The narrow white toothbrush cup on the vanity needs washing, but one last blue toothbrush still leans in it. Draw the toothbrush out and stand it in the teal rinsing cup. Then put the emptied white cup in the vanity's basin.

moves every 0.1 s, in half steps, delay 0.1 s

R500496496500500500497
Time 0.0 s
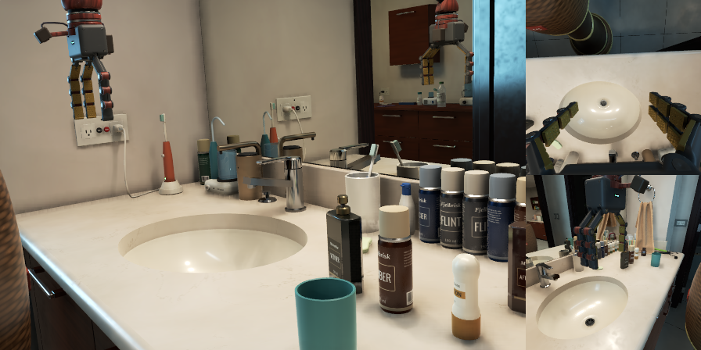C511 R418519526500600500445500584132e390377456

R512498497
R531500500502498499491
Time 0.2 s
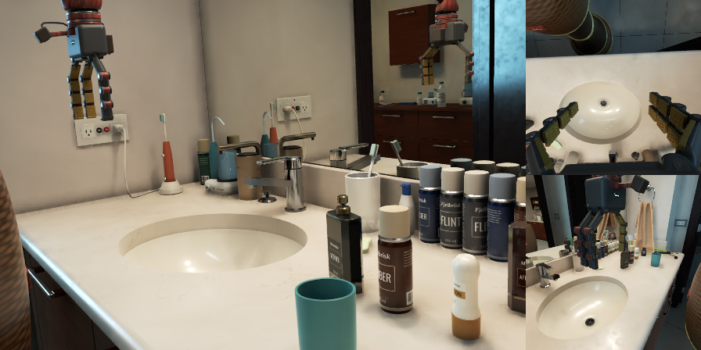C511 R418519526500600500445500584132e390377456

R558502502504498495500
R579502503506496494484
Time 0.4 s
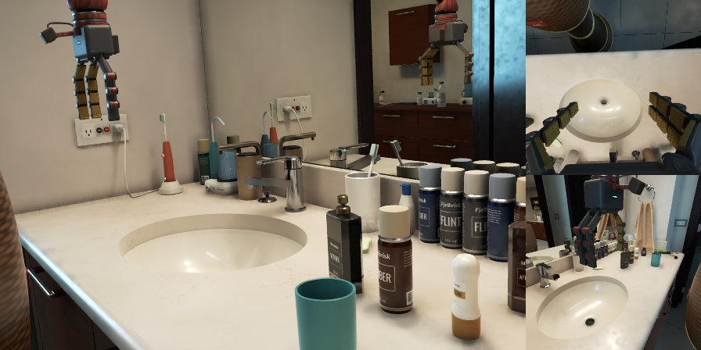C511 R422519526500600500444500583131e391377456

R596502504506496494500
R605504503505496492487
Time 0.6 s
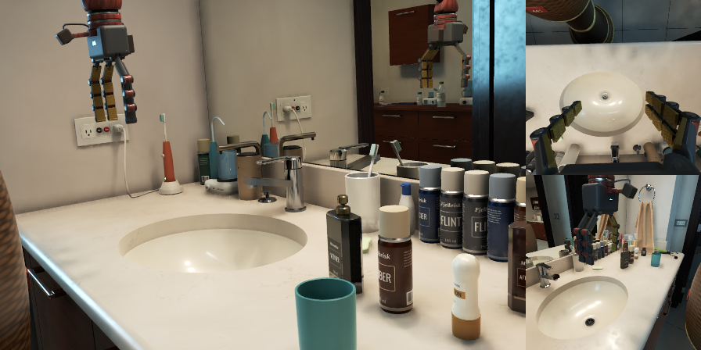C511 R434520527502600503443499582116e396379458

R609504506505496492500
R606506505505494492490
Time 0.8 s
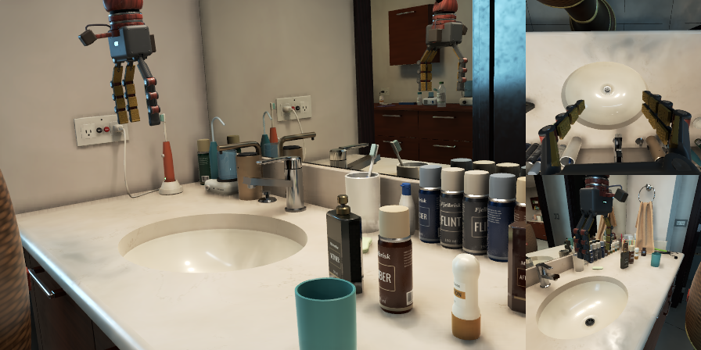C511 R442521528504600504442499581110e398380459

R607504507505494490500
R608504504505496490490
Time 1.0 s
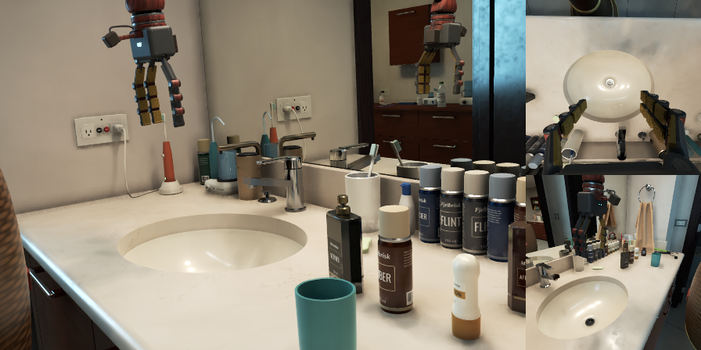C511 R453522529506600506440499580104e403382460

R608502504506496491500
R609504506506496491490
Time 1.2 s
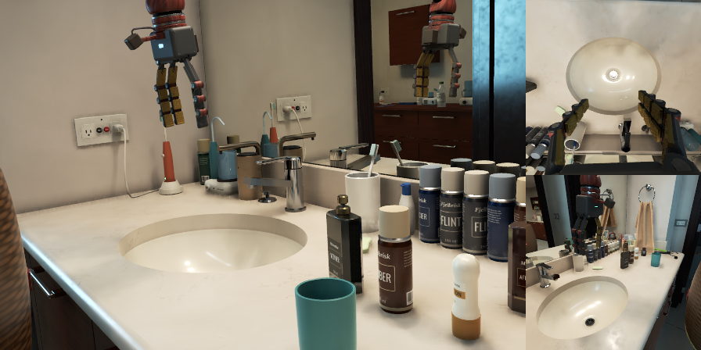C511 R467523530509599508439499579097e411385462

R609504506506494491500
R607504507505494490489
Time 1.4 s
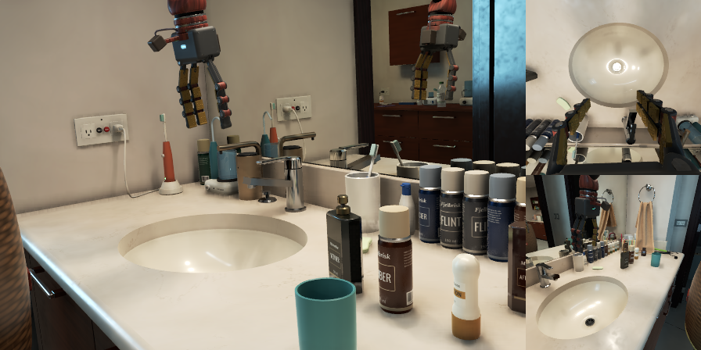C511 R476523531511599510438499578090e414386463

R607502507505496490500
R607502507506496491490
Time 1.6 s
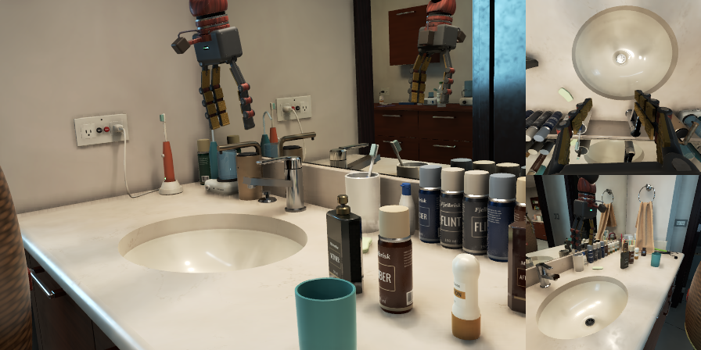C511 R490524532514598512436499577083e422391465

R609502506506494491500
R609504506506494491490
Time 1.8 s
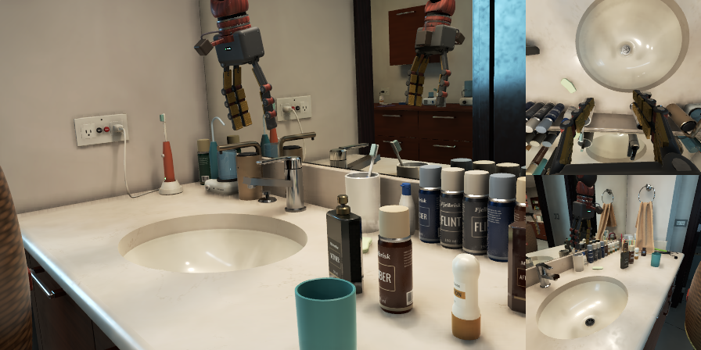C511 R499525532515598514435499576077e425393465

R607504507506496491500
R607504507506496491489
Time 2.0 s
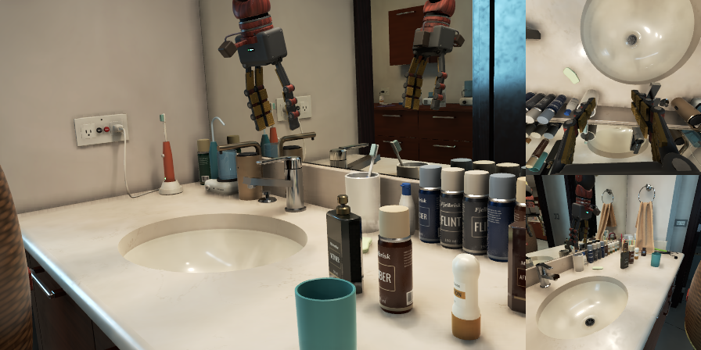C511 R510526533517597516433499575070e431396466

R607502507506496491500
R606504505506496491491
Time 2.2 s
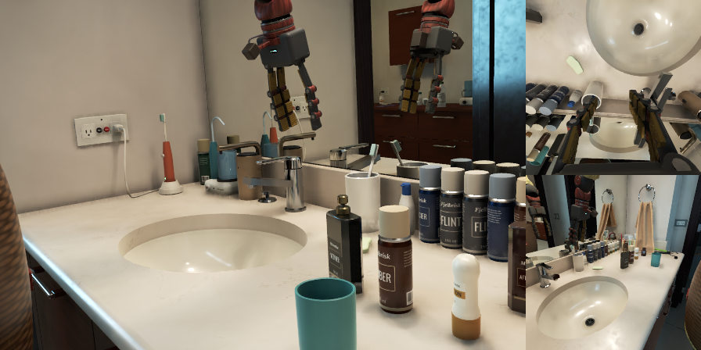C511 R524527535519596519432499573063e439403468

R604502504506496491500
R596502504506496491496
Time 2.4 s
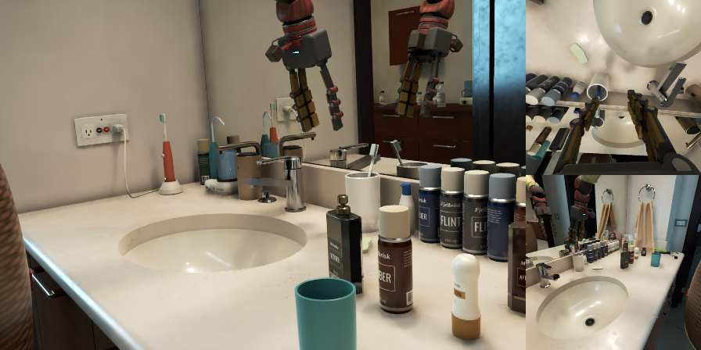C511 R533527535521596520431500573057e442406468

R579500506505496492500
R556500503503496493500
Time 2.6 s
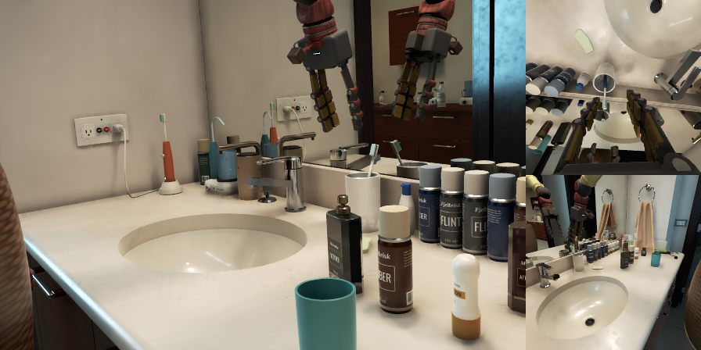C511 R543528536523595522430500571056e448411468

R530498503
R509496499
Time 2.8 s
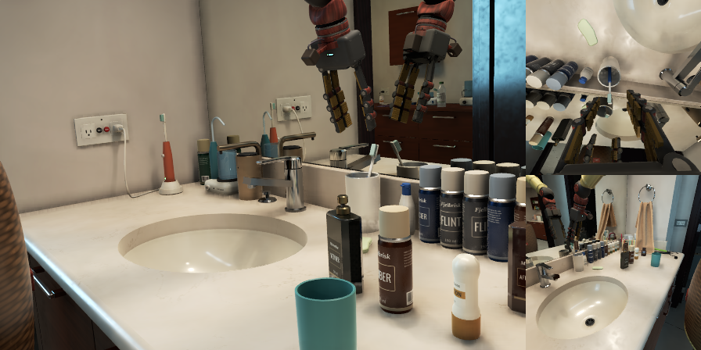C511 R549528536524594523429501570055e452416469

hold
hold
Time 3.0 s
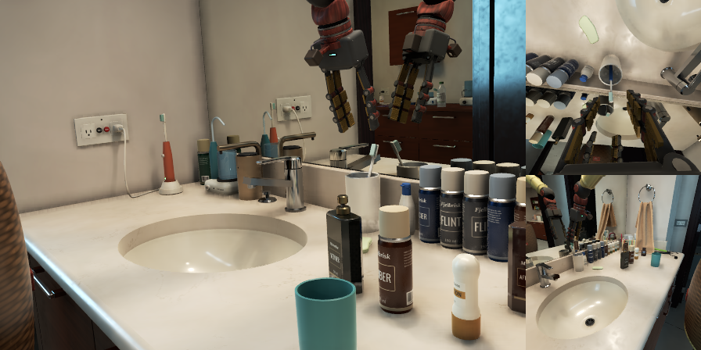C511 R549528536524594523429501570055e452416469

hold
hold
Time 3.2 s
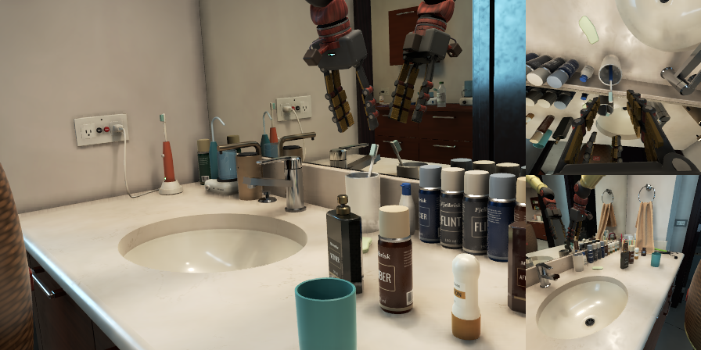C511 R548528536524594523429501570055e452416469

hold
R500494496
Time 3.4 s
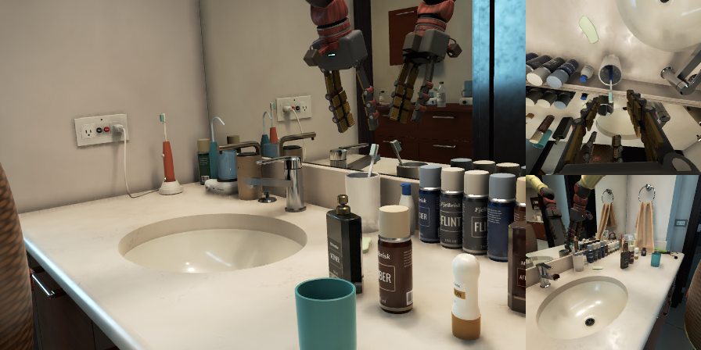C511 R549528536524594523429501570055e452416469

hold
hold
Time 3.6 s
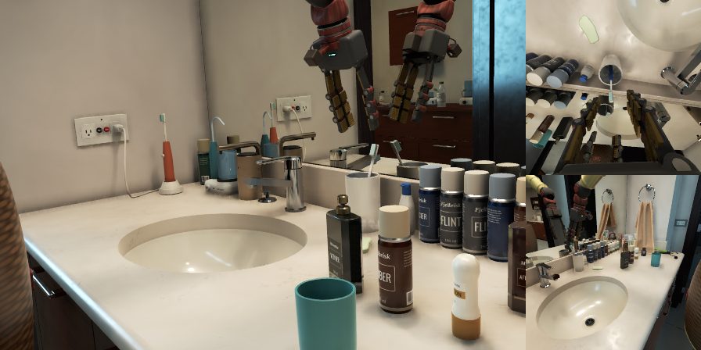C511 R549528536524594523429501570055e452416469

hold
R498496497
R501500497502500499495
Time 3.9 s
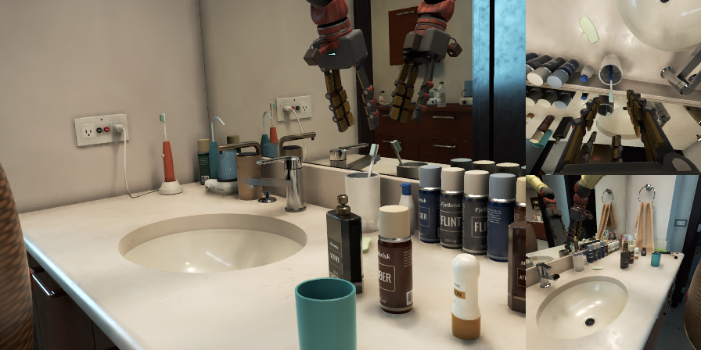C511 R549528536524594523429501570055e452415468

R506512501
R515528505500500500485
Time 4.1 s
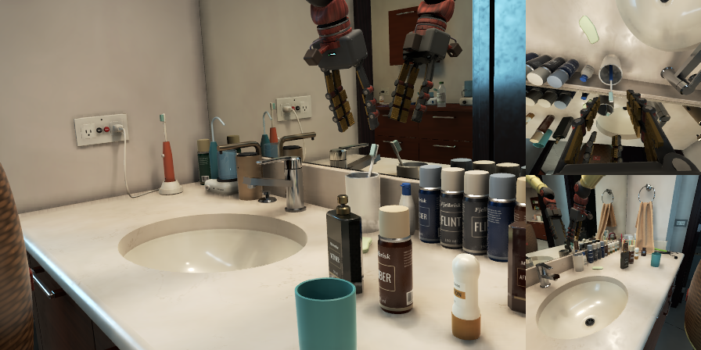C511 R549528536525594524429501571055e452416469

R525548513
R529560517500500500476
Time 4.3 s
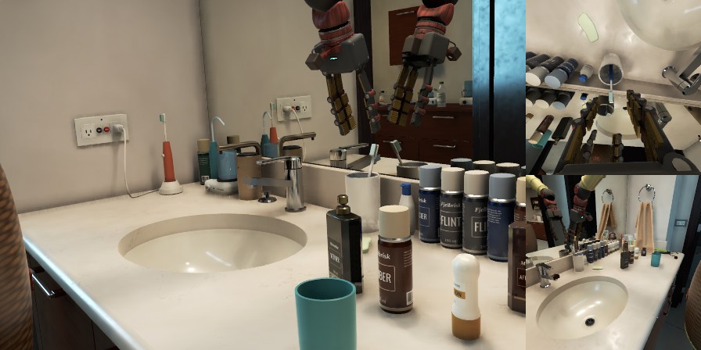C511 R551532537525594524429501570055e455422471

R527562516
R519550512502500499479
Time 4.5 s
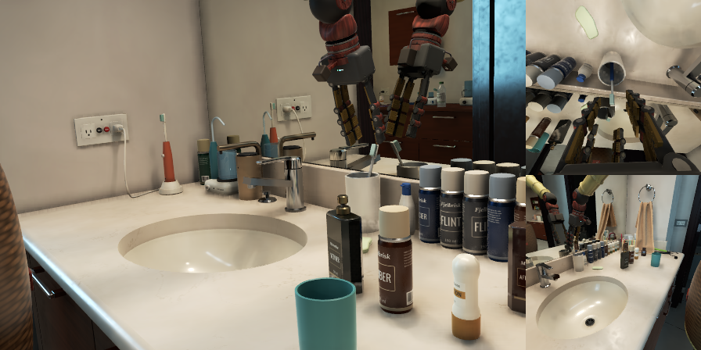C511 R553538539524594523429501570049e457425472

R509534506
R504520502
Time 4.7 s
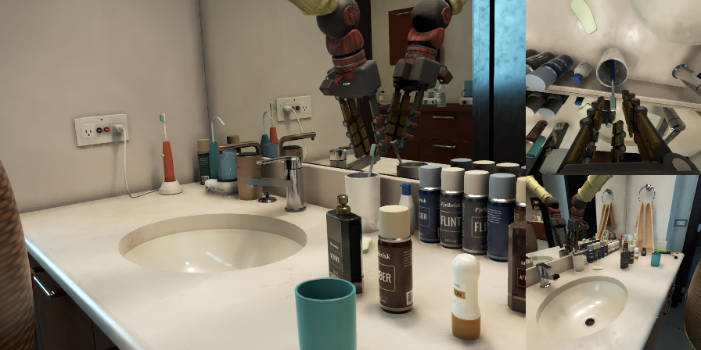C511 R556544541524594523429501570033e459431473

R500506500
hold
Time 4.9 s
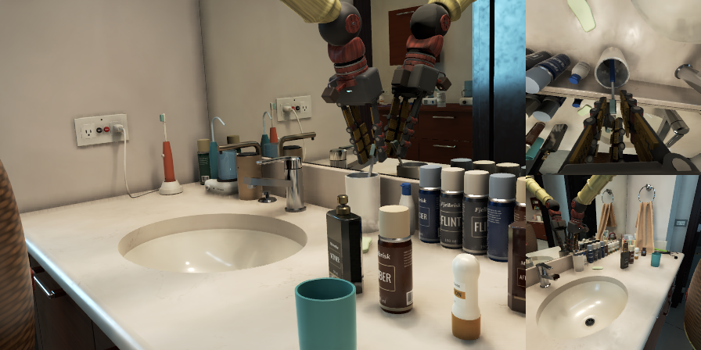C511 R557547542524594524429501570028e460434474

hold
R498498497500500500472
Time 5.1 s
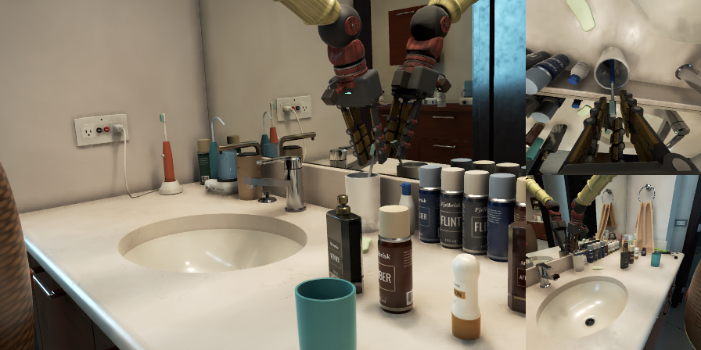C511 R556547542524594524429501570028e460434474

hold
hold
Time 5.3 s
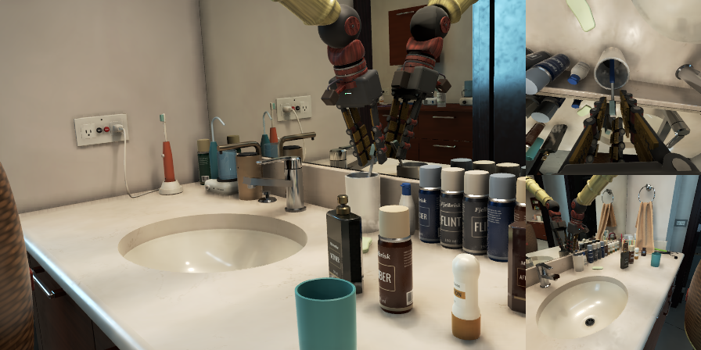C511 R556547542524594524429501570028e460434474

R501496497
hold
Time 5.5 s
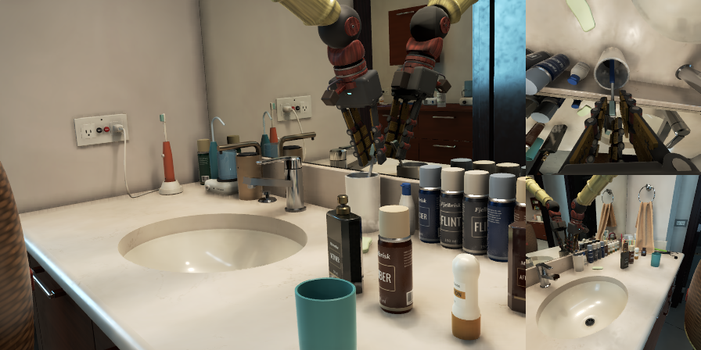C511 R557547542524594524429501570019e460434474

hold
R498496497
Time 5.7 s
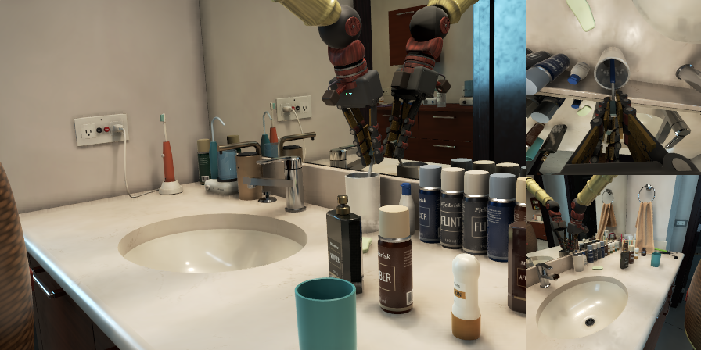C511 R557547542524594524429501570011e460434474

hold
hold
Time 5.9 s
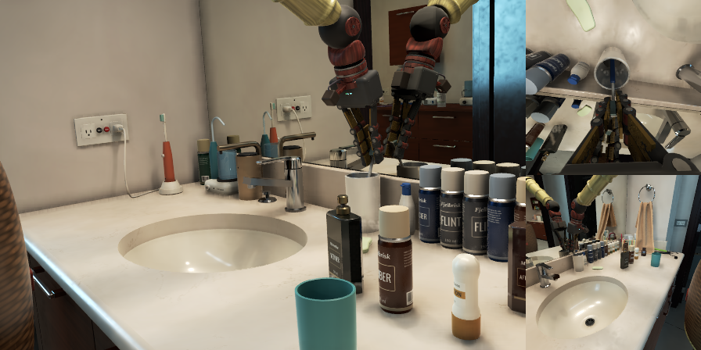C511 R557547542524594524429501570010e460434474

hold
hold
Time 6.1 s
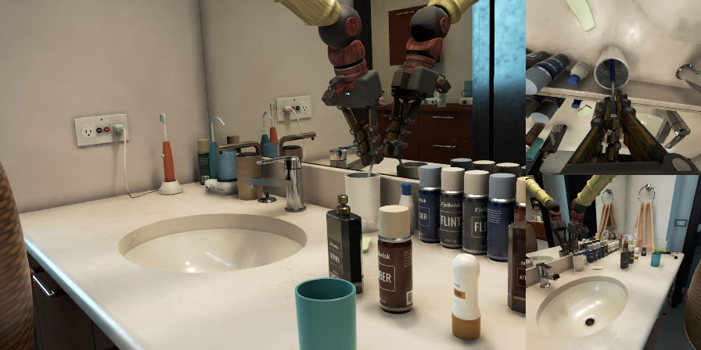C511 R557547542524594524429501570010e460434474

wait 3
R498494497
R497494495
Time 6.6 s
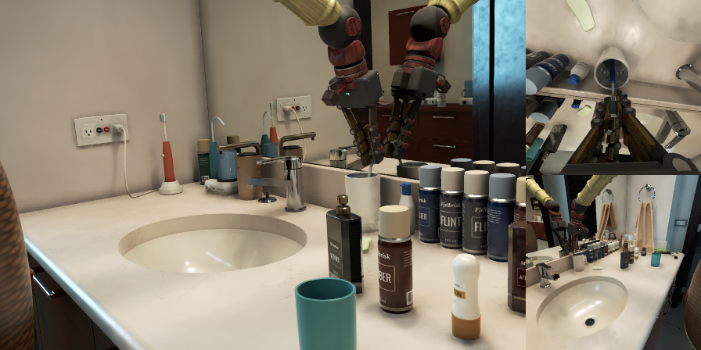C511 R557547542524594524429501570010e460434474

hold
hold
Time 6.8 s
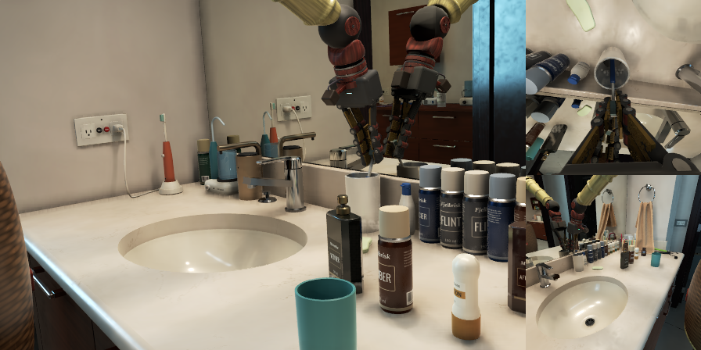C511 R557547542525594524429501570010e460433474

hold
R498480497506500494500
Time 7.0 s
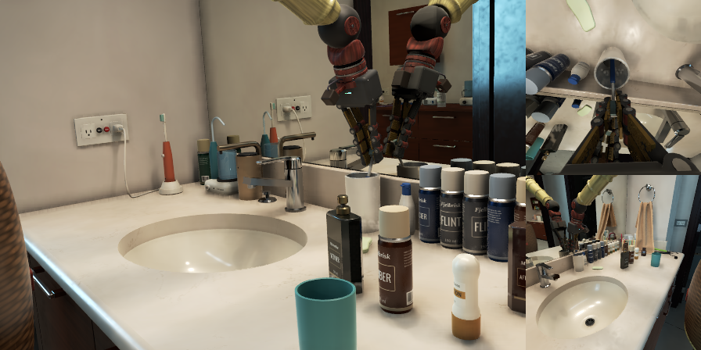C511 R556547542525594524429501570010e460433474

R498458497510500489500
R497422495515500486500
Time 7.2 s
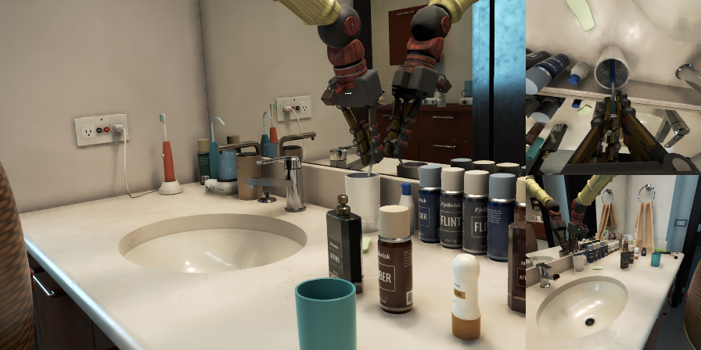C511 R556546542527593526429501571010e458429472

R497398495515500486500
R500384496
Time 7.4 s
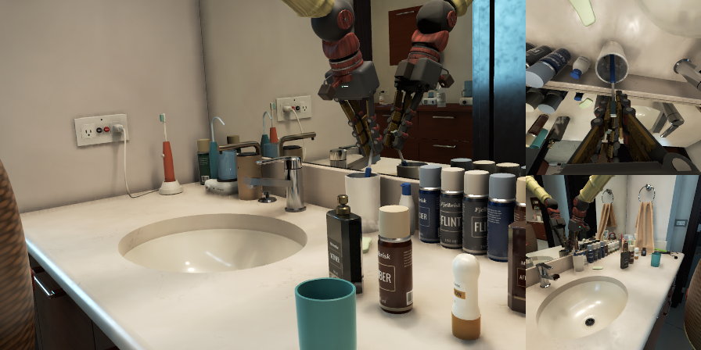C511 R556537542532590531429501571010e454421469

R499382494
R498384482
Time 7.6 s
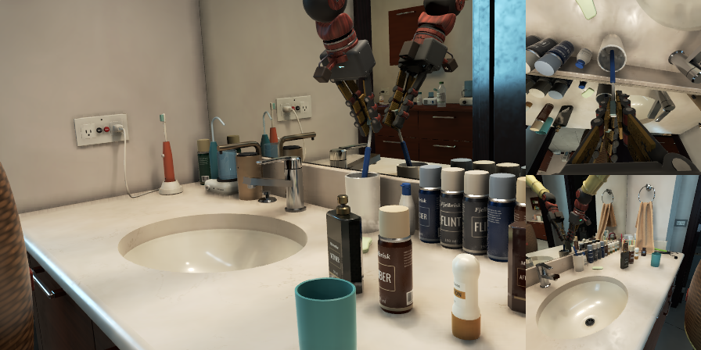C511 R556525541534588533429501571010e451415467

R492390465
R485406437500502500500
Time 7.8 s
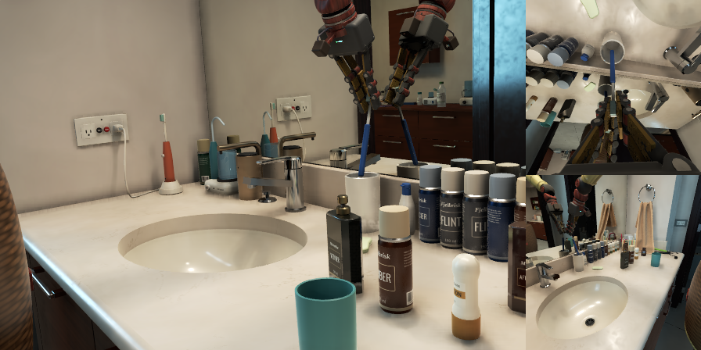C511 R556514539534588533429501571010e448408464

R479426412
R473456392499502503500
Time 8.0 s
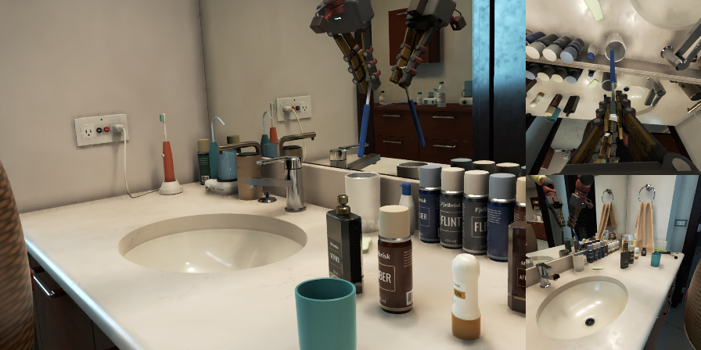C511 R554505533535588533430501571010e444401458

R472480386
R474496385498502504500
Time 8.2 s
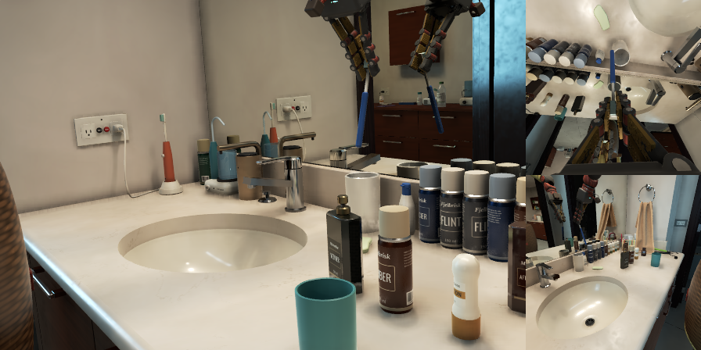C511 R552501524535588533430501571010e442398455

R474500385
R473500383498502501500
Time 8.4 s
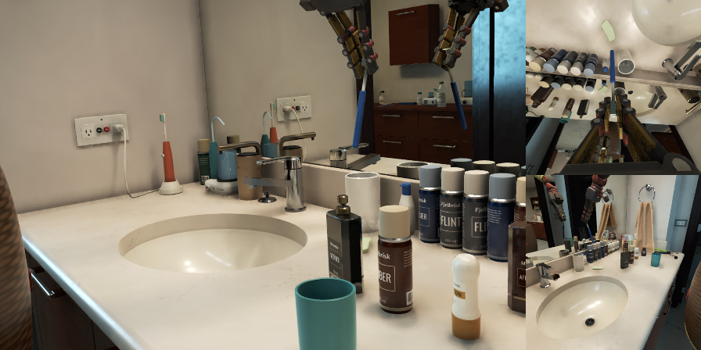C511 R549501512534588533430500572010e439394449

R470500382498502501500
R471498384498504501500
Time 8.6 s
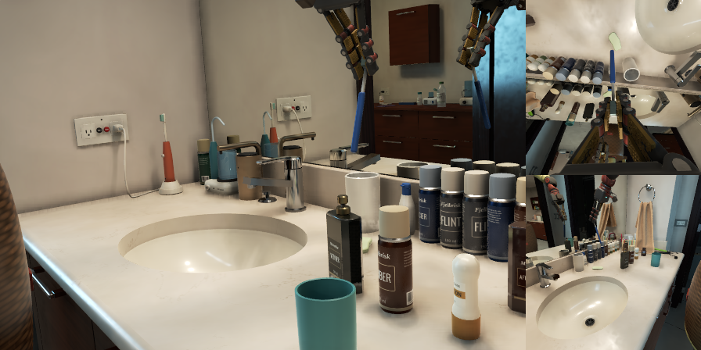C511 R546501498535588532431501572010e434389440

R469498385
R469500385497502502500
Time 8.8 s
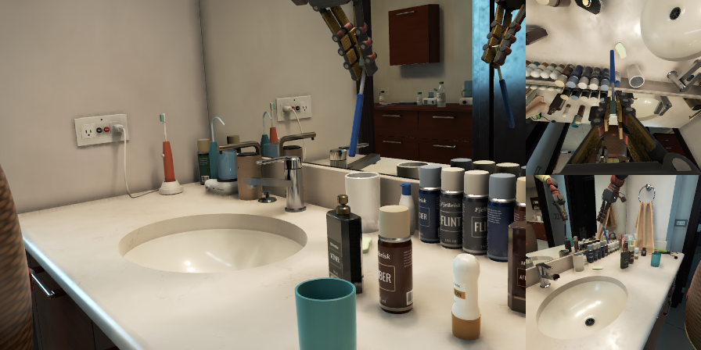C511 R544501489535588532432501573010e432387438

R472498386497502502500
R472498386
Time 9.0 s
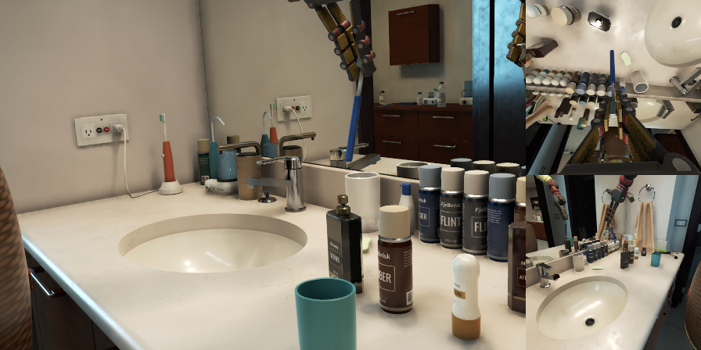C511 R540501477535588531432501574010e429385433

R471498384498502504500
R471500384
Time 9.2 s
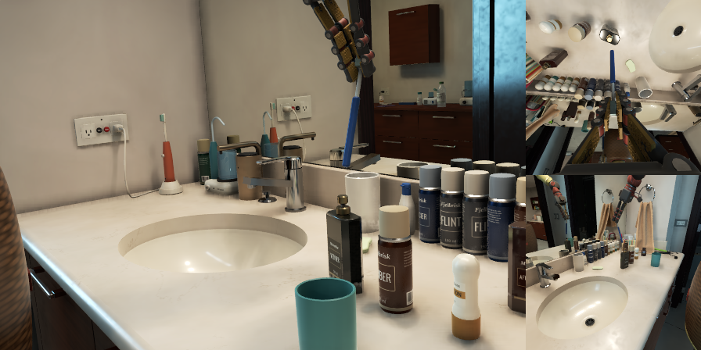C511 R538501465535589531433501574010e426383428

R471500384498502501500
R469500385498504501500
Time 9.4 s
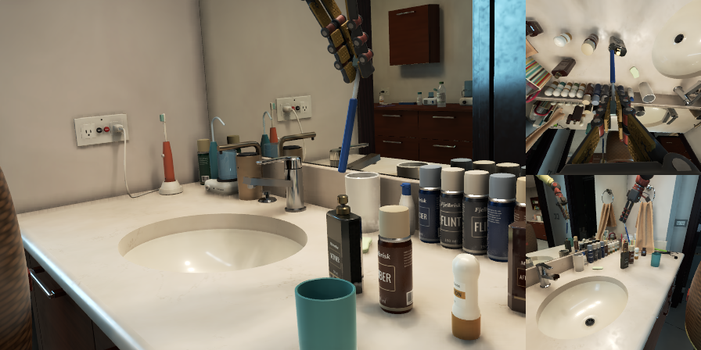C511 R535501453534589530433500574010e424382423

R469498385
R470498387
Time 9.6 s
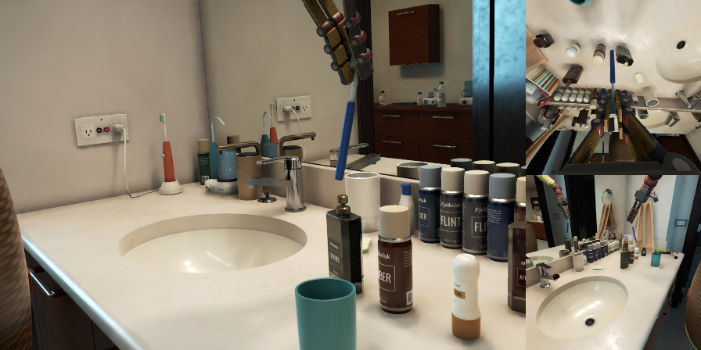C511 R532501441534589530434500575010e421381419

R470500387497502502500
R471514391
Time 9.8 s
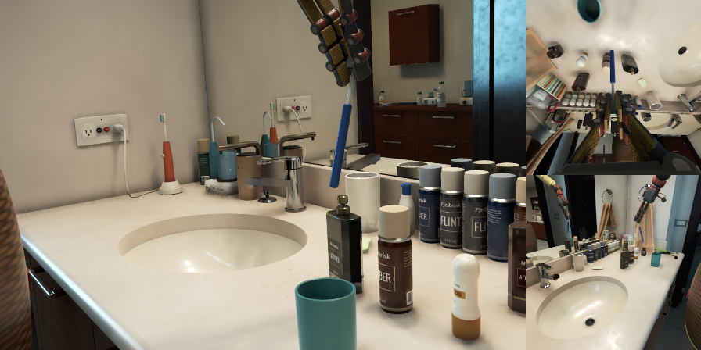C511 R529501429534589530434500575010e419381415

R472532397497502502500
R476558416
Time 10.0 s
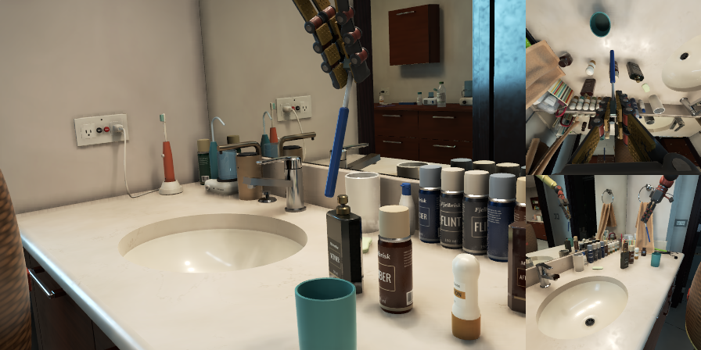C511 R526502418534589529435500576010e418381412

R483572438
R488568465
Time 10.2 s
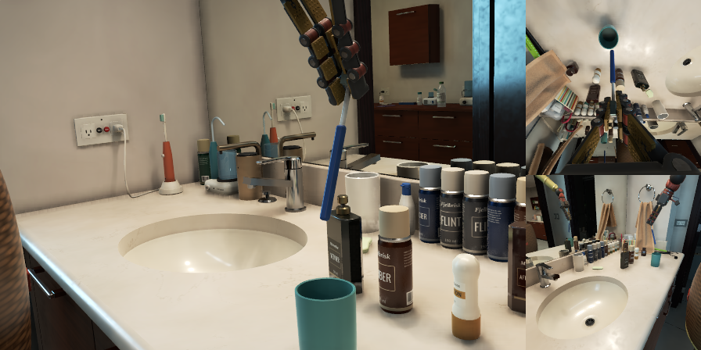C511 R524508408534590529435500576010e419383408

R493546485
R493522497
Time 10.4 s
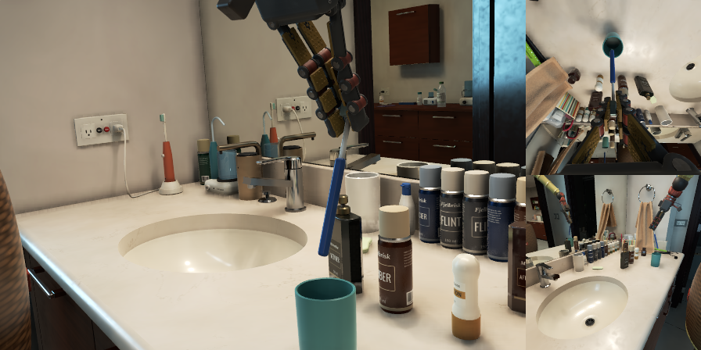C511 R523516404533590528435500576010e423386405

hold
hold
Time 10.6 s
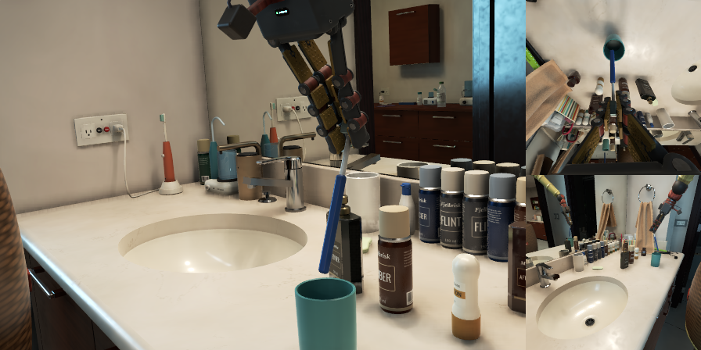C511 R523519403534590528435501576010e424387405

hold
hold
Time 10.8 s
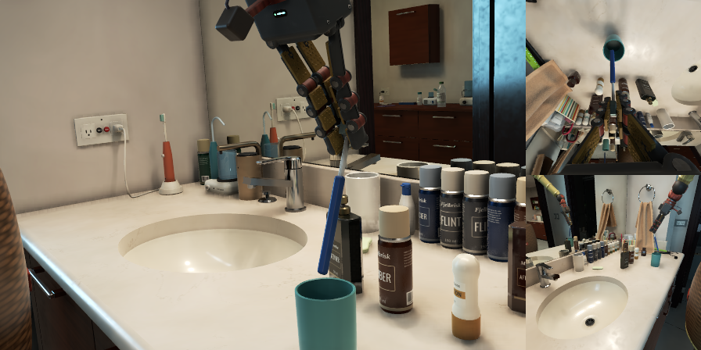C511 R523519403534590528435501576010e424387405

hold
R499498503
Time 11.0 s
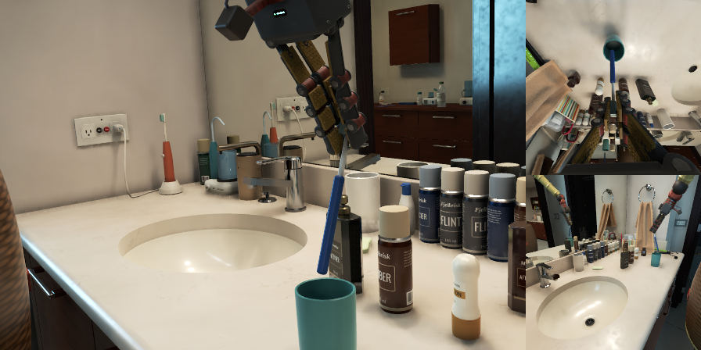C511 R523519403534590528435501576010e424387405

R499496506
R496496505
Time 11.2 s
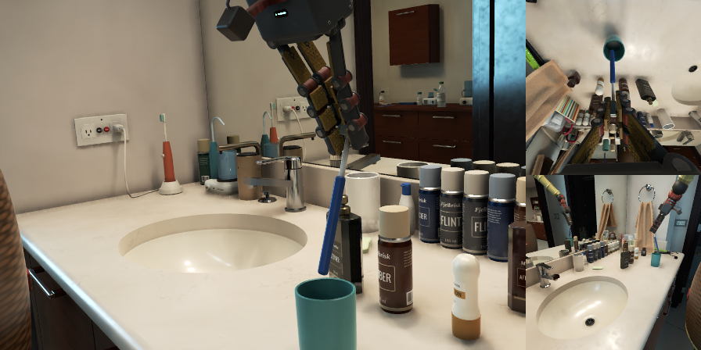C511 R523519403534590528435501576010e424387405

hold
hold
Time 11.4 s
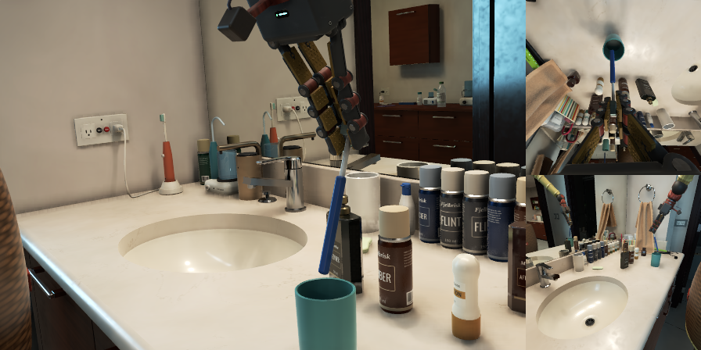C511 R523519404534590528435501576010e424387405

hold
R494514501
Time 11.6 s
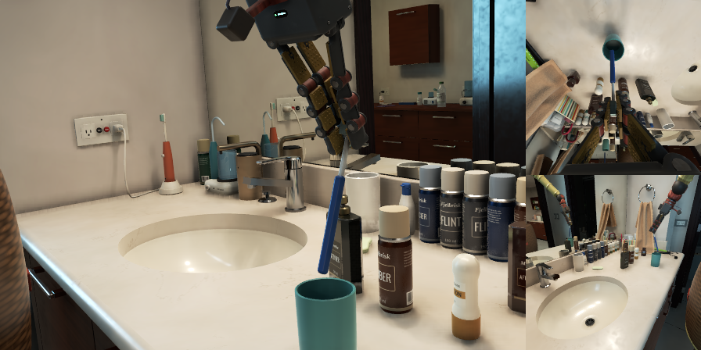C511 R523519404534590528435501576010e424387405

R490534504
R488560503
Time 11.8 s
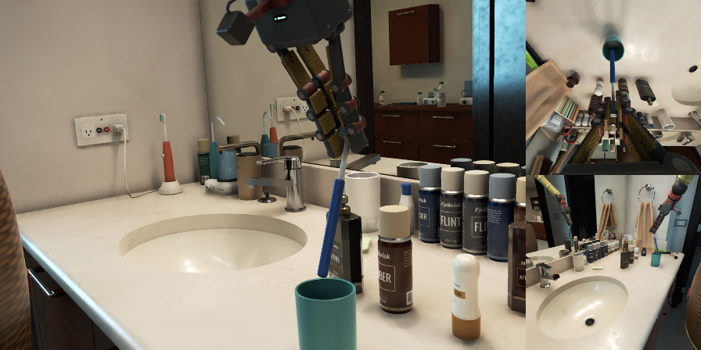C511 R522523404533590528435500576010e425389405

R489576502
R490586499
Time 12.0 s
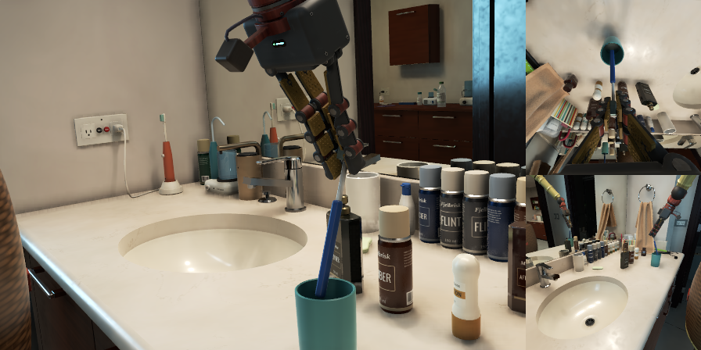C511 R522528404533590528435500576010e427390405

R492580498
R493558497
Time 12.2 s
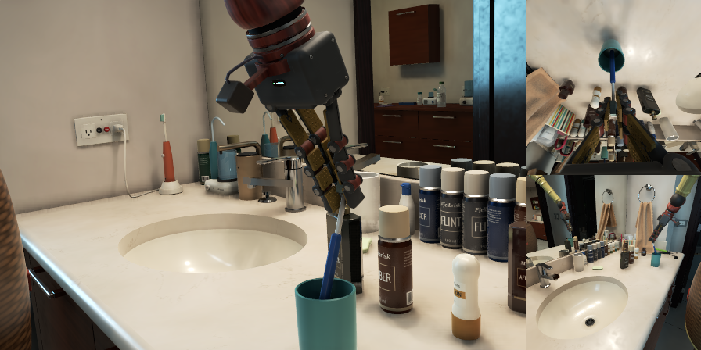C511 R521540404533590528435500576010e433398403

R493534500499502498526
R494512499
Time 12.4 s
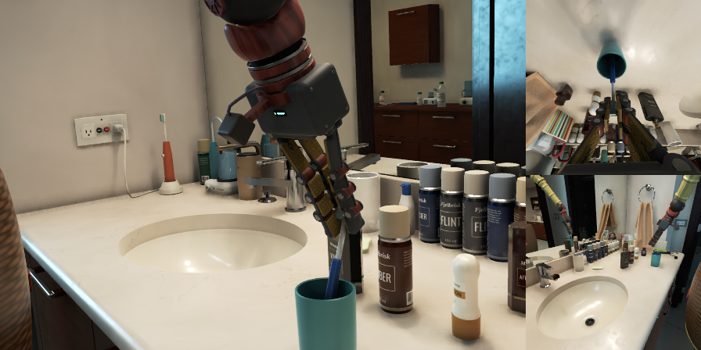C511 R521544404534590528436501577010e434400402

R494502501500500500500
hold
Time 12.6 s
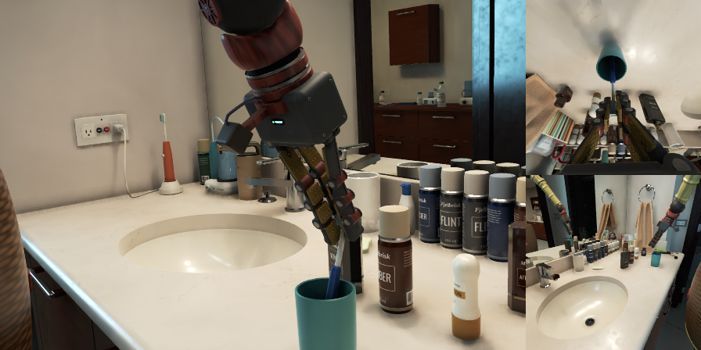C511 R520545404534590527436501577010e434401402

hold
hold
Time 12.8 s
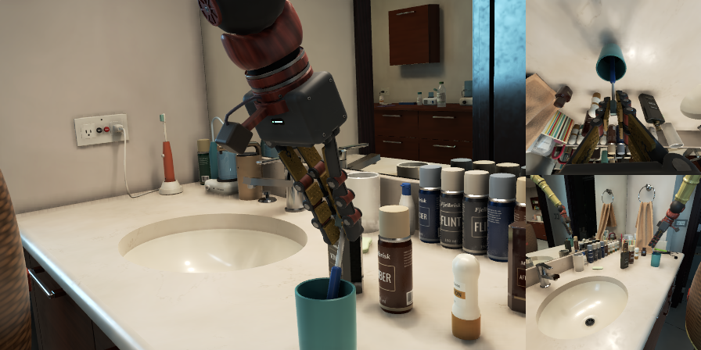C511 R521545404534590528436501577017e434401402

hold
hold
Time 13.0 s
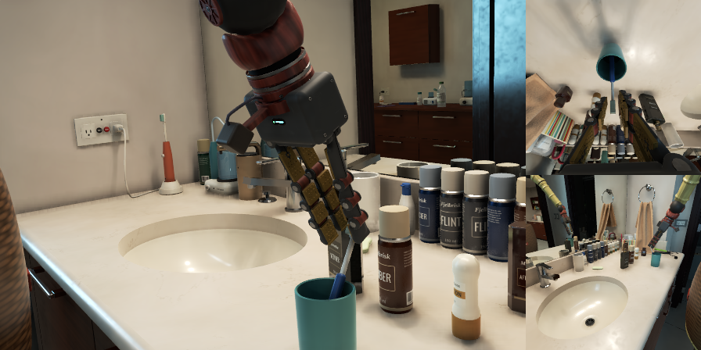C511 R521545404534590528436500577029e434401402

hold
hold
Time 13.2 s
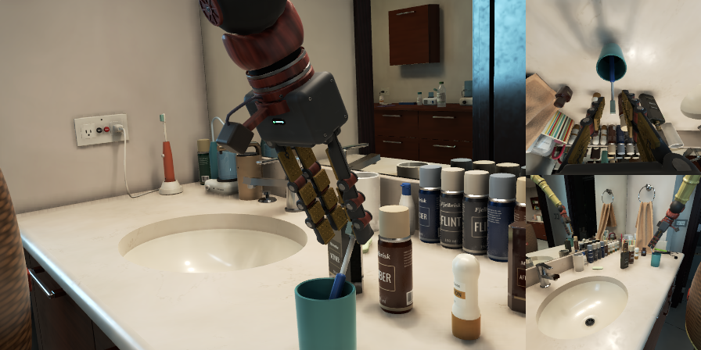C511 R521545404534590528436501577036e434401402

R497498499
hold
hold
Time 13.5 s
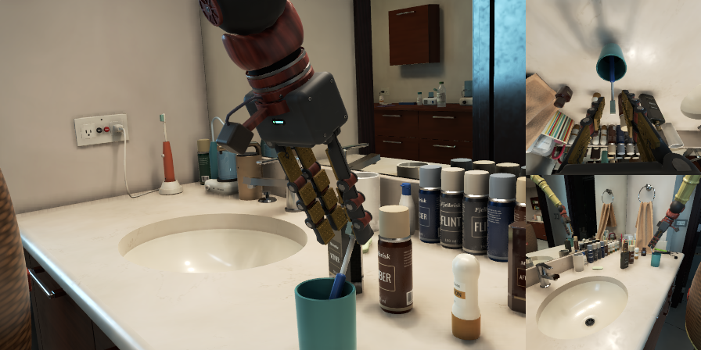C511 R521545403534590528436500577036e434401402

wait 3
R494496501
hold
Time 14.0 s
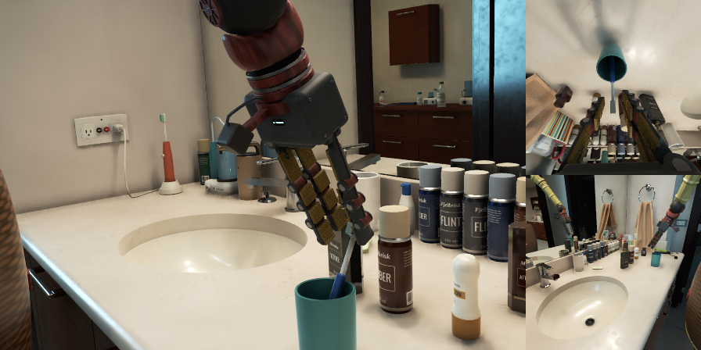C511 R521545403534590528436500577036e434401402

hold
hold
R494476499500500500503
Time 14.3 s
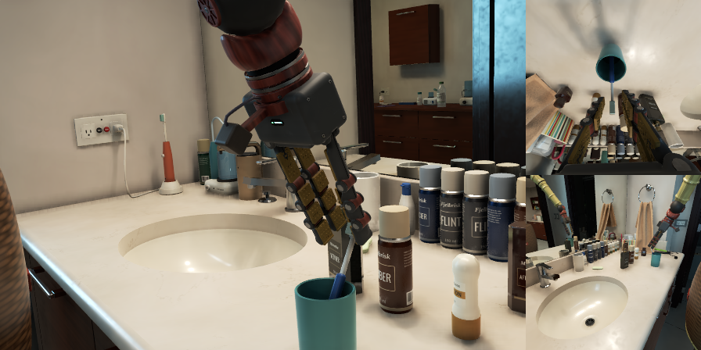C511 R520545404534590528436501577036e434401402

R491454496500500500509
R489428502
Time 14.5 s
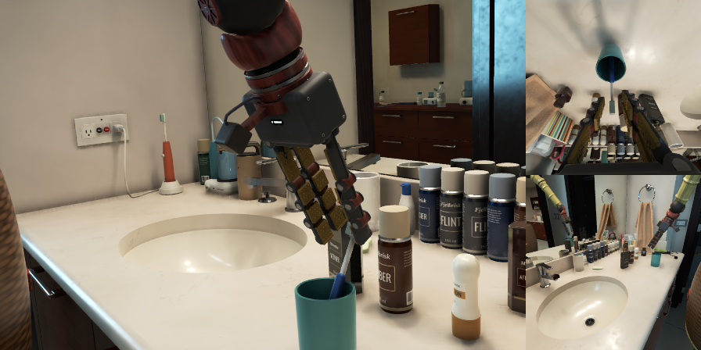C511 R520543403534590528436500577036e432398403

R487418517498500501515
R499432552496502505500
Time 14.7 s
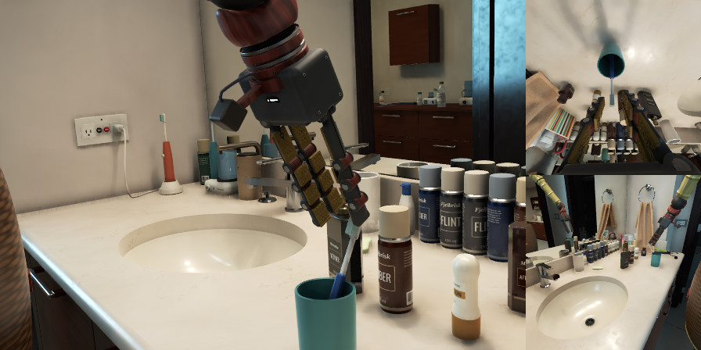C511 R519538403534590528436500577037e430396403

R511464587494502509514
R523490606495502510500
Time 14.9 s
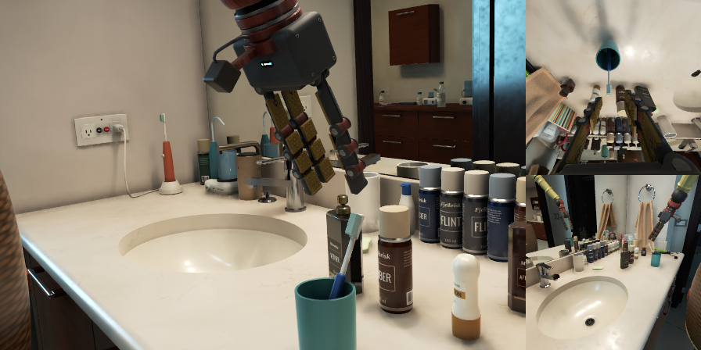C511 R519529407533591526436501577050e426391406

R528500610494502509504
R524502607494502509500
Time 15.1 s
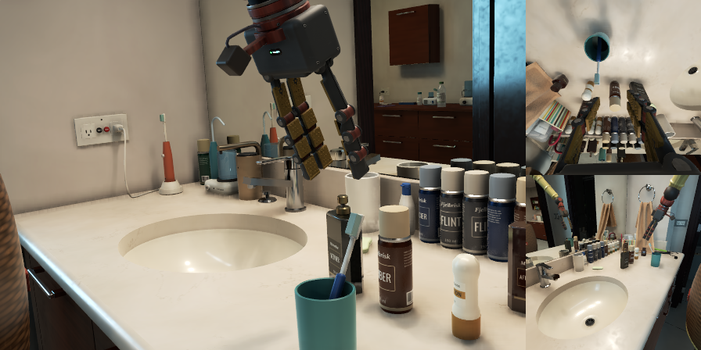C511 R522529421529593523437500578057e431389414

R518500606495502508506
R518498606495502508500
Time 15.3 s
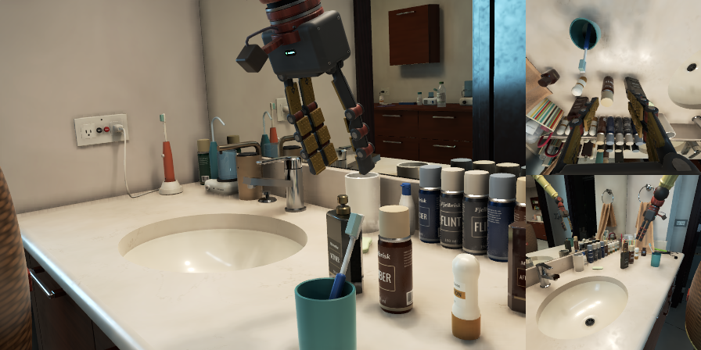C511 R525530430527594521437501578061e432389417

R520500605495502508506
R521502607495504508500
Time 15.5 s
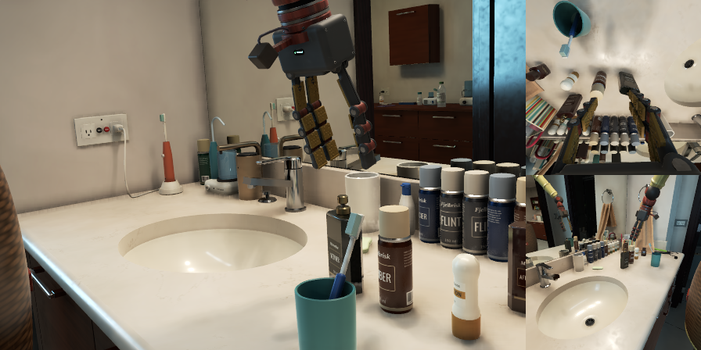C511 R527530443523596518438500579066e437391426

R524502607495504508506
R524502607495502508500
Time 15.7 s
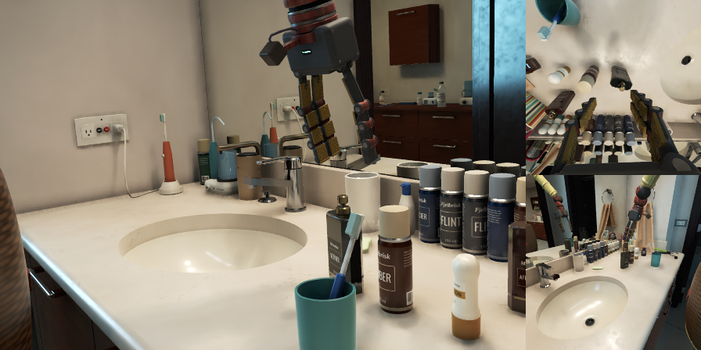C511 R530531454520597515439500579071e441393432

R521502607495502508506
R520502605495502508500
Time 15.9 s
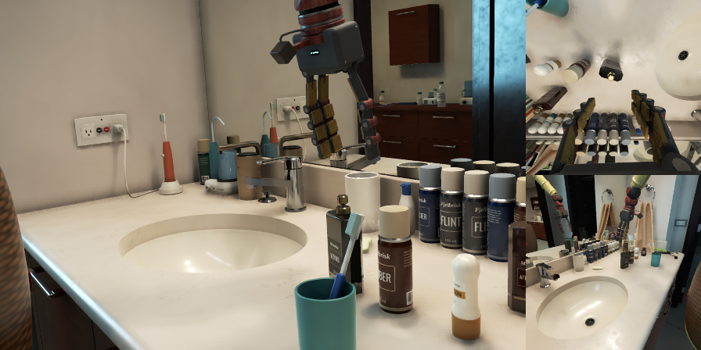C511 R532531463518597514440500580075e442394435

R520500605495502508506
R520500605495502508500
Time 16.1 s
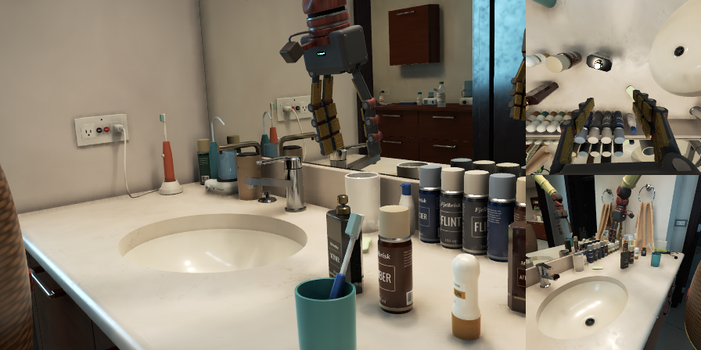C511 R535532474515598511440500580079e446398441

R521500607495502508507
R523502606495502508500
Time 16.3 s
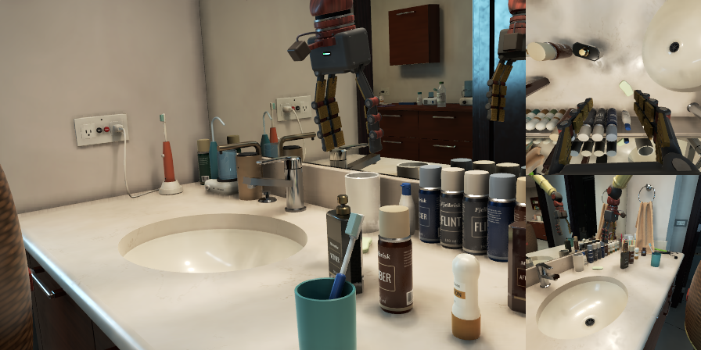C511 R538532488511599508441500581085e450405451

R523504606495502508507
R522504604495502508500
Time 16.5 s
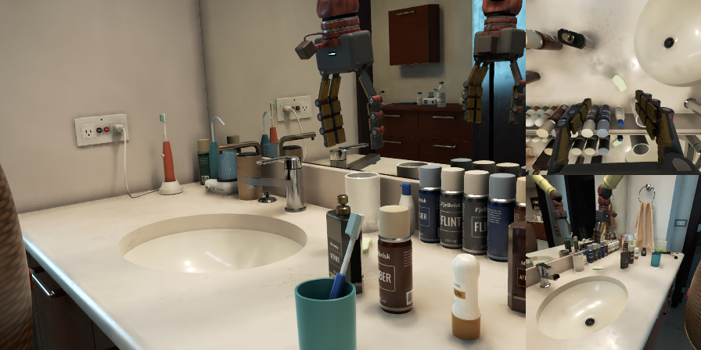C511 R540532496509599506442500581089e452408454

R523506603495502508505
R521518600497502507500
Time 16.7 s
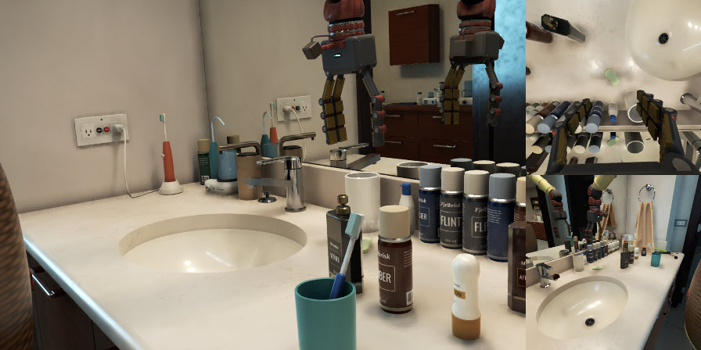C511 R543533510505600503442500582095e457419465

R519530596496502505503
R517544586498502504500
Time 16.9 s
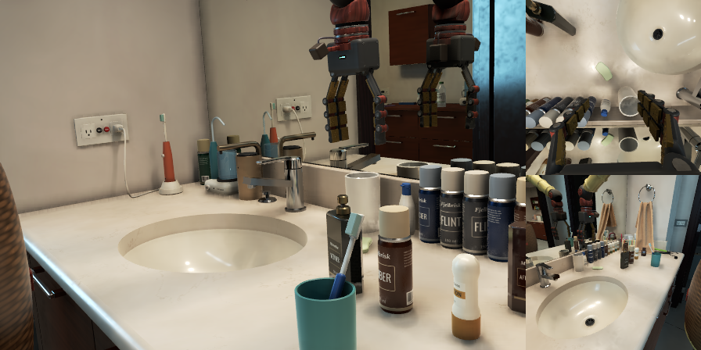C511 R545535518503600502443500582097e459424468

R514552569499502503500
R509548541
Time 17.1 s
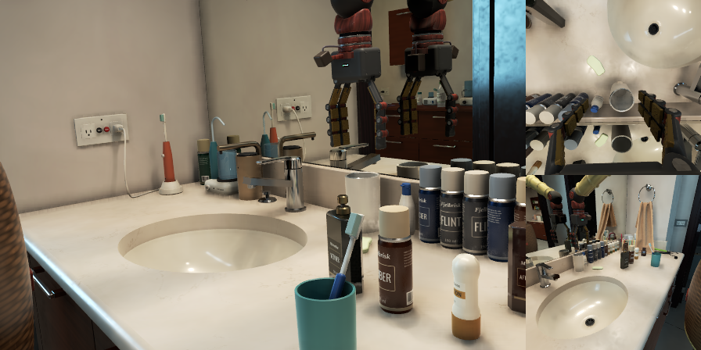C511 R548541530500600500444500583100e463440477

R504534521
R500514504502500499500
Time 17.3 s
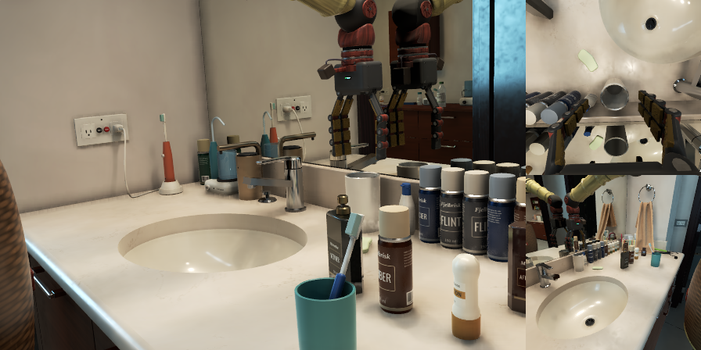C511 R549546534500600499444500583100e464446479

R498502497
hold
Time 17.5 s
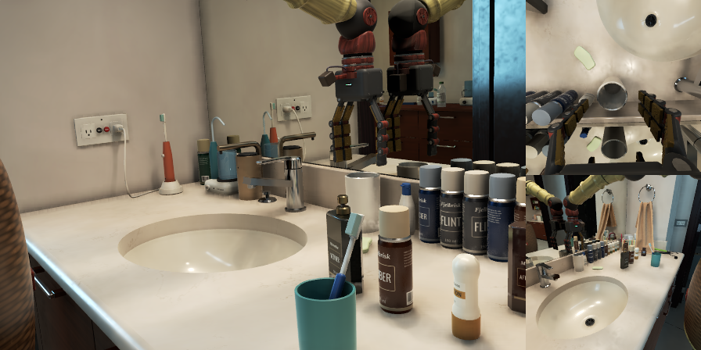C511 R549548535500600500444500583100e464447479

hold
hold
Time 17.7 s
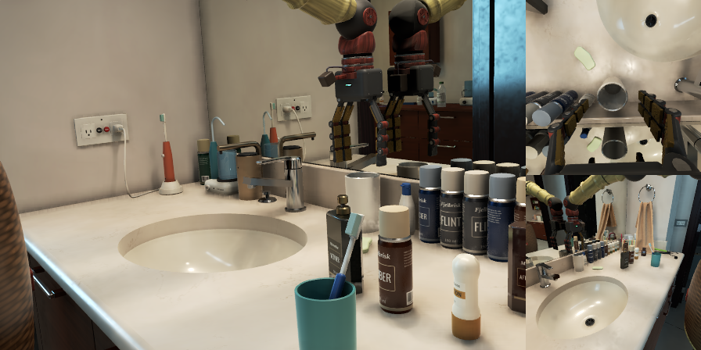C511 R549548535500600500444500583100e464447479

hold
hold
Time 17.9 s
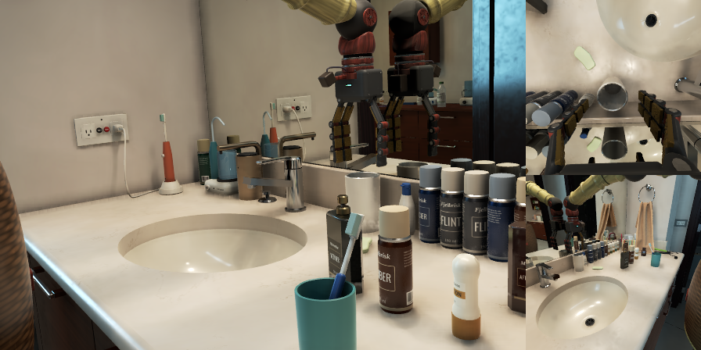C511 R549548535500600500444500583100e465447479

R499496491
hold
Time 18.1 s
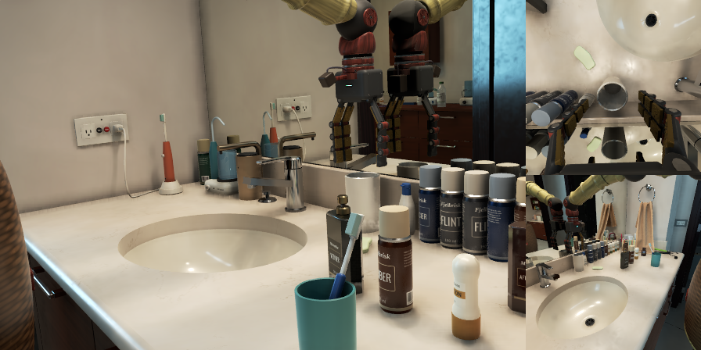C511 R549548535500600500444500583100e465447479

hold
hold
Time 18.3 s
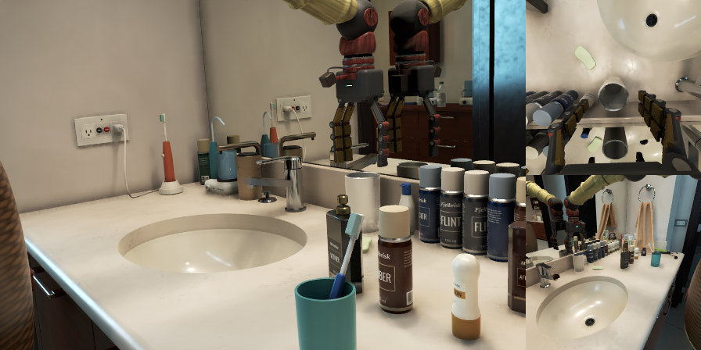C511 R550548534500600500444500583100e465447478

R497512495500500500497
R496530493500500500491
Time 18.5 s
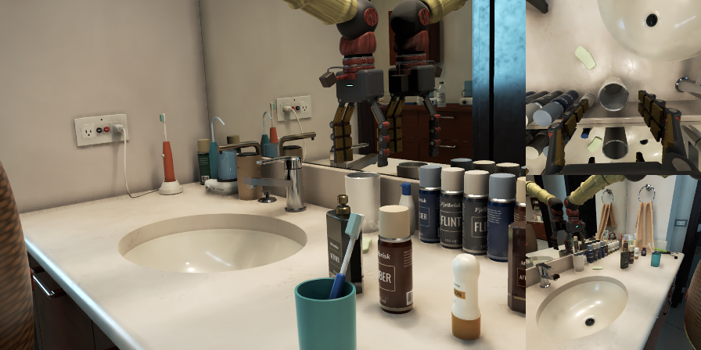C511 R550548534500600500444500583100e465448479

R498552492
R499558494502500499488
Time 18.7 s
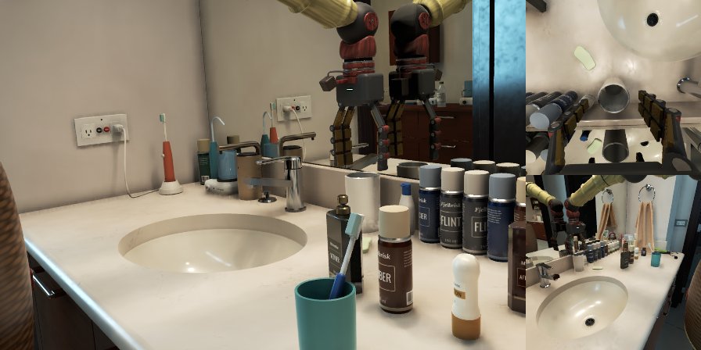C511 R549551534500600500444500583100e465449479

R497552495
R497532495
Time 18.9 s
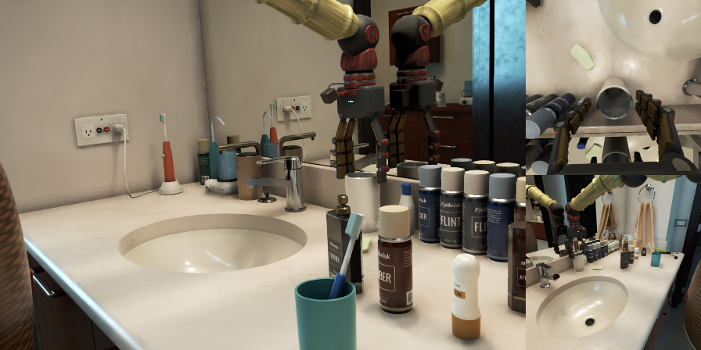C511 R550559534500600500444500583088e466454479

R495514496
hold
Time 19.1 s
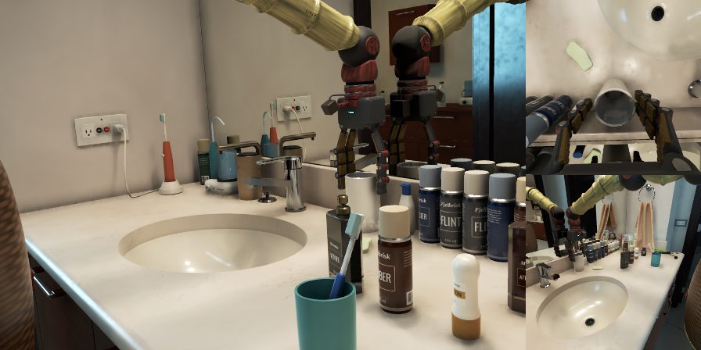C511 R550562534500600500444500583088e466455479

hold
R498494497500500500475
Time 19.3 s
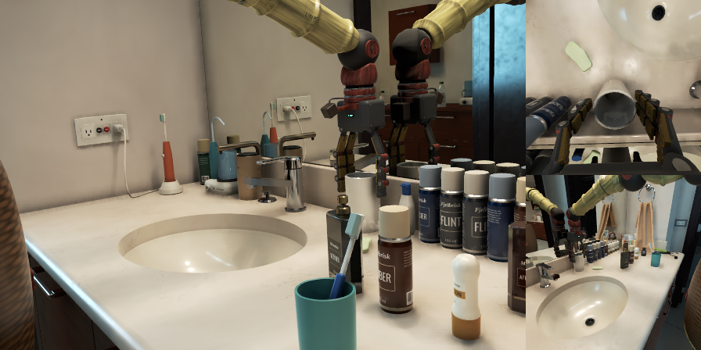C511 R549563534500600500444500583088e466455479

R498496497
R498498497
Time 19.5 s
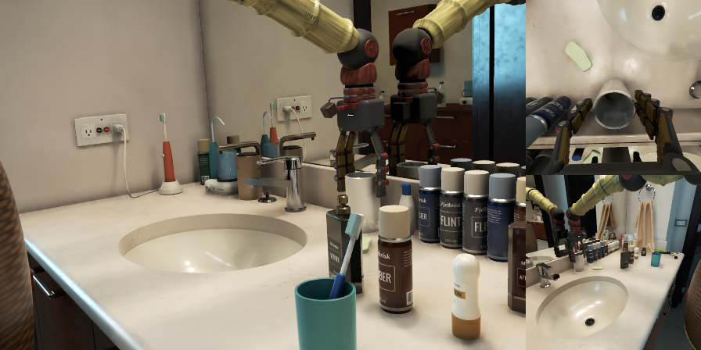C511 R549563534500600500444500583088e466456479

R497498495
hold
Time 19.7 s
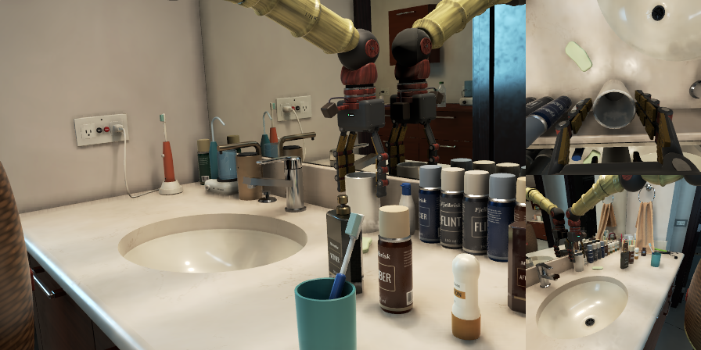C511 R550563534500600500444500583084e466456479

hold
hold
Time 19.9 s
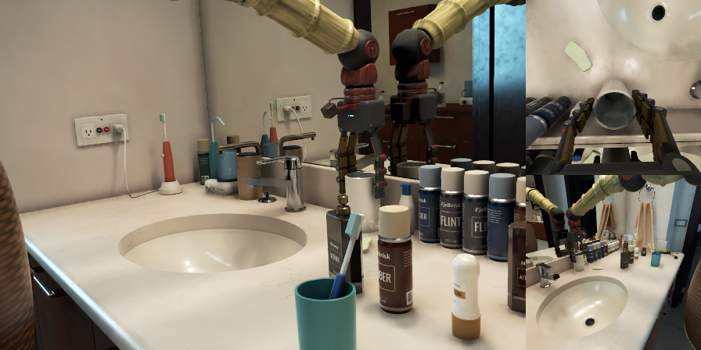C511 R550563534500600500444500583073e466456479

hold
hold
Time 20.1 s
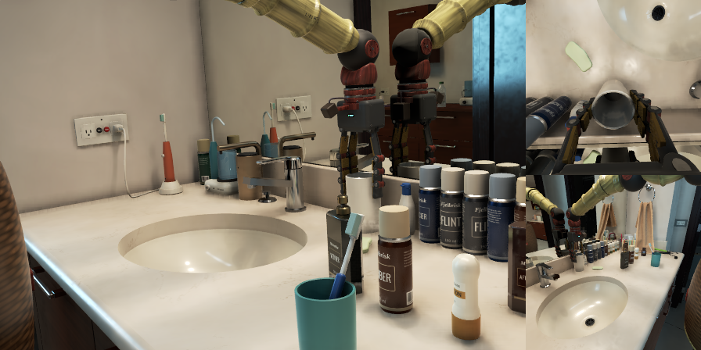C511 R549563534500600500444500583067e466456479

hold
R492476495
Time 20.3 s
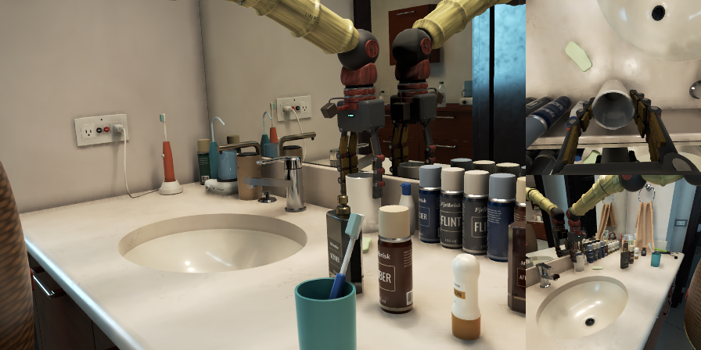C511 R549563534500600500444500583067e466456479

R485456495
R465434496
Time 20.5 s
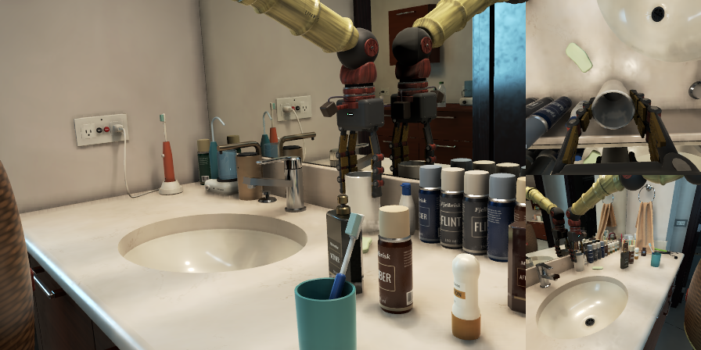C511 R549561534500600500444500583067e466455479

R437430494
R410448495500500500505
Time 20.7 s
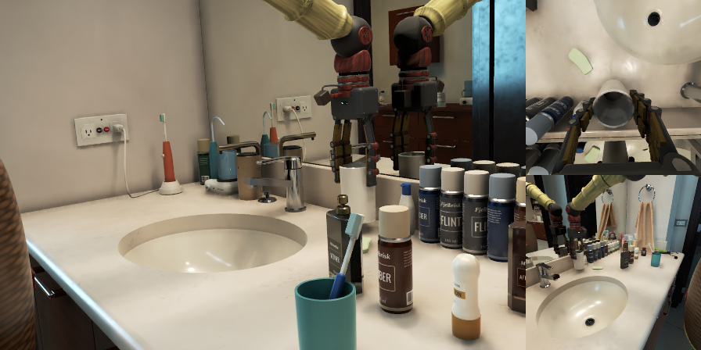C511 R543553534501600501444500583068e461440478

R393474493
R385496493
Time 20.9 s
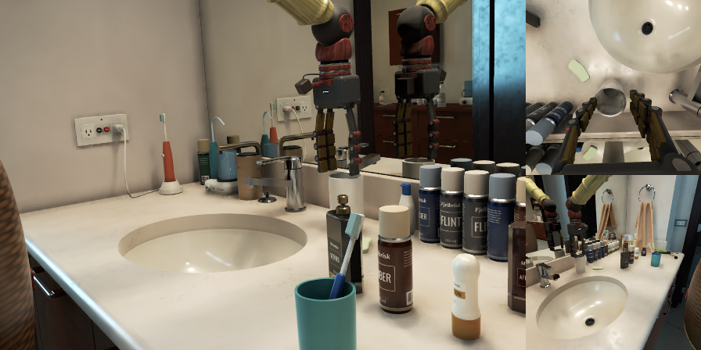C511 R535550533501600501444500583068e458434478

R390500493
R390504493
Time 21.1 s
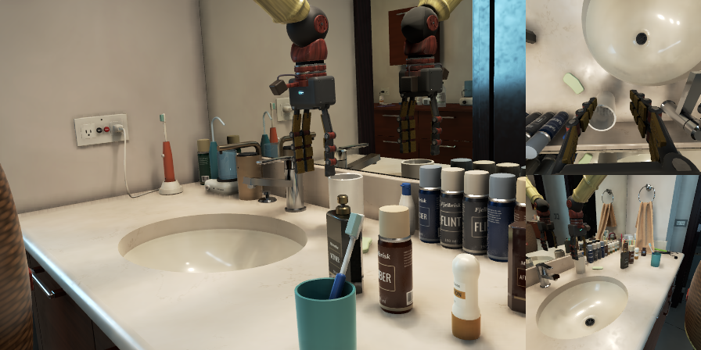C511 R520550533501600500444500583068e450423478

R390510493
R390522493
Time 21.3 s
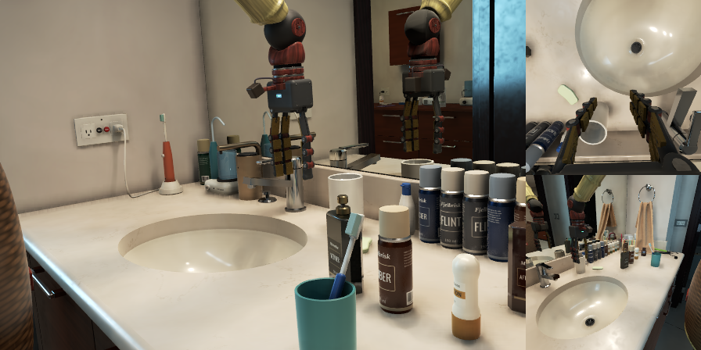C511 R511551532501600500444500583066e447420478

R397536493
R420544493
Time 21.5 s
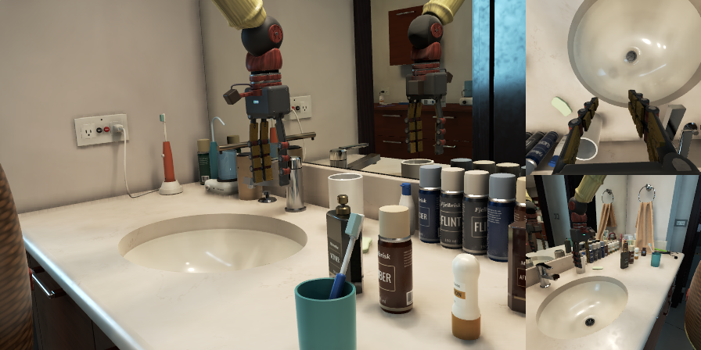C511 R500554532501600500444500583062e441416478

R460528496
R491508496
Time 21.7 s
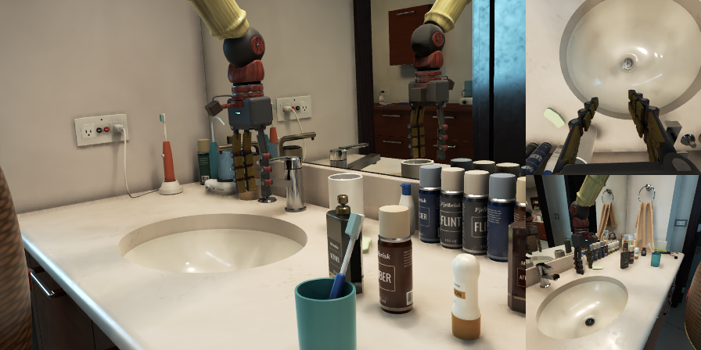C511 R492559531501600500444500583062e438415479

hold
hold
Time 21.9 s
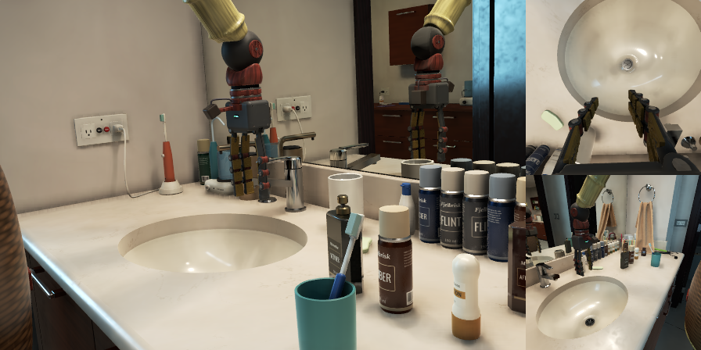C511 R493559532500600500444500583062e438415480

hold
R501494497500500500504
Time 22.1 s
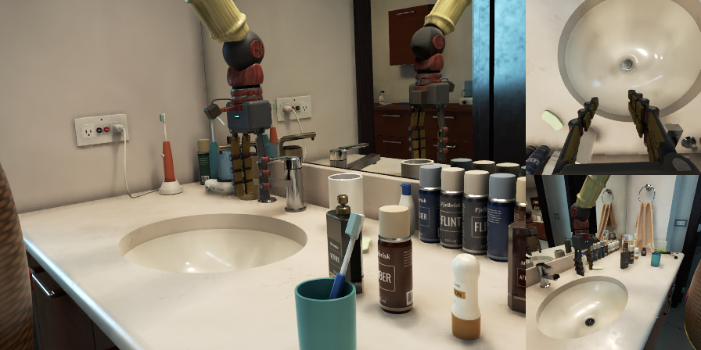C511 R493559531500600500444500583062e438415480

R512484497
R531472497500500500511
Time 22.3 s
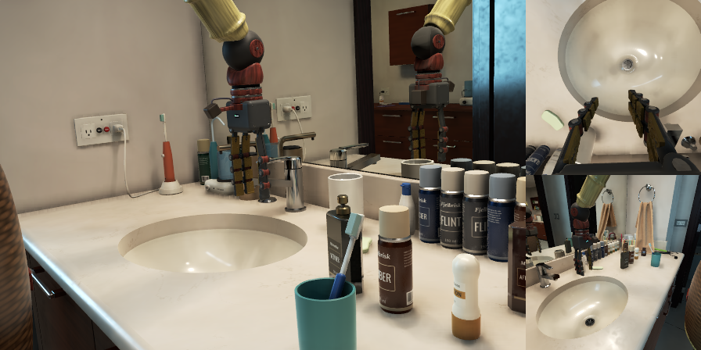C511 R493558531500600500444500583062e438415479

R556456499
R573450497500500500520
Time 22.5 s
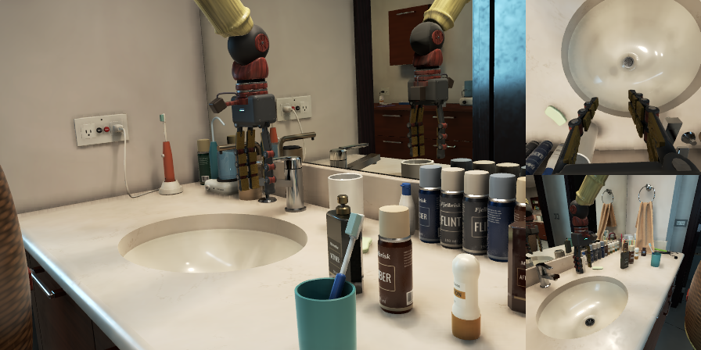C511 R499554532500600500444500583066e440415478

R589448499
R597458497500500500518
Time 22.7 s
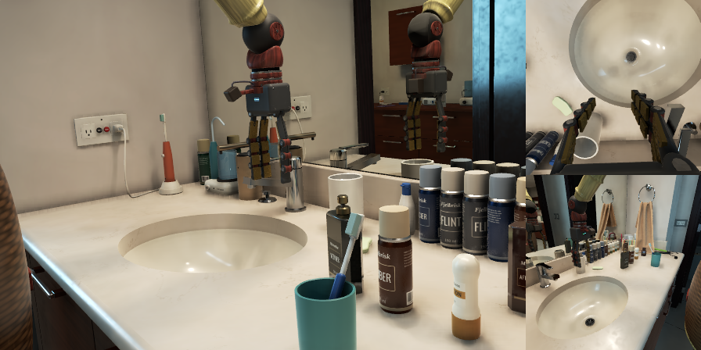C511 R505550532500600500444500583078e442415478

R603472500
R605486499500500500507
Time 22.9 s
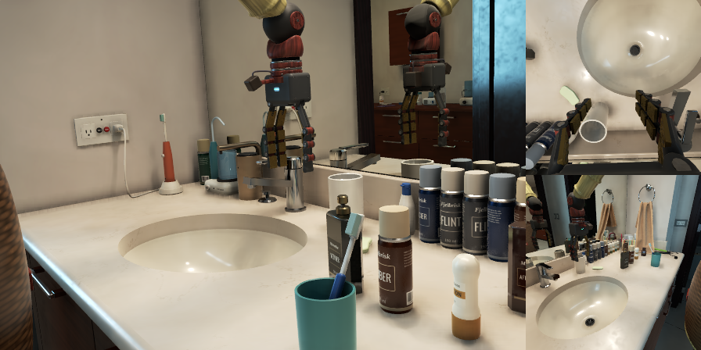C511 R519546532500600500444500583091e449420477

R599498500
R591506498501500497506
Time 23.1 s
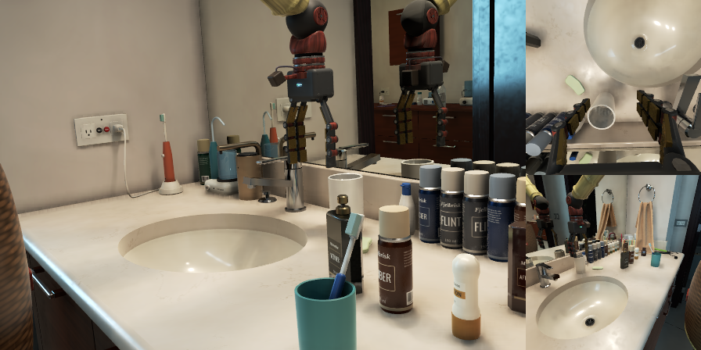C511 R527546532499600500444500583097e452424477

R567508499
R543506497
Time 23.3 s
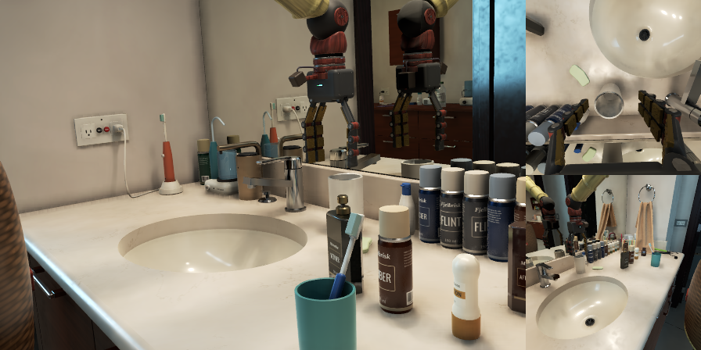C511 R536547533499600500444500583101e457431477

R520500497
hold
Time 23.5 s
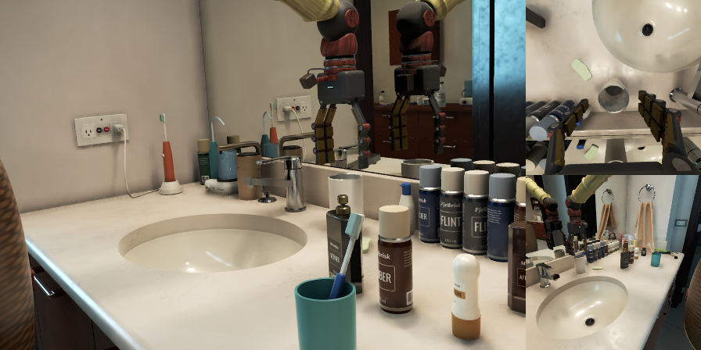C511 R540548533500600500444500583101e459435478

hold
hold
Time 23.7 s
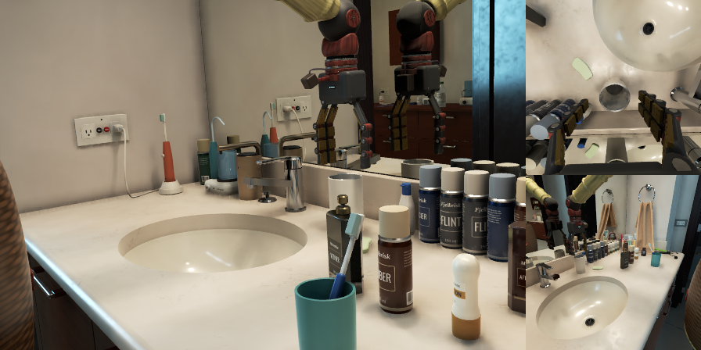C511 R540548533500600500444500583101e460436477

hold
hold
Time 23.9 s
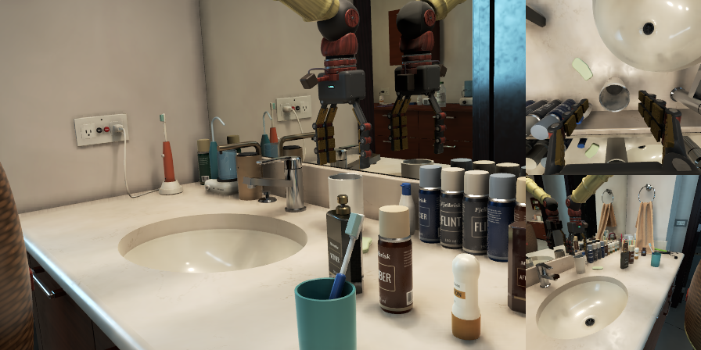C511 R540548533500600500444500583101e460436478

hold
R499498498
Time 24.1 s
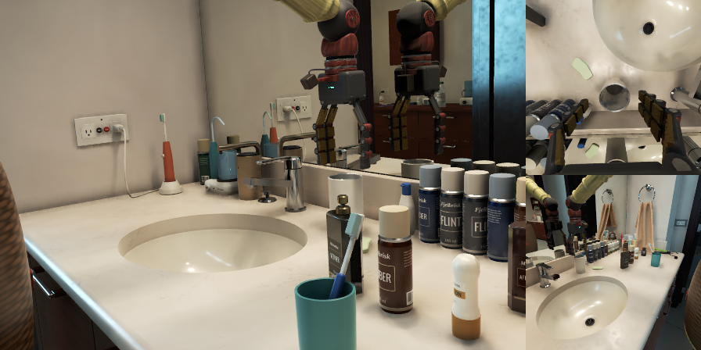C511 R540548533500600500444500583101e460436478

hold
hold
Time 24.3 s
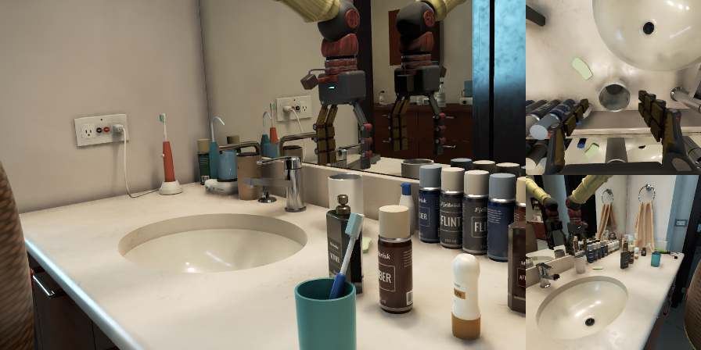C511 R540548533500600500444500583101e460437478

hold
R497512499500500500497
R497532499500500500491
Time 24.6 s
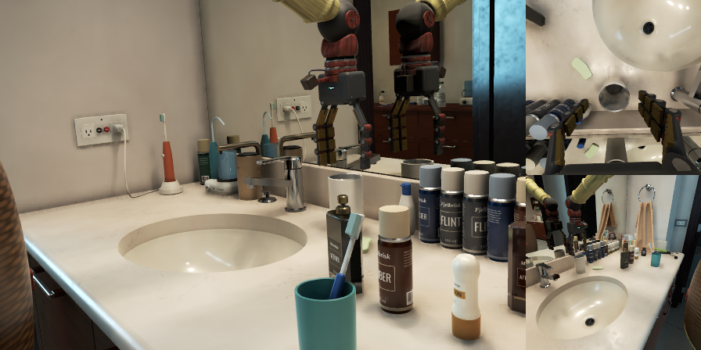C511 R540548533500600500444500583101e460437478

R496552500
R497558499502500499488
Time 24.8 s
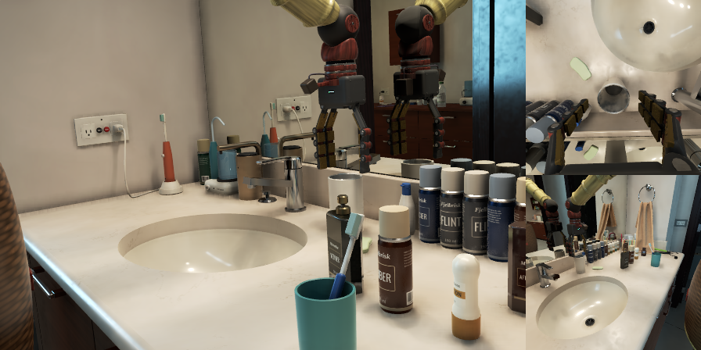C511 R540553533500600500444500583101e461441479

R498552497
R498536497
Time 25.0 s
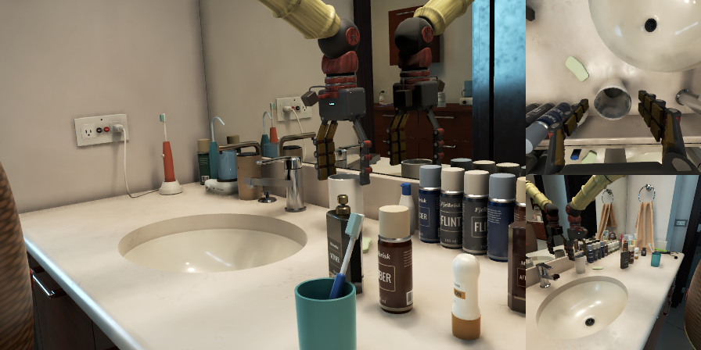C511 R540560534500600500444500583096e462444479

R498514497
hold
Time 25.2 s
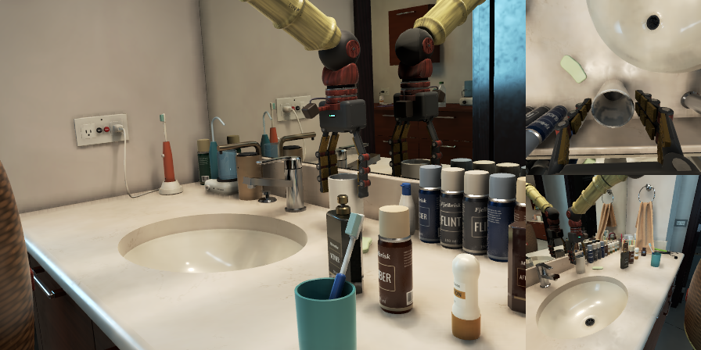C511 R540563534500600500444500583089e462446480

hold
R500496496500500500472
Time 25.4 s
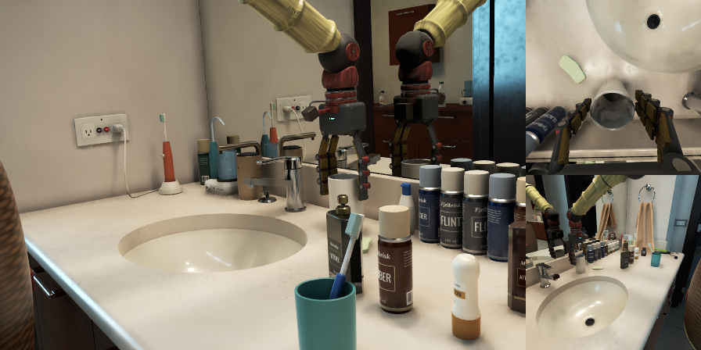C511 R540563534500600500444500583089e462446480

hold
hold
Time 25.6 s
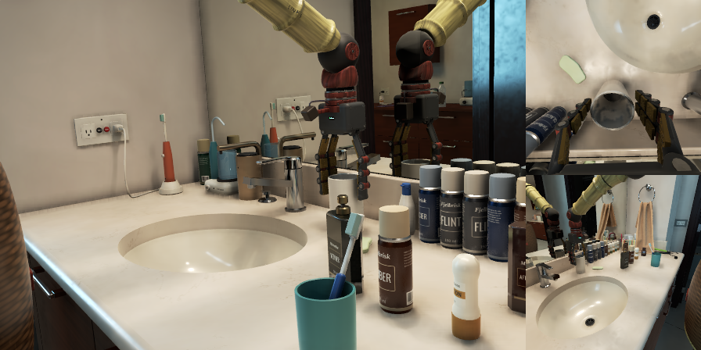C511 R540563533500600500444500583089e462446480

hold
R498496497
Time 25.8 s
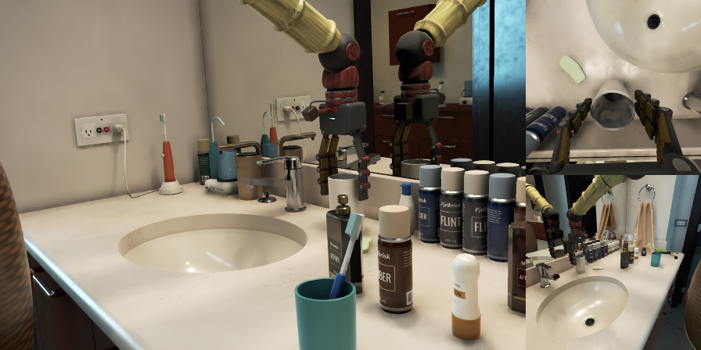C511 R540564533500600500444500583081e462446480

hold
hold
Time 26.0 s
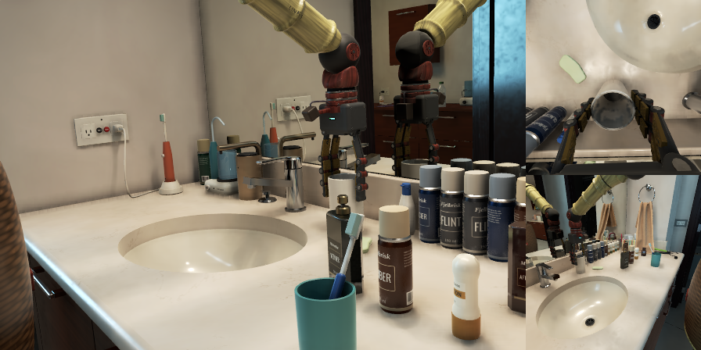C511 R540564533500600500444500583068e462446480

hold
hold
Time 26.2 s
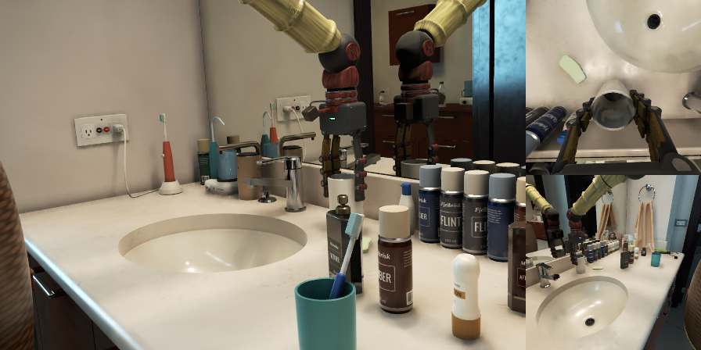C511 R540564533500600500444500583067e462446480

hold
hold
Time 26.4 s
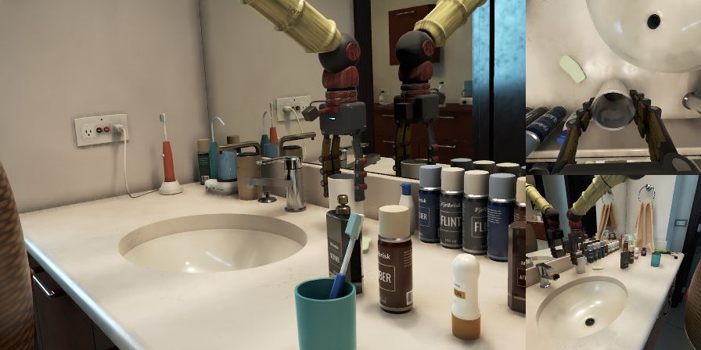C511 R540564533500600500444500583067e462446480

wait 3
R495496496
hold
hold
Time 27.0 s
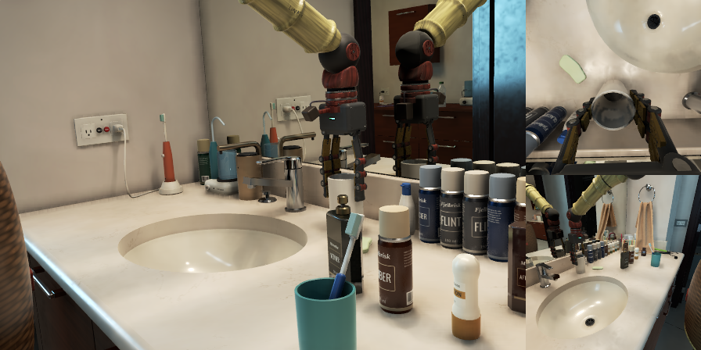C511 R540564533500600500444500583067e462446480

hold
R495476496
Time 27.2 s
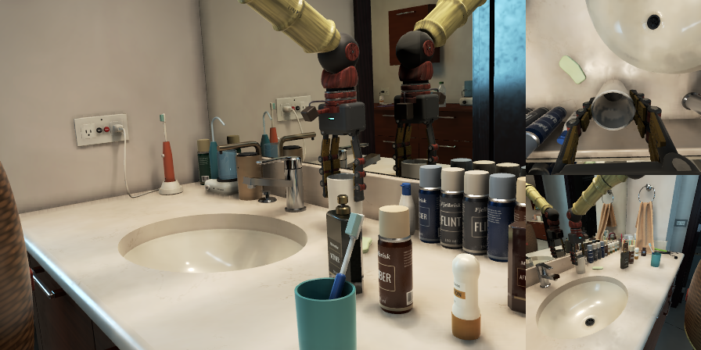C511 R540564533500600500444500583067e462446480

R486454497
R463432497
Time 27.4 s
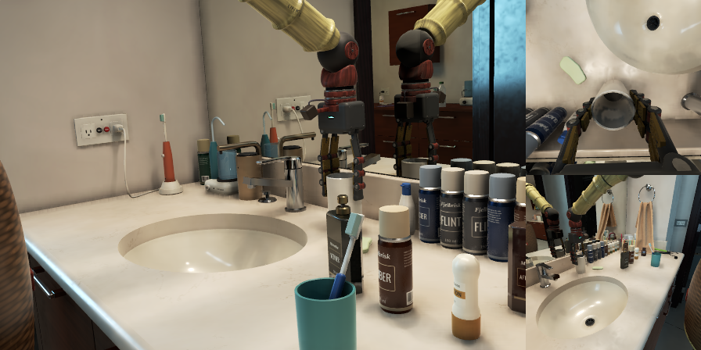C511 R539560533500600500444500583067e461442479

R433430494
R407450494
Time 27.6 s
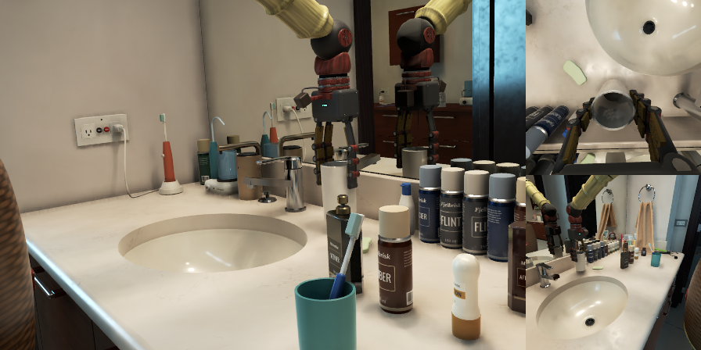C511 R535555533501600500444500583067e459438479

R393476493
R385500493
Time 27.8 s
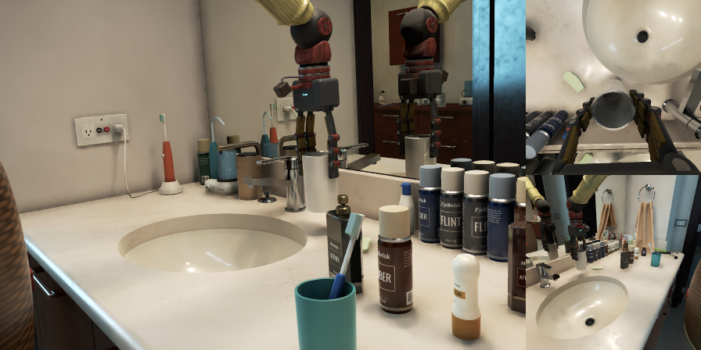C511 R521551533501600500444500583067e450424478

R388506494
R392518492
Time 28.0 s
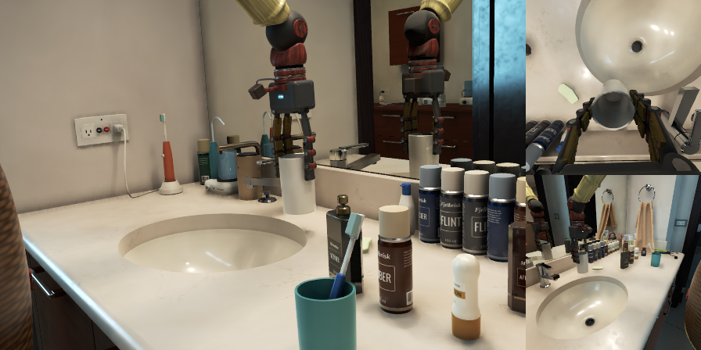C511 R510552532501600500444501583067e444418478

R396534491
R404554493
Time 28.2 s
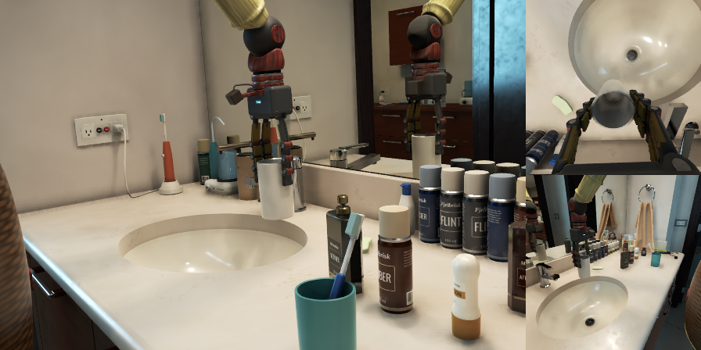C511 R501554532501600500444501583067e442416478

R417572495
R437588494
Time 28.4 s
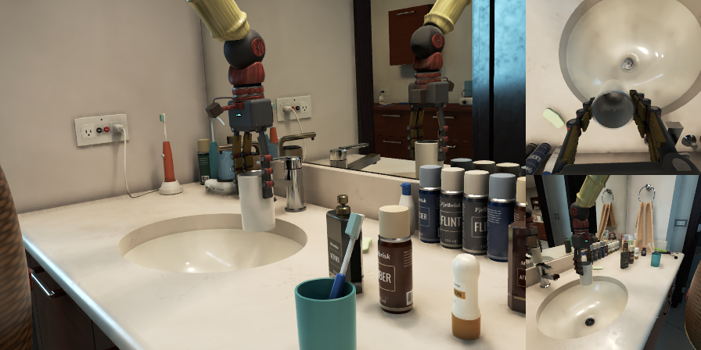C511 R492561532501600500444501583067e438416480

R455600495
R475604497
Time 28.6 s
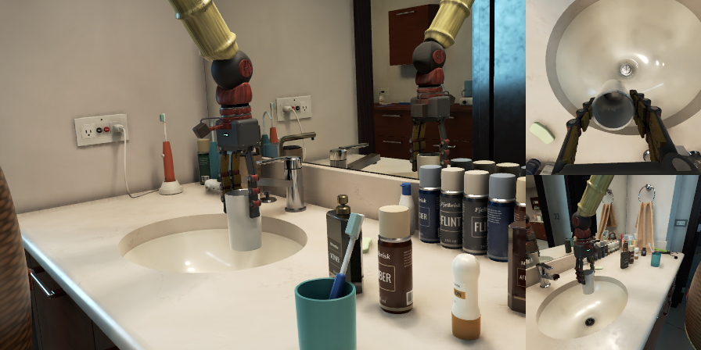C511 R486571531501600499444501583067e438419482

R486606497
R495600496
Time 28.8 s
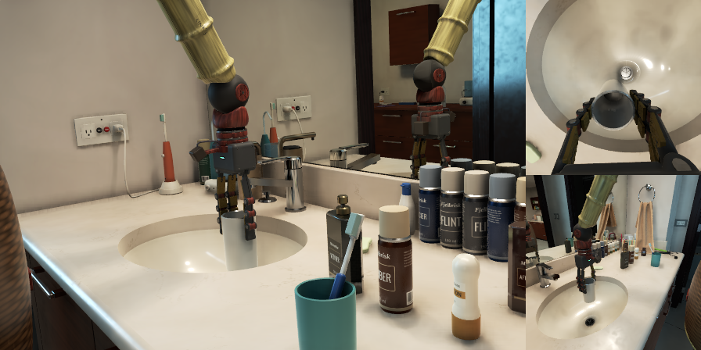C511 R484582531500600499444501583067e439426486

R497588495
R498564497
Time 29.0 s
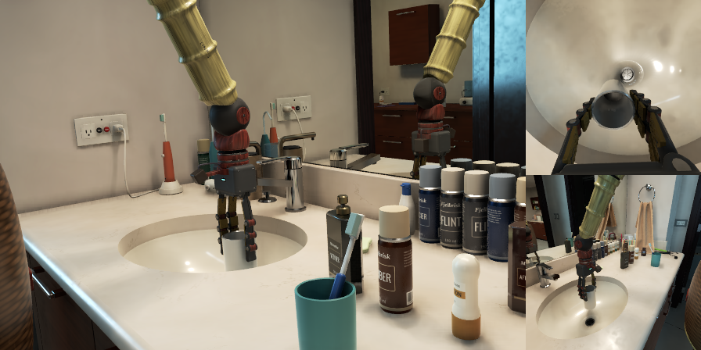C511 R483595531500600499444501583067e442438489

R499542498
R501518497
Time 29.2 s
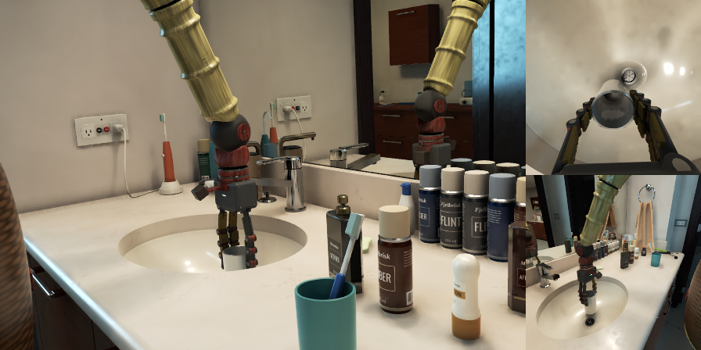C511 R483601531500600500444500583067e443443490

hold
R501494497
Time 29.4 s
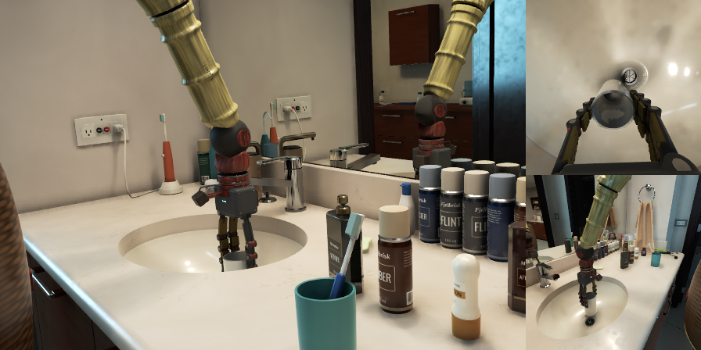C511 R483602531500600500444500583067e443444490

hold
hold
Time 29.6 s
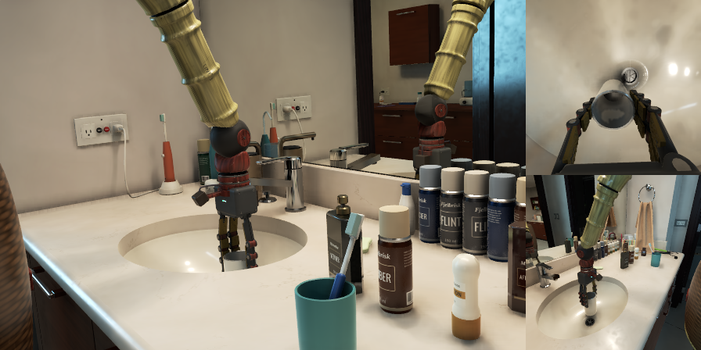C511 R483602531500600500444500583067e443443490

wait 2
R502496499
hold
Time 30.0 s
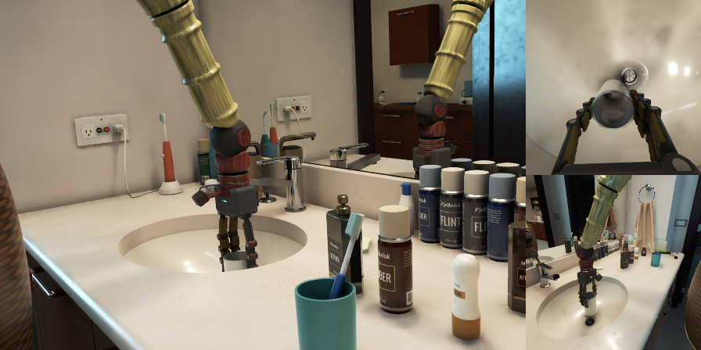C511 R483602531500600500444500583067e443444490

hold
hold
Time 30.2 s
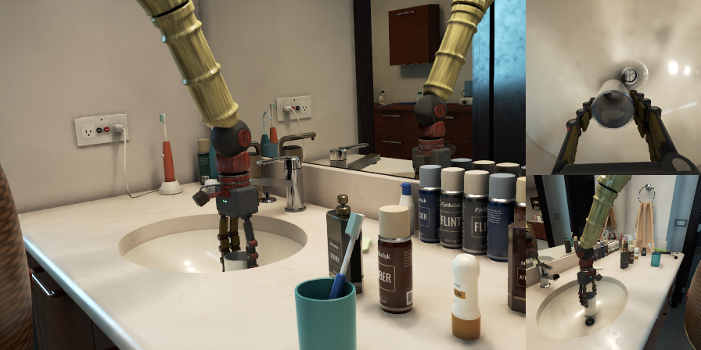C511 R484602531500600500444500583067e444444490

R498496497
R498502497
R499506498
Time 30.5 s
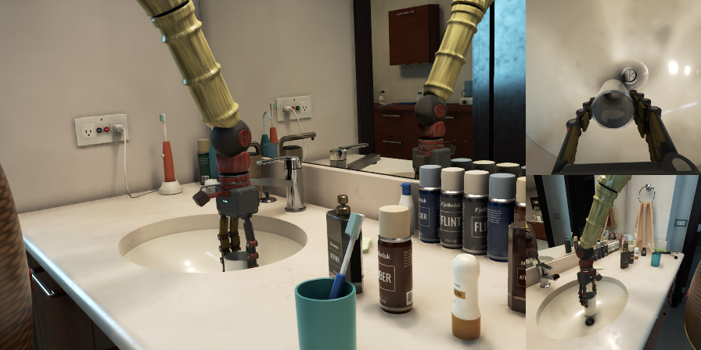C511 R483602531500600500444500583067e444444491

R499508498
R502506499
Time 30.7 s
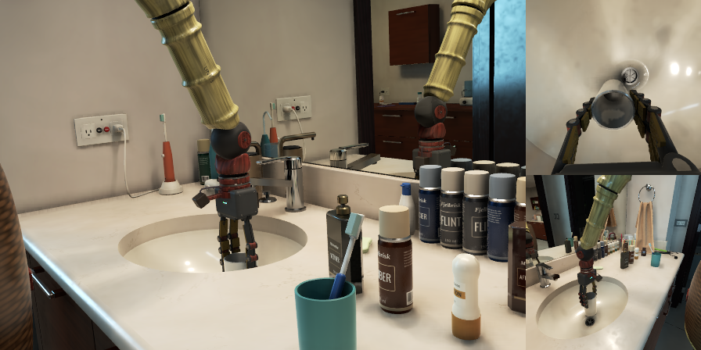C511 R483603531500600500444500583067e444445491

R501506497
R500508496
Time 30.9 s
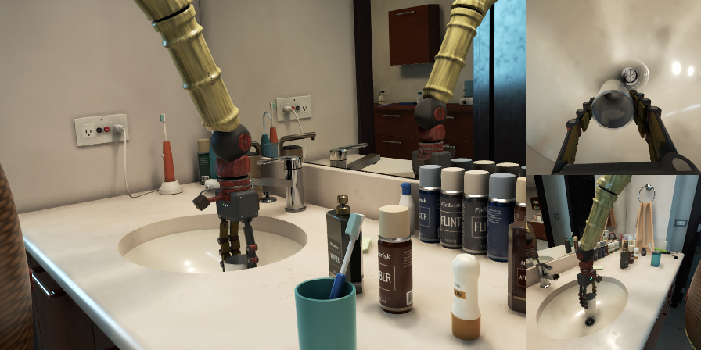C511 R484604531500600500444500583067e444446491

R498508497
R498496497
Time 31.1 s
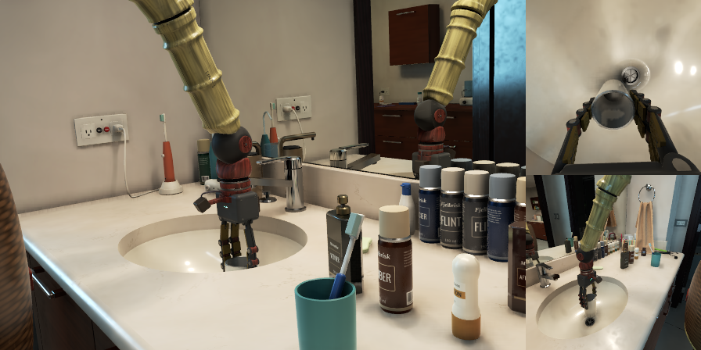C511 R484605531500600500444500583067e444447491

hold
hold
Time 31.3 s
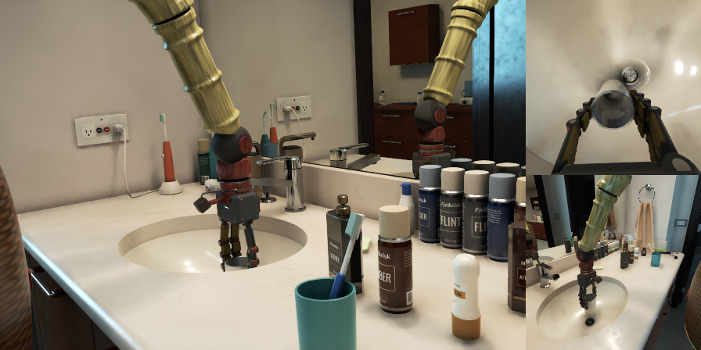C511 R484605531500600500444500583067e444447491

hold
hold
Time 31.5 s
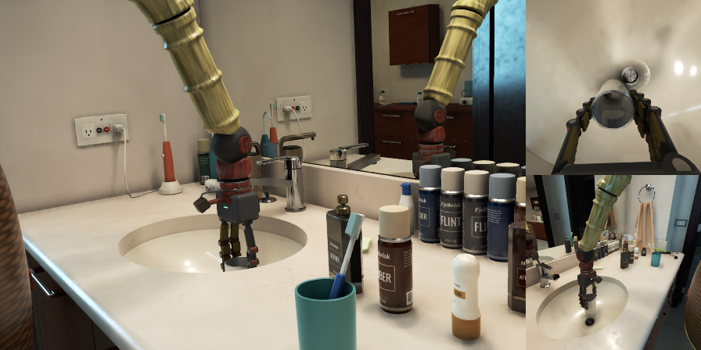C511 R484605531500600500444500583067e444447491

hold
R498496497500500500517
hold
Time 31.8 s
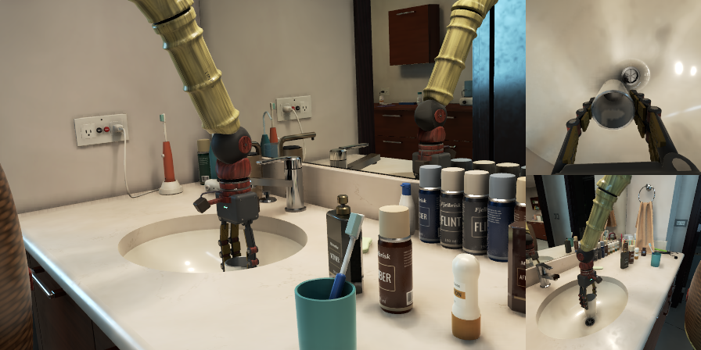C511 R484605531501600500444500583067e444447491

hold
hold
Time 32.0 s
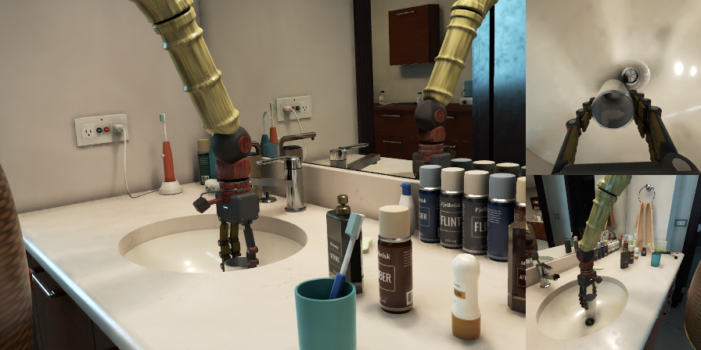C511 R483605531501600500444500583071e444446491

hold
hold
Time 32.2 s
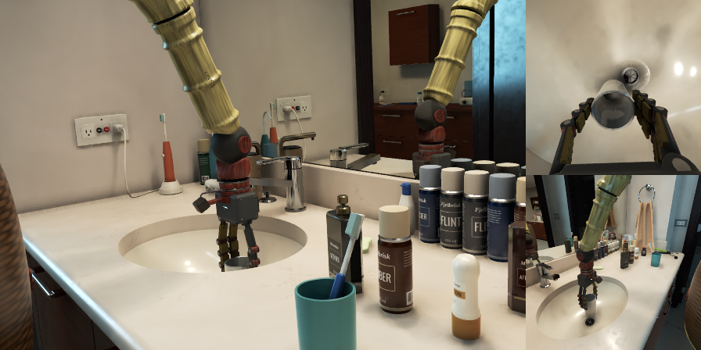C511 R483605531500600500444501583083e444446491

R501496497501500502507
R501480497
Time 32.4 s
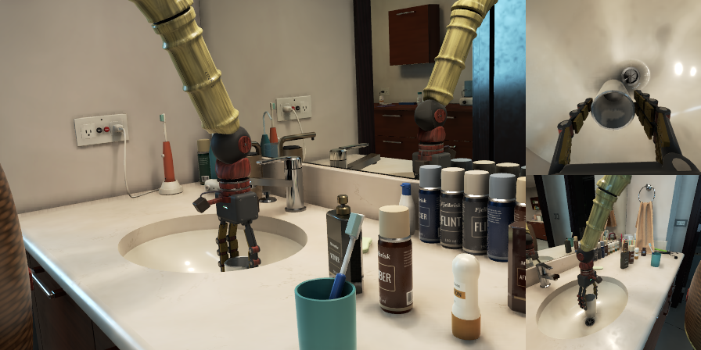C511 R483605531500600500444500583087e444447491

R499458498500500500511
R499426498
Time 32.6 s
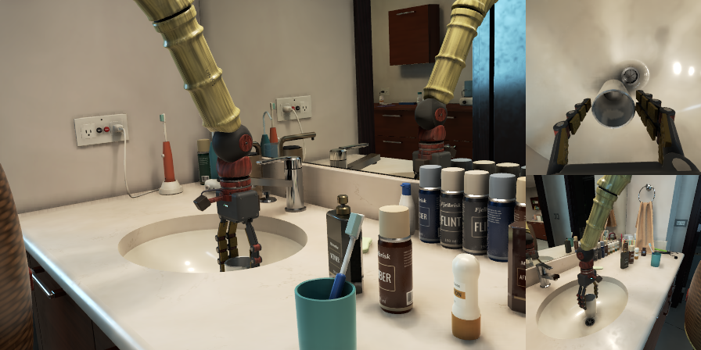C511 R484602531500600500444500583094e444444490

R499402498500500500512
R501386497
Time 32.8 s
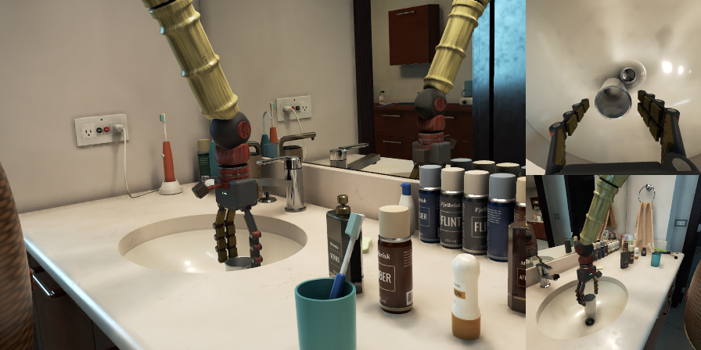C511 R483595531500600500444500583099e443440490

R500382496500500500511
R498386497
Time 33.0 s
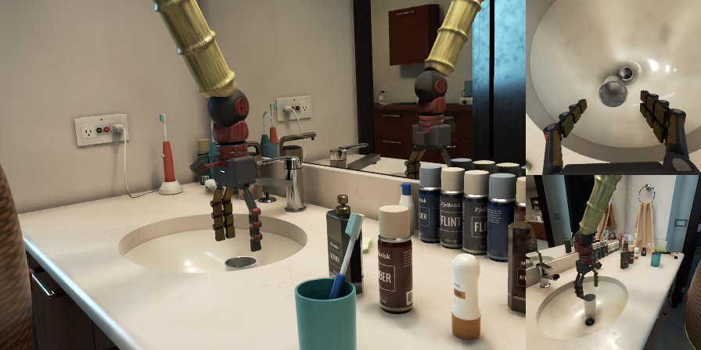C511 R483580531501600501444500583109e439427485

R499392498498502501506
R499414498
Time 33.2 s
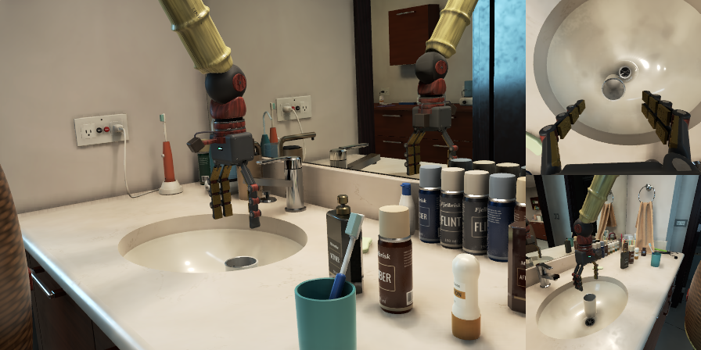C511 R483572531501600501444500583113e437422484

R501436497
R500466496
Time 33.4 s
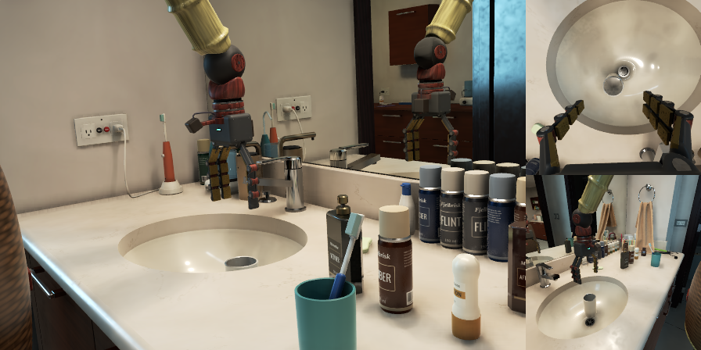C511 R483564531501600500445500583115e435416482

hold
hold
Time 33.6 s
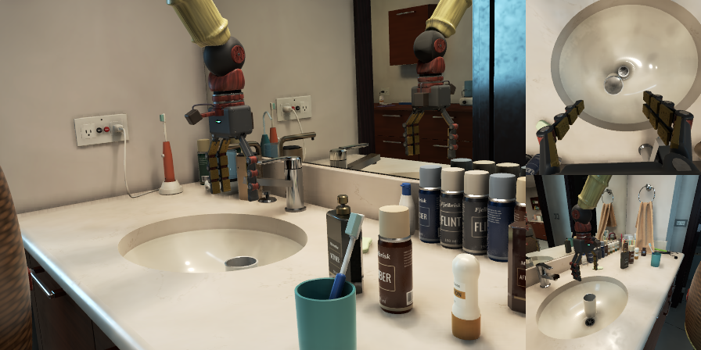C511 R483561531500600500445500583115e434414480

hold
hold
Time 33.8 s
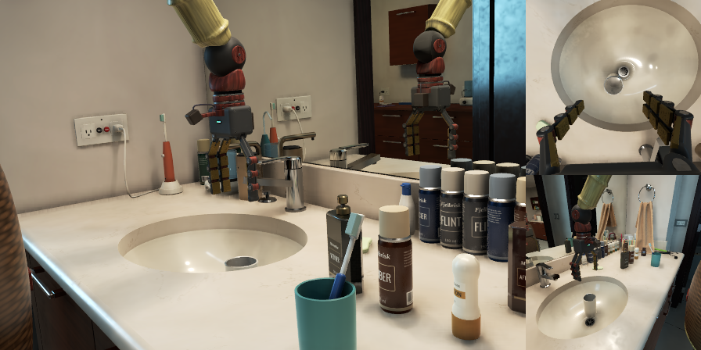C511 R484561531500600500445500583115e434414480

hold
R498496497
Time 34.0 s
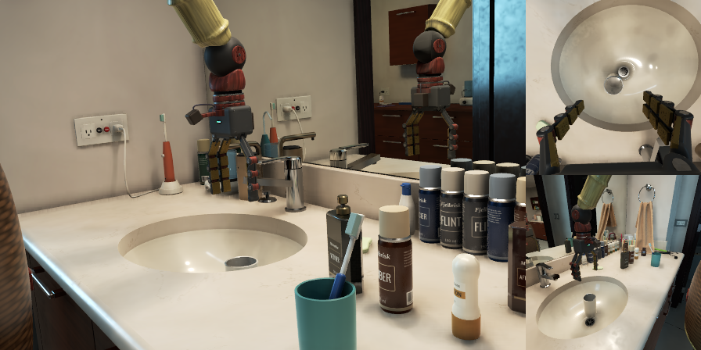C511 R483561531500600500445500583115e434414480

R498496497
R498496497
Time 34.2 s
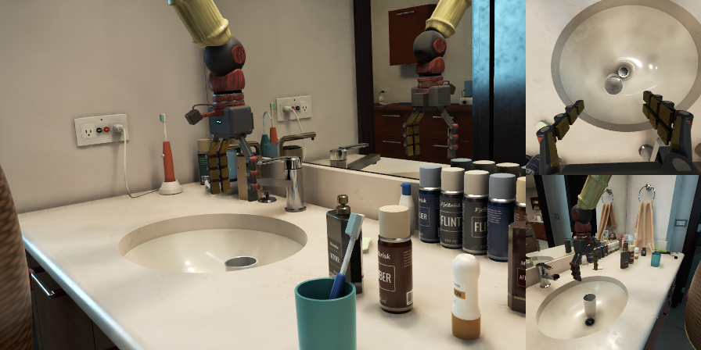C511 R483561531500600500445500583115e434414480

hold
hold
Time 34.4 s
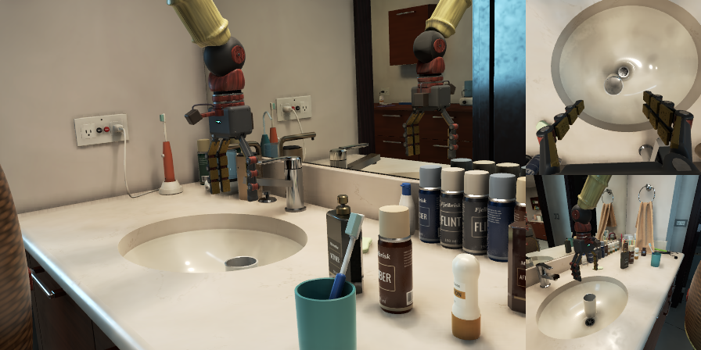C511 R483561531500600500445500583115e434414480

hold
hold
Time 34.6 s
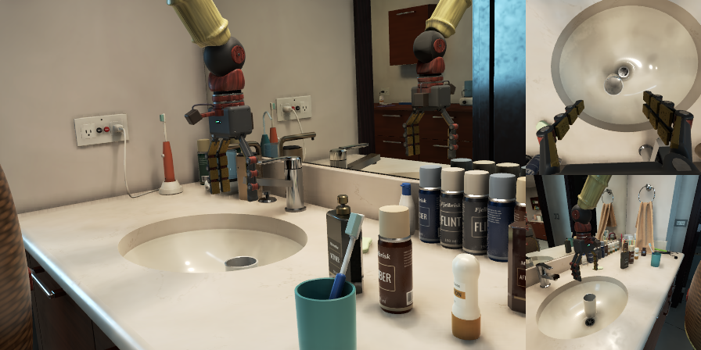C511 R483561531500600500445500583115e434414480

done
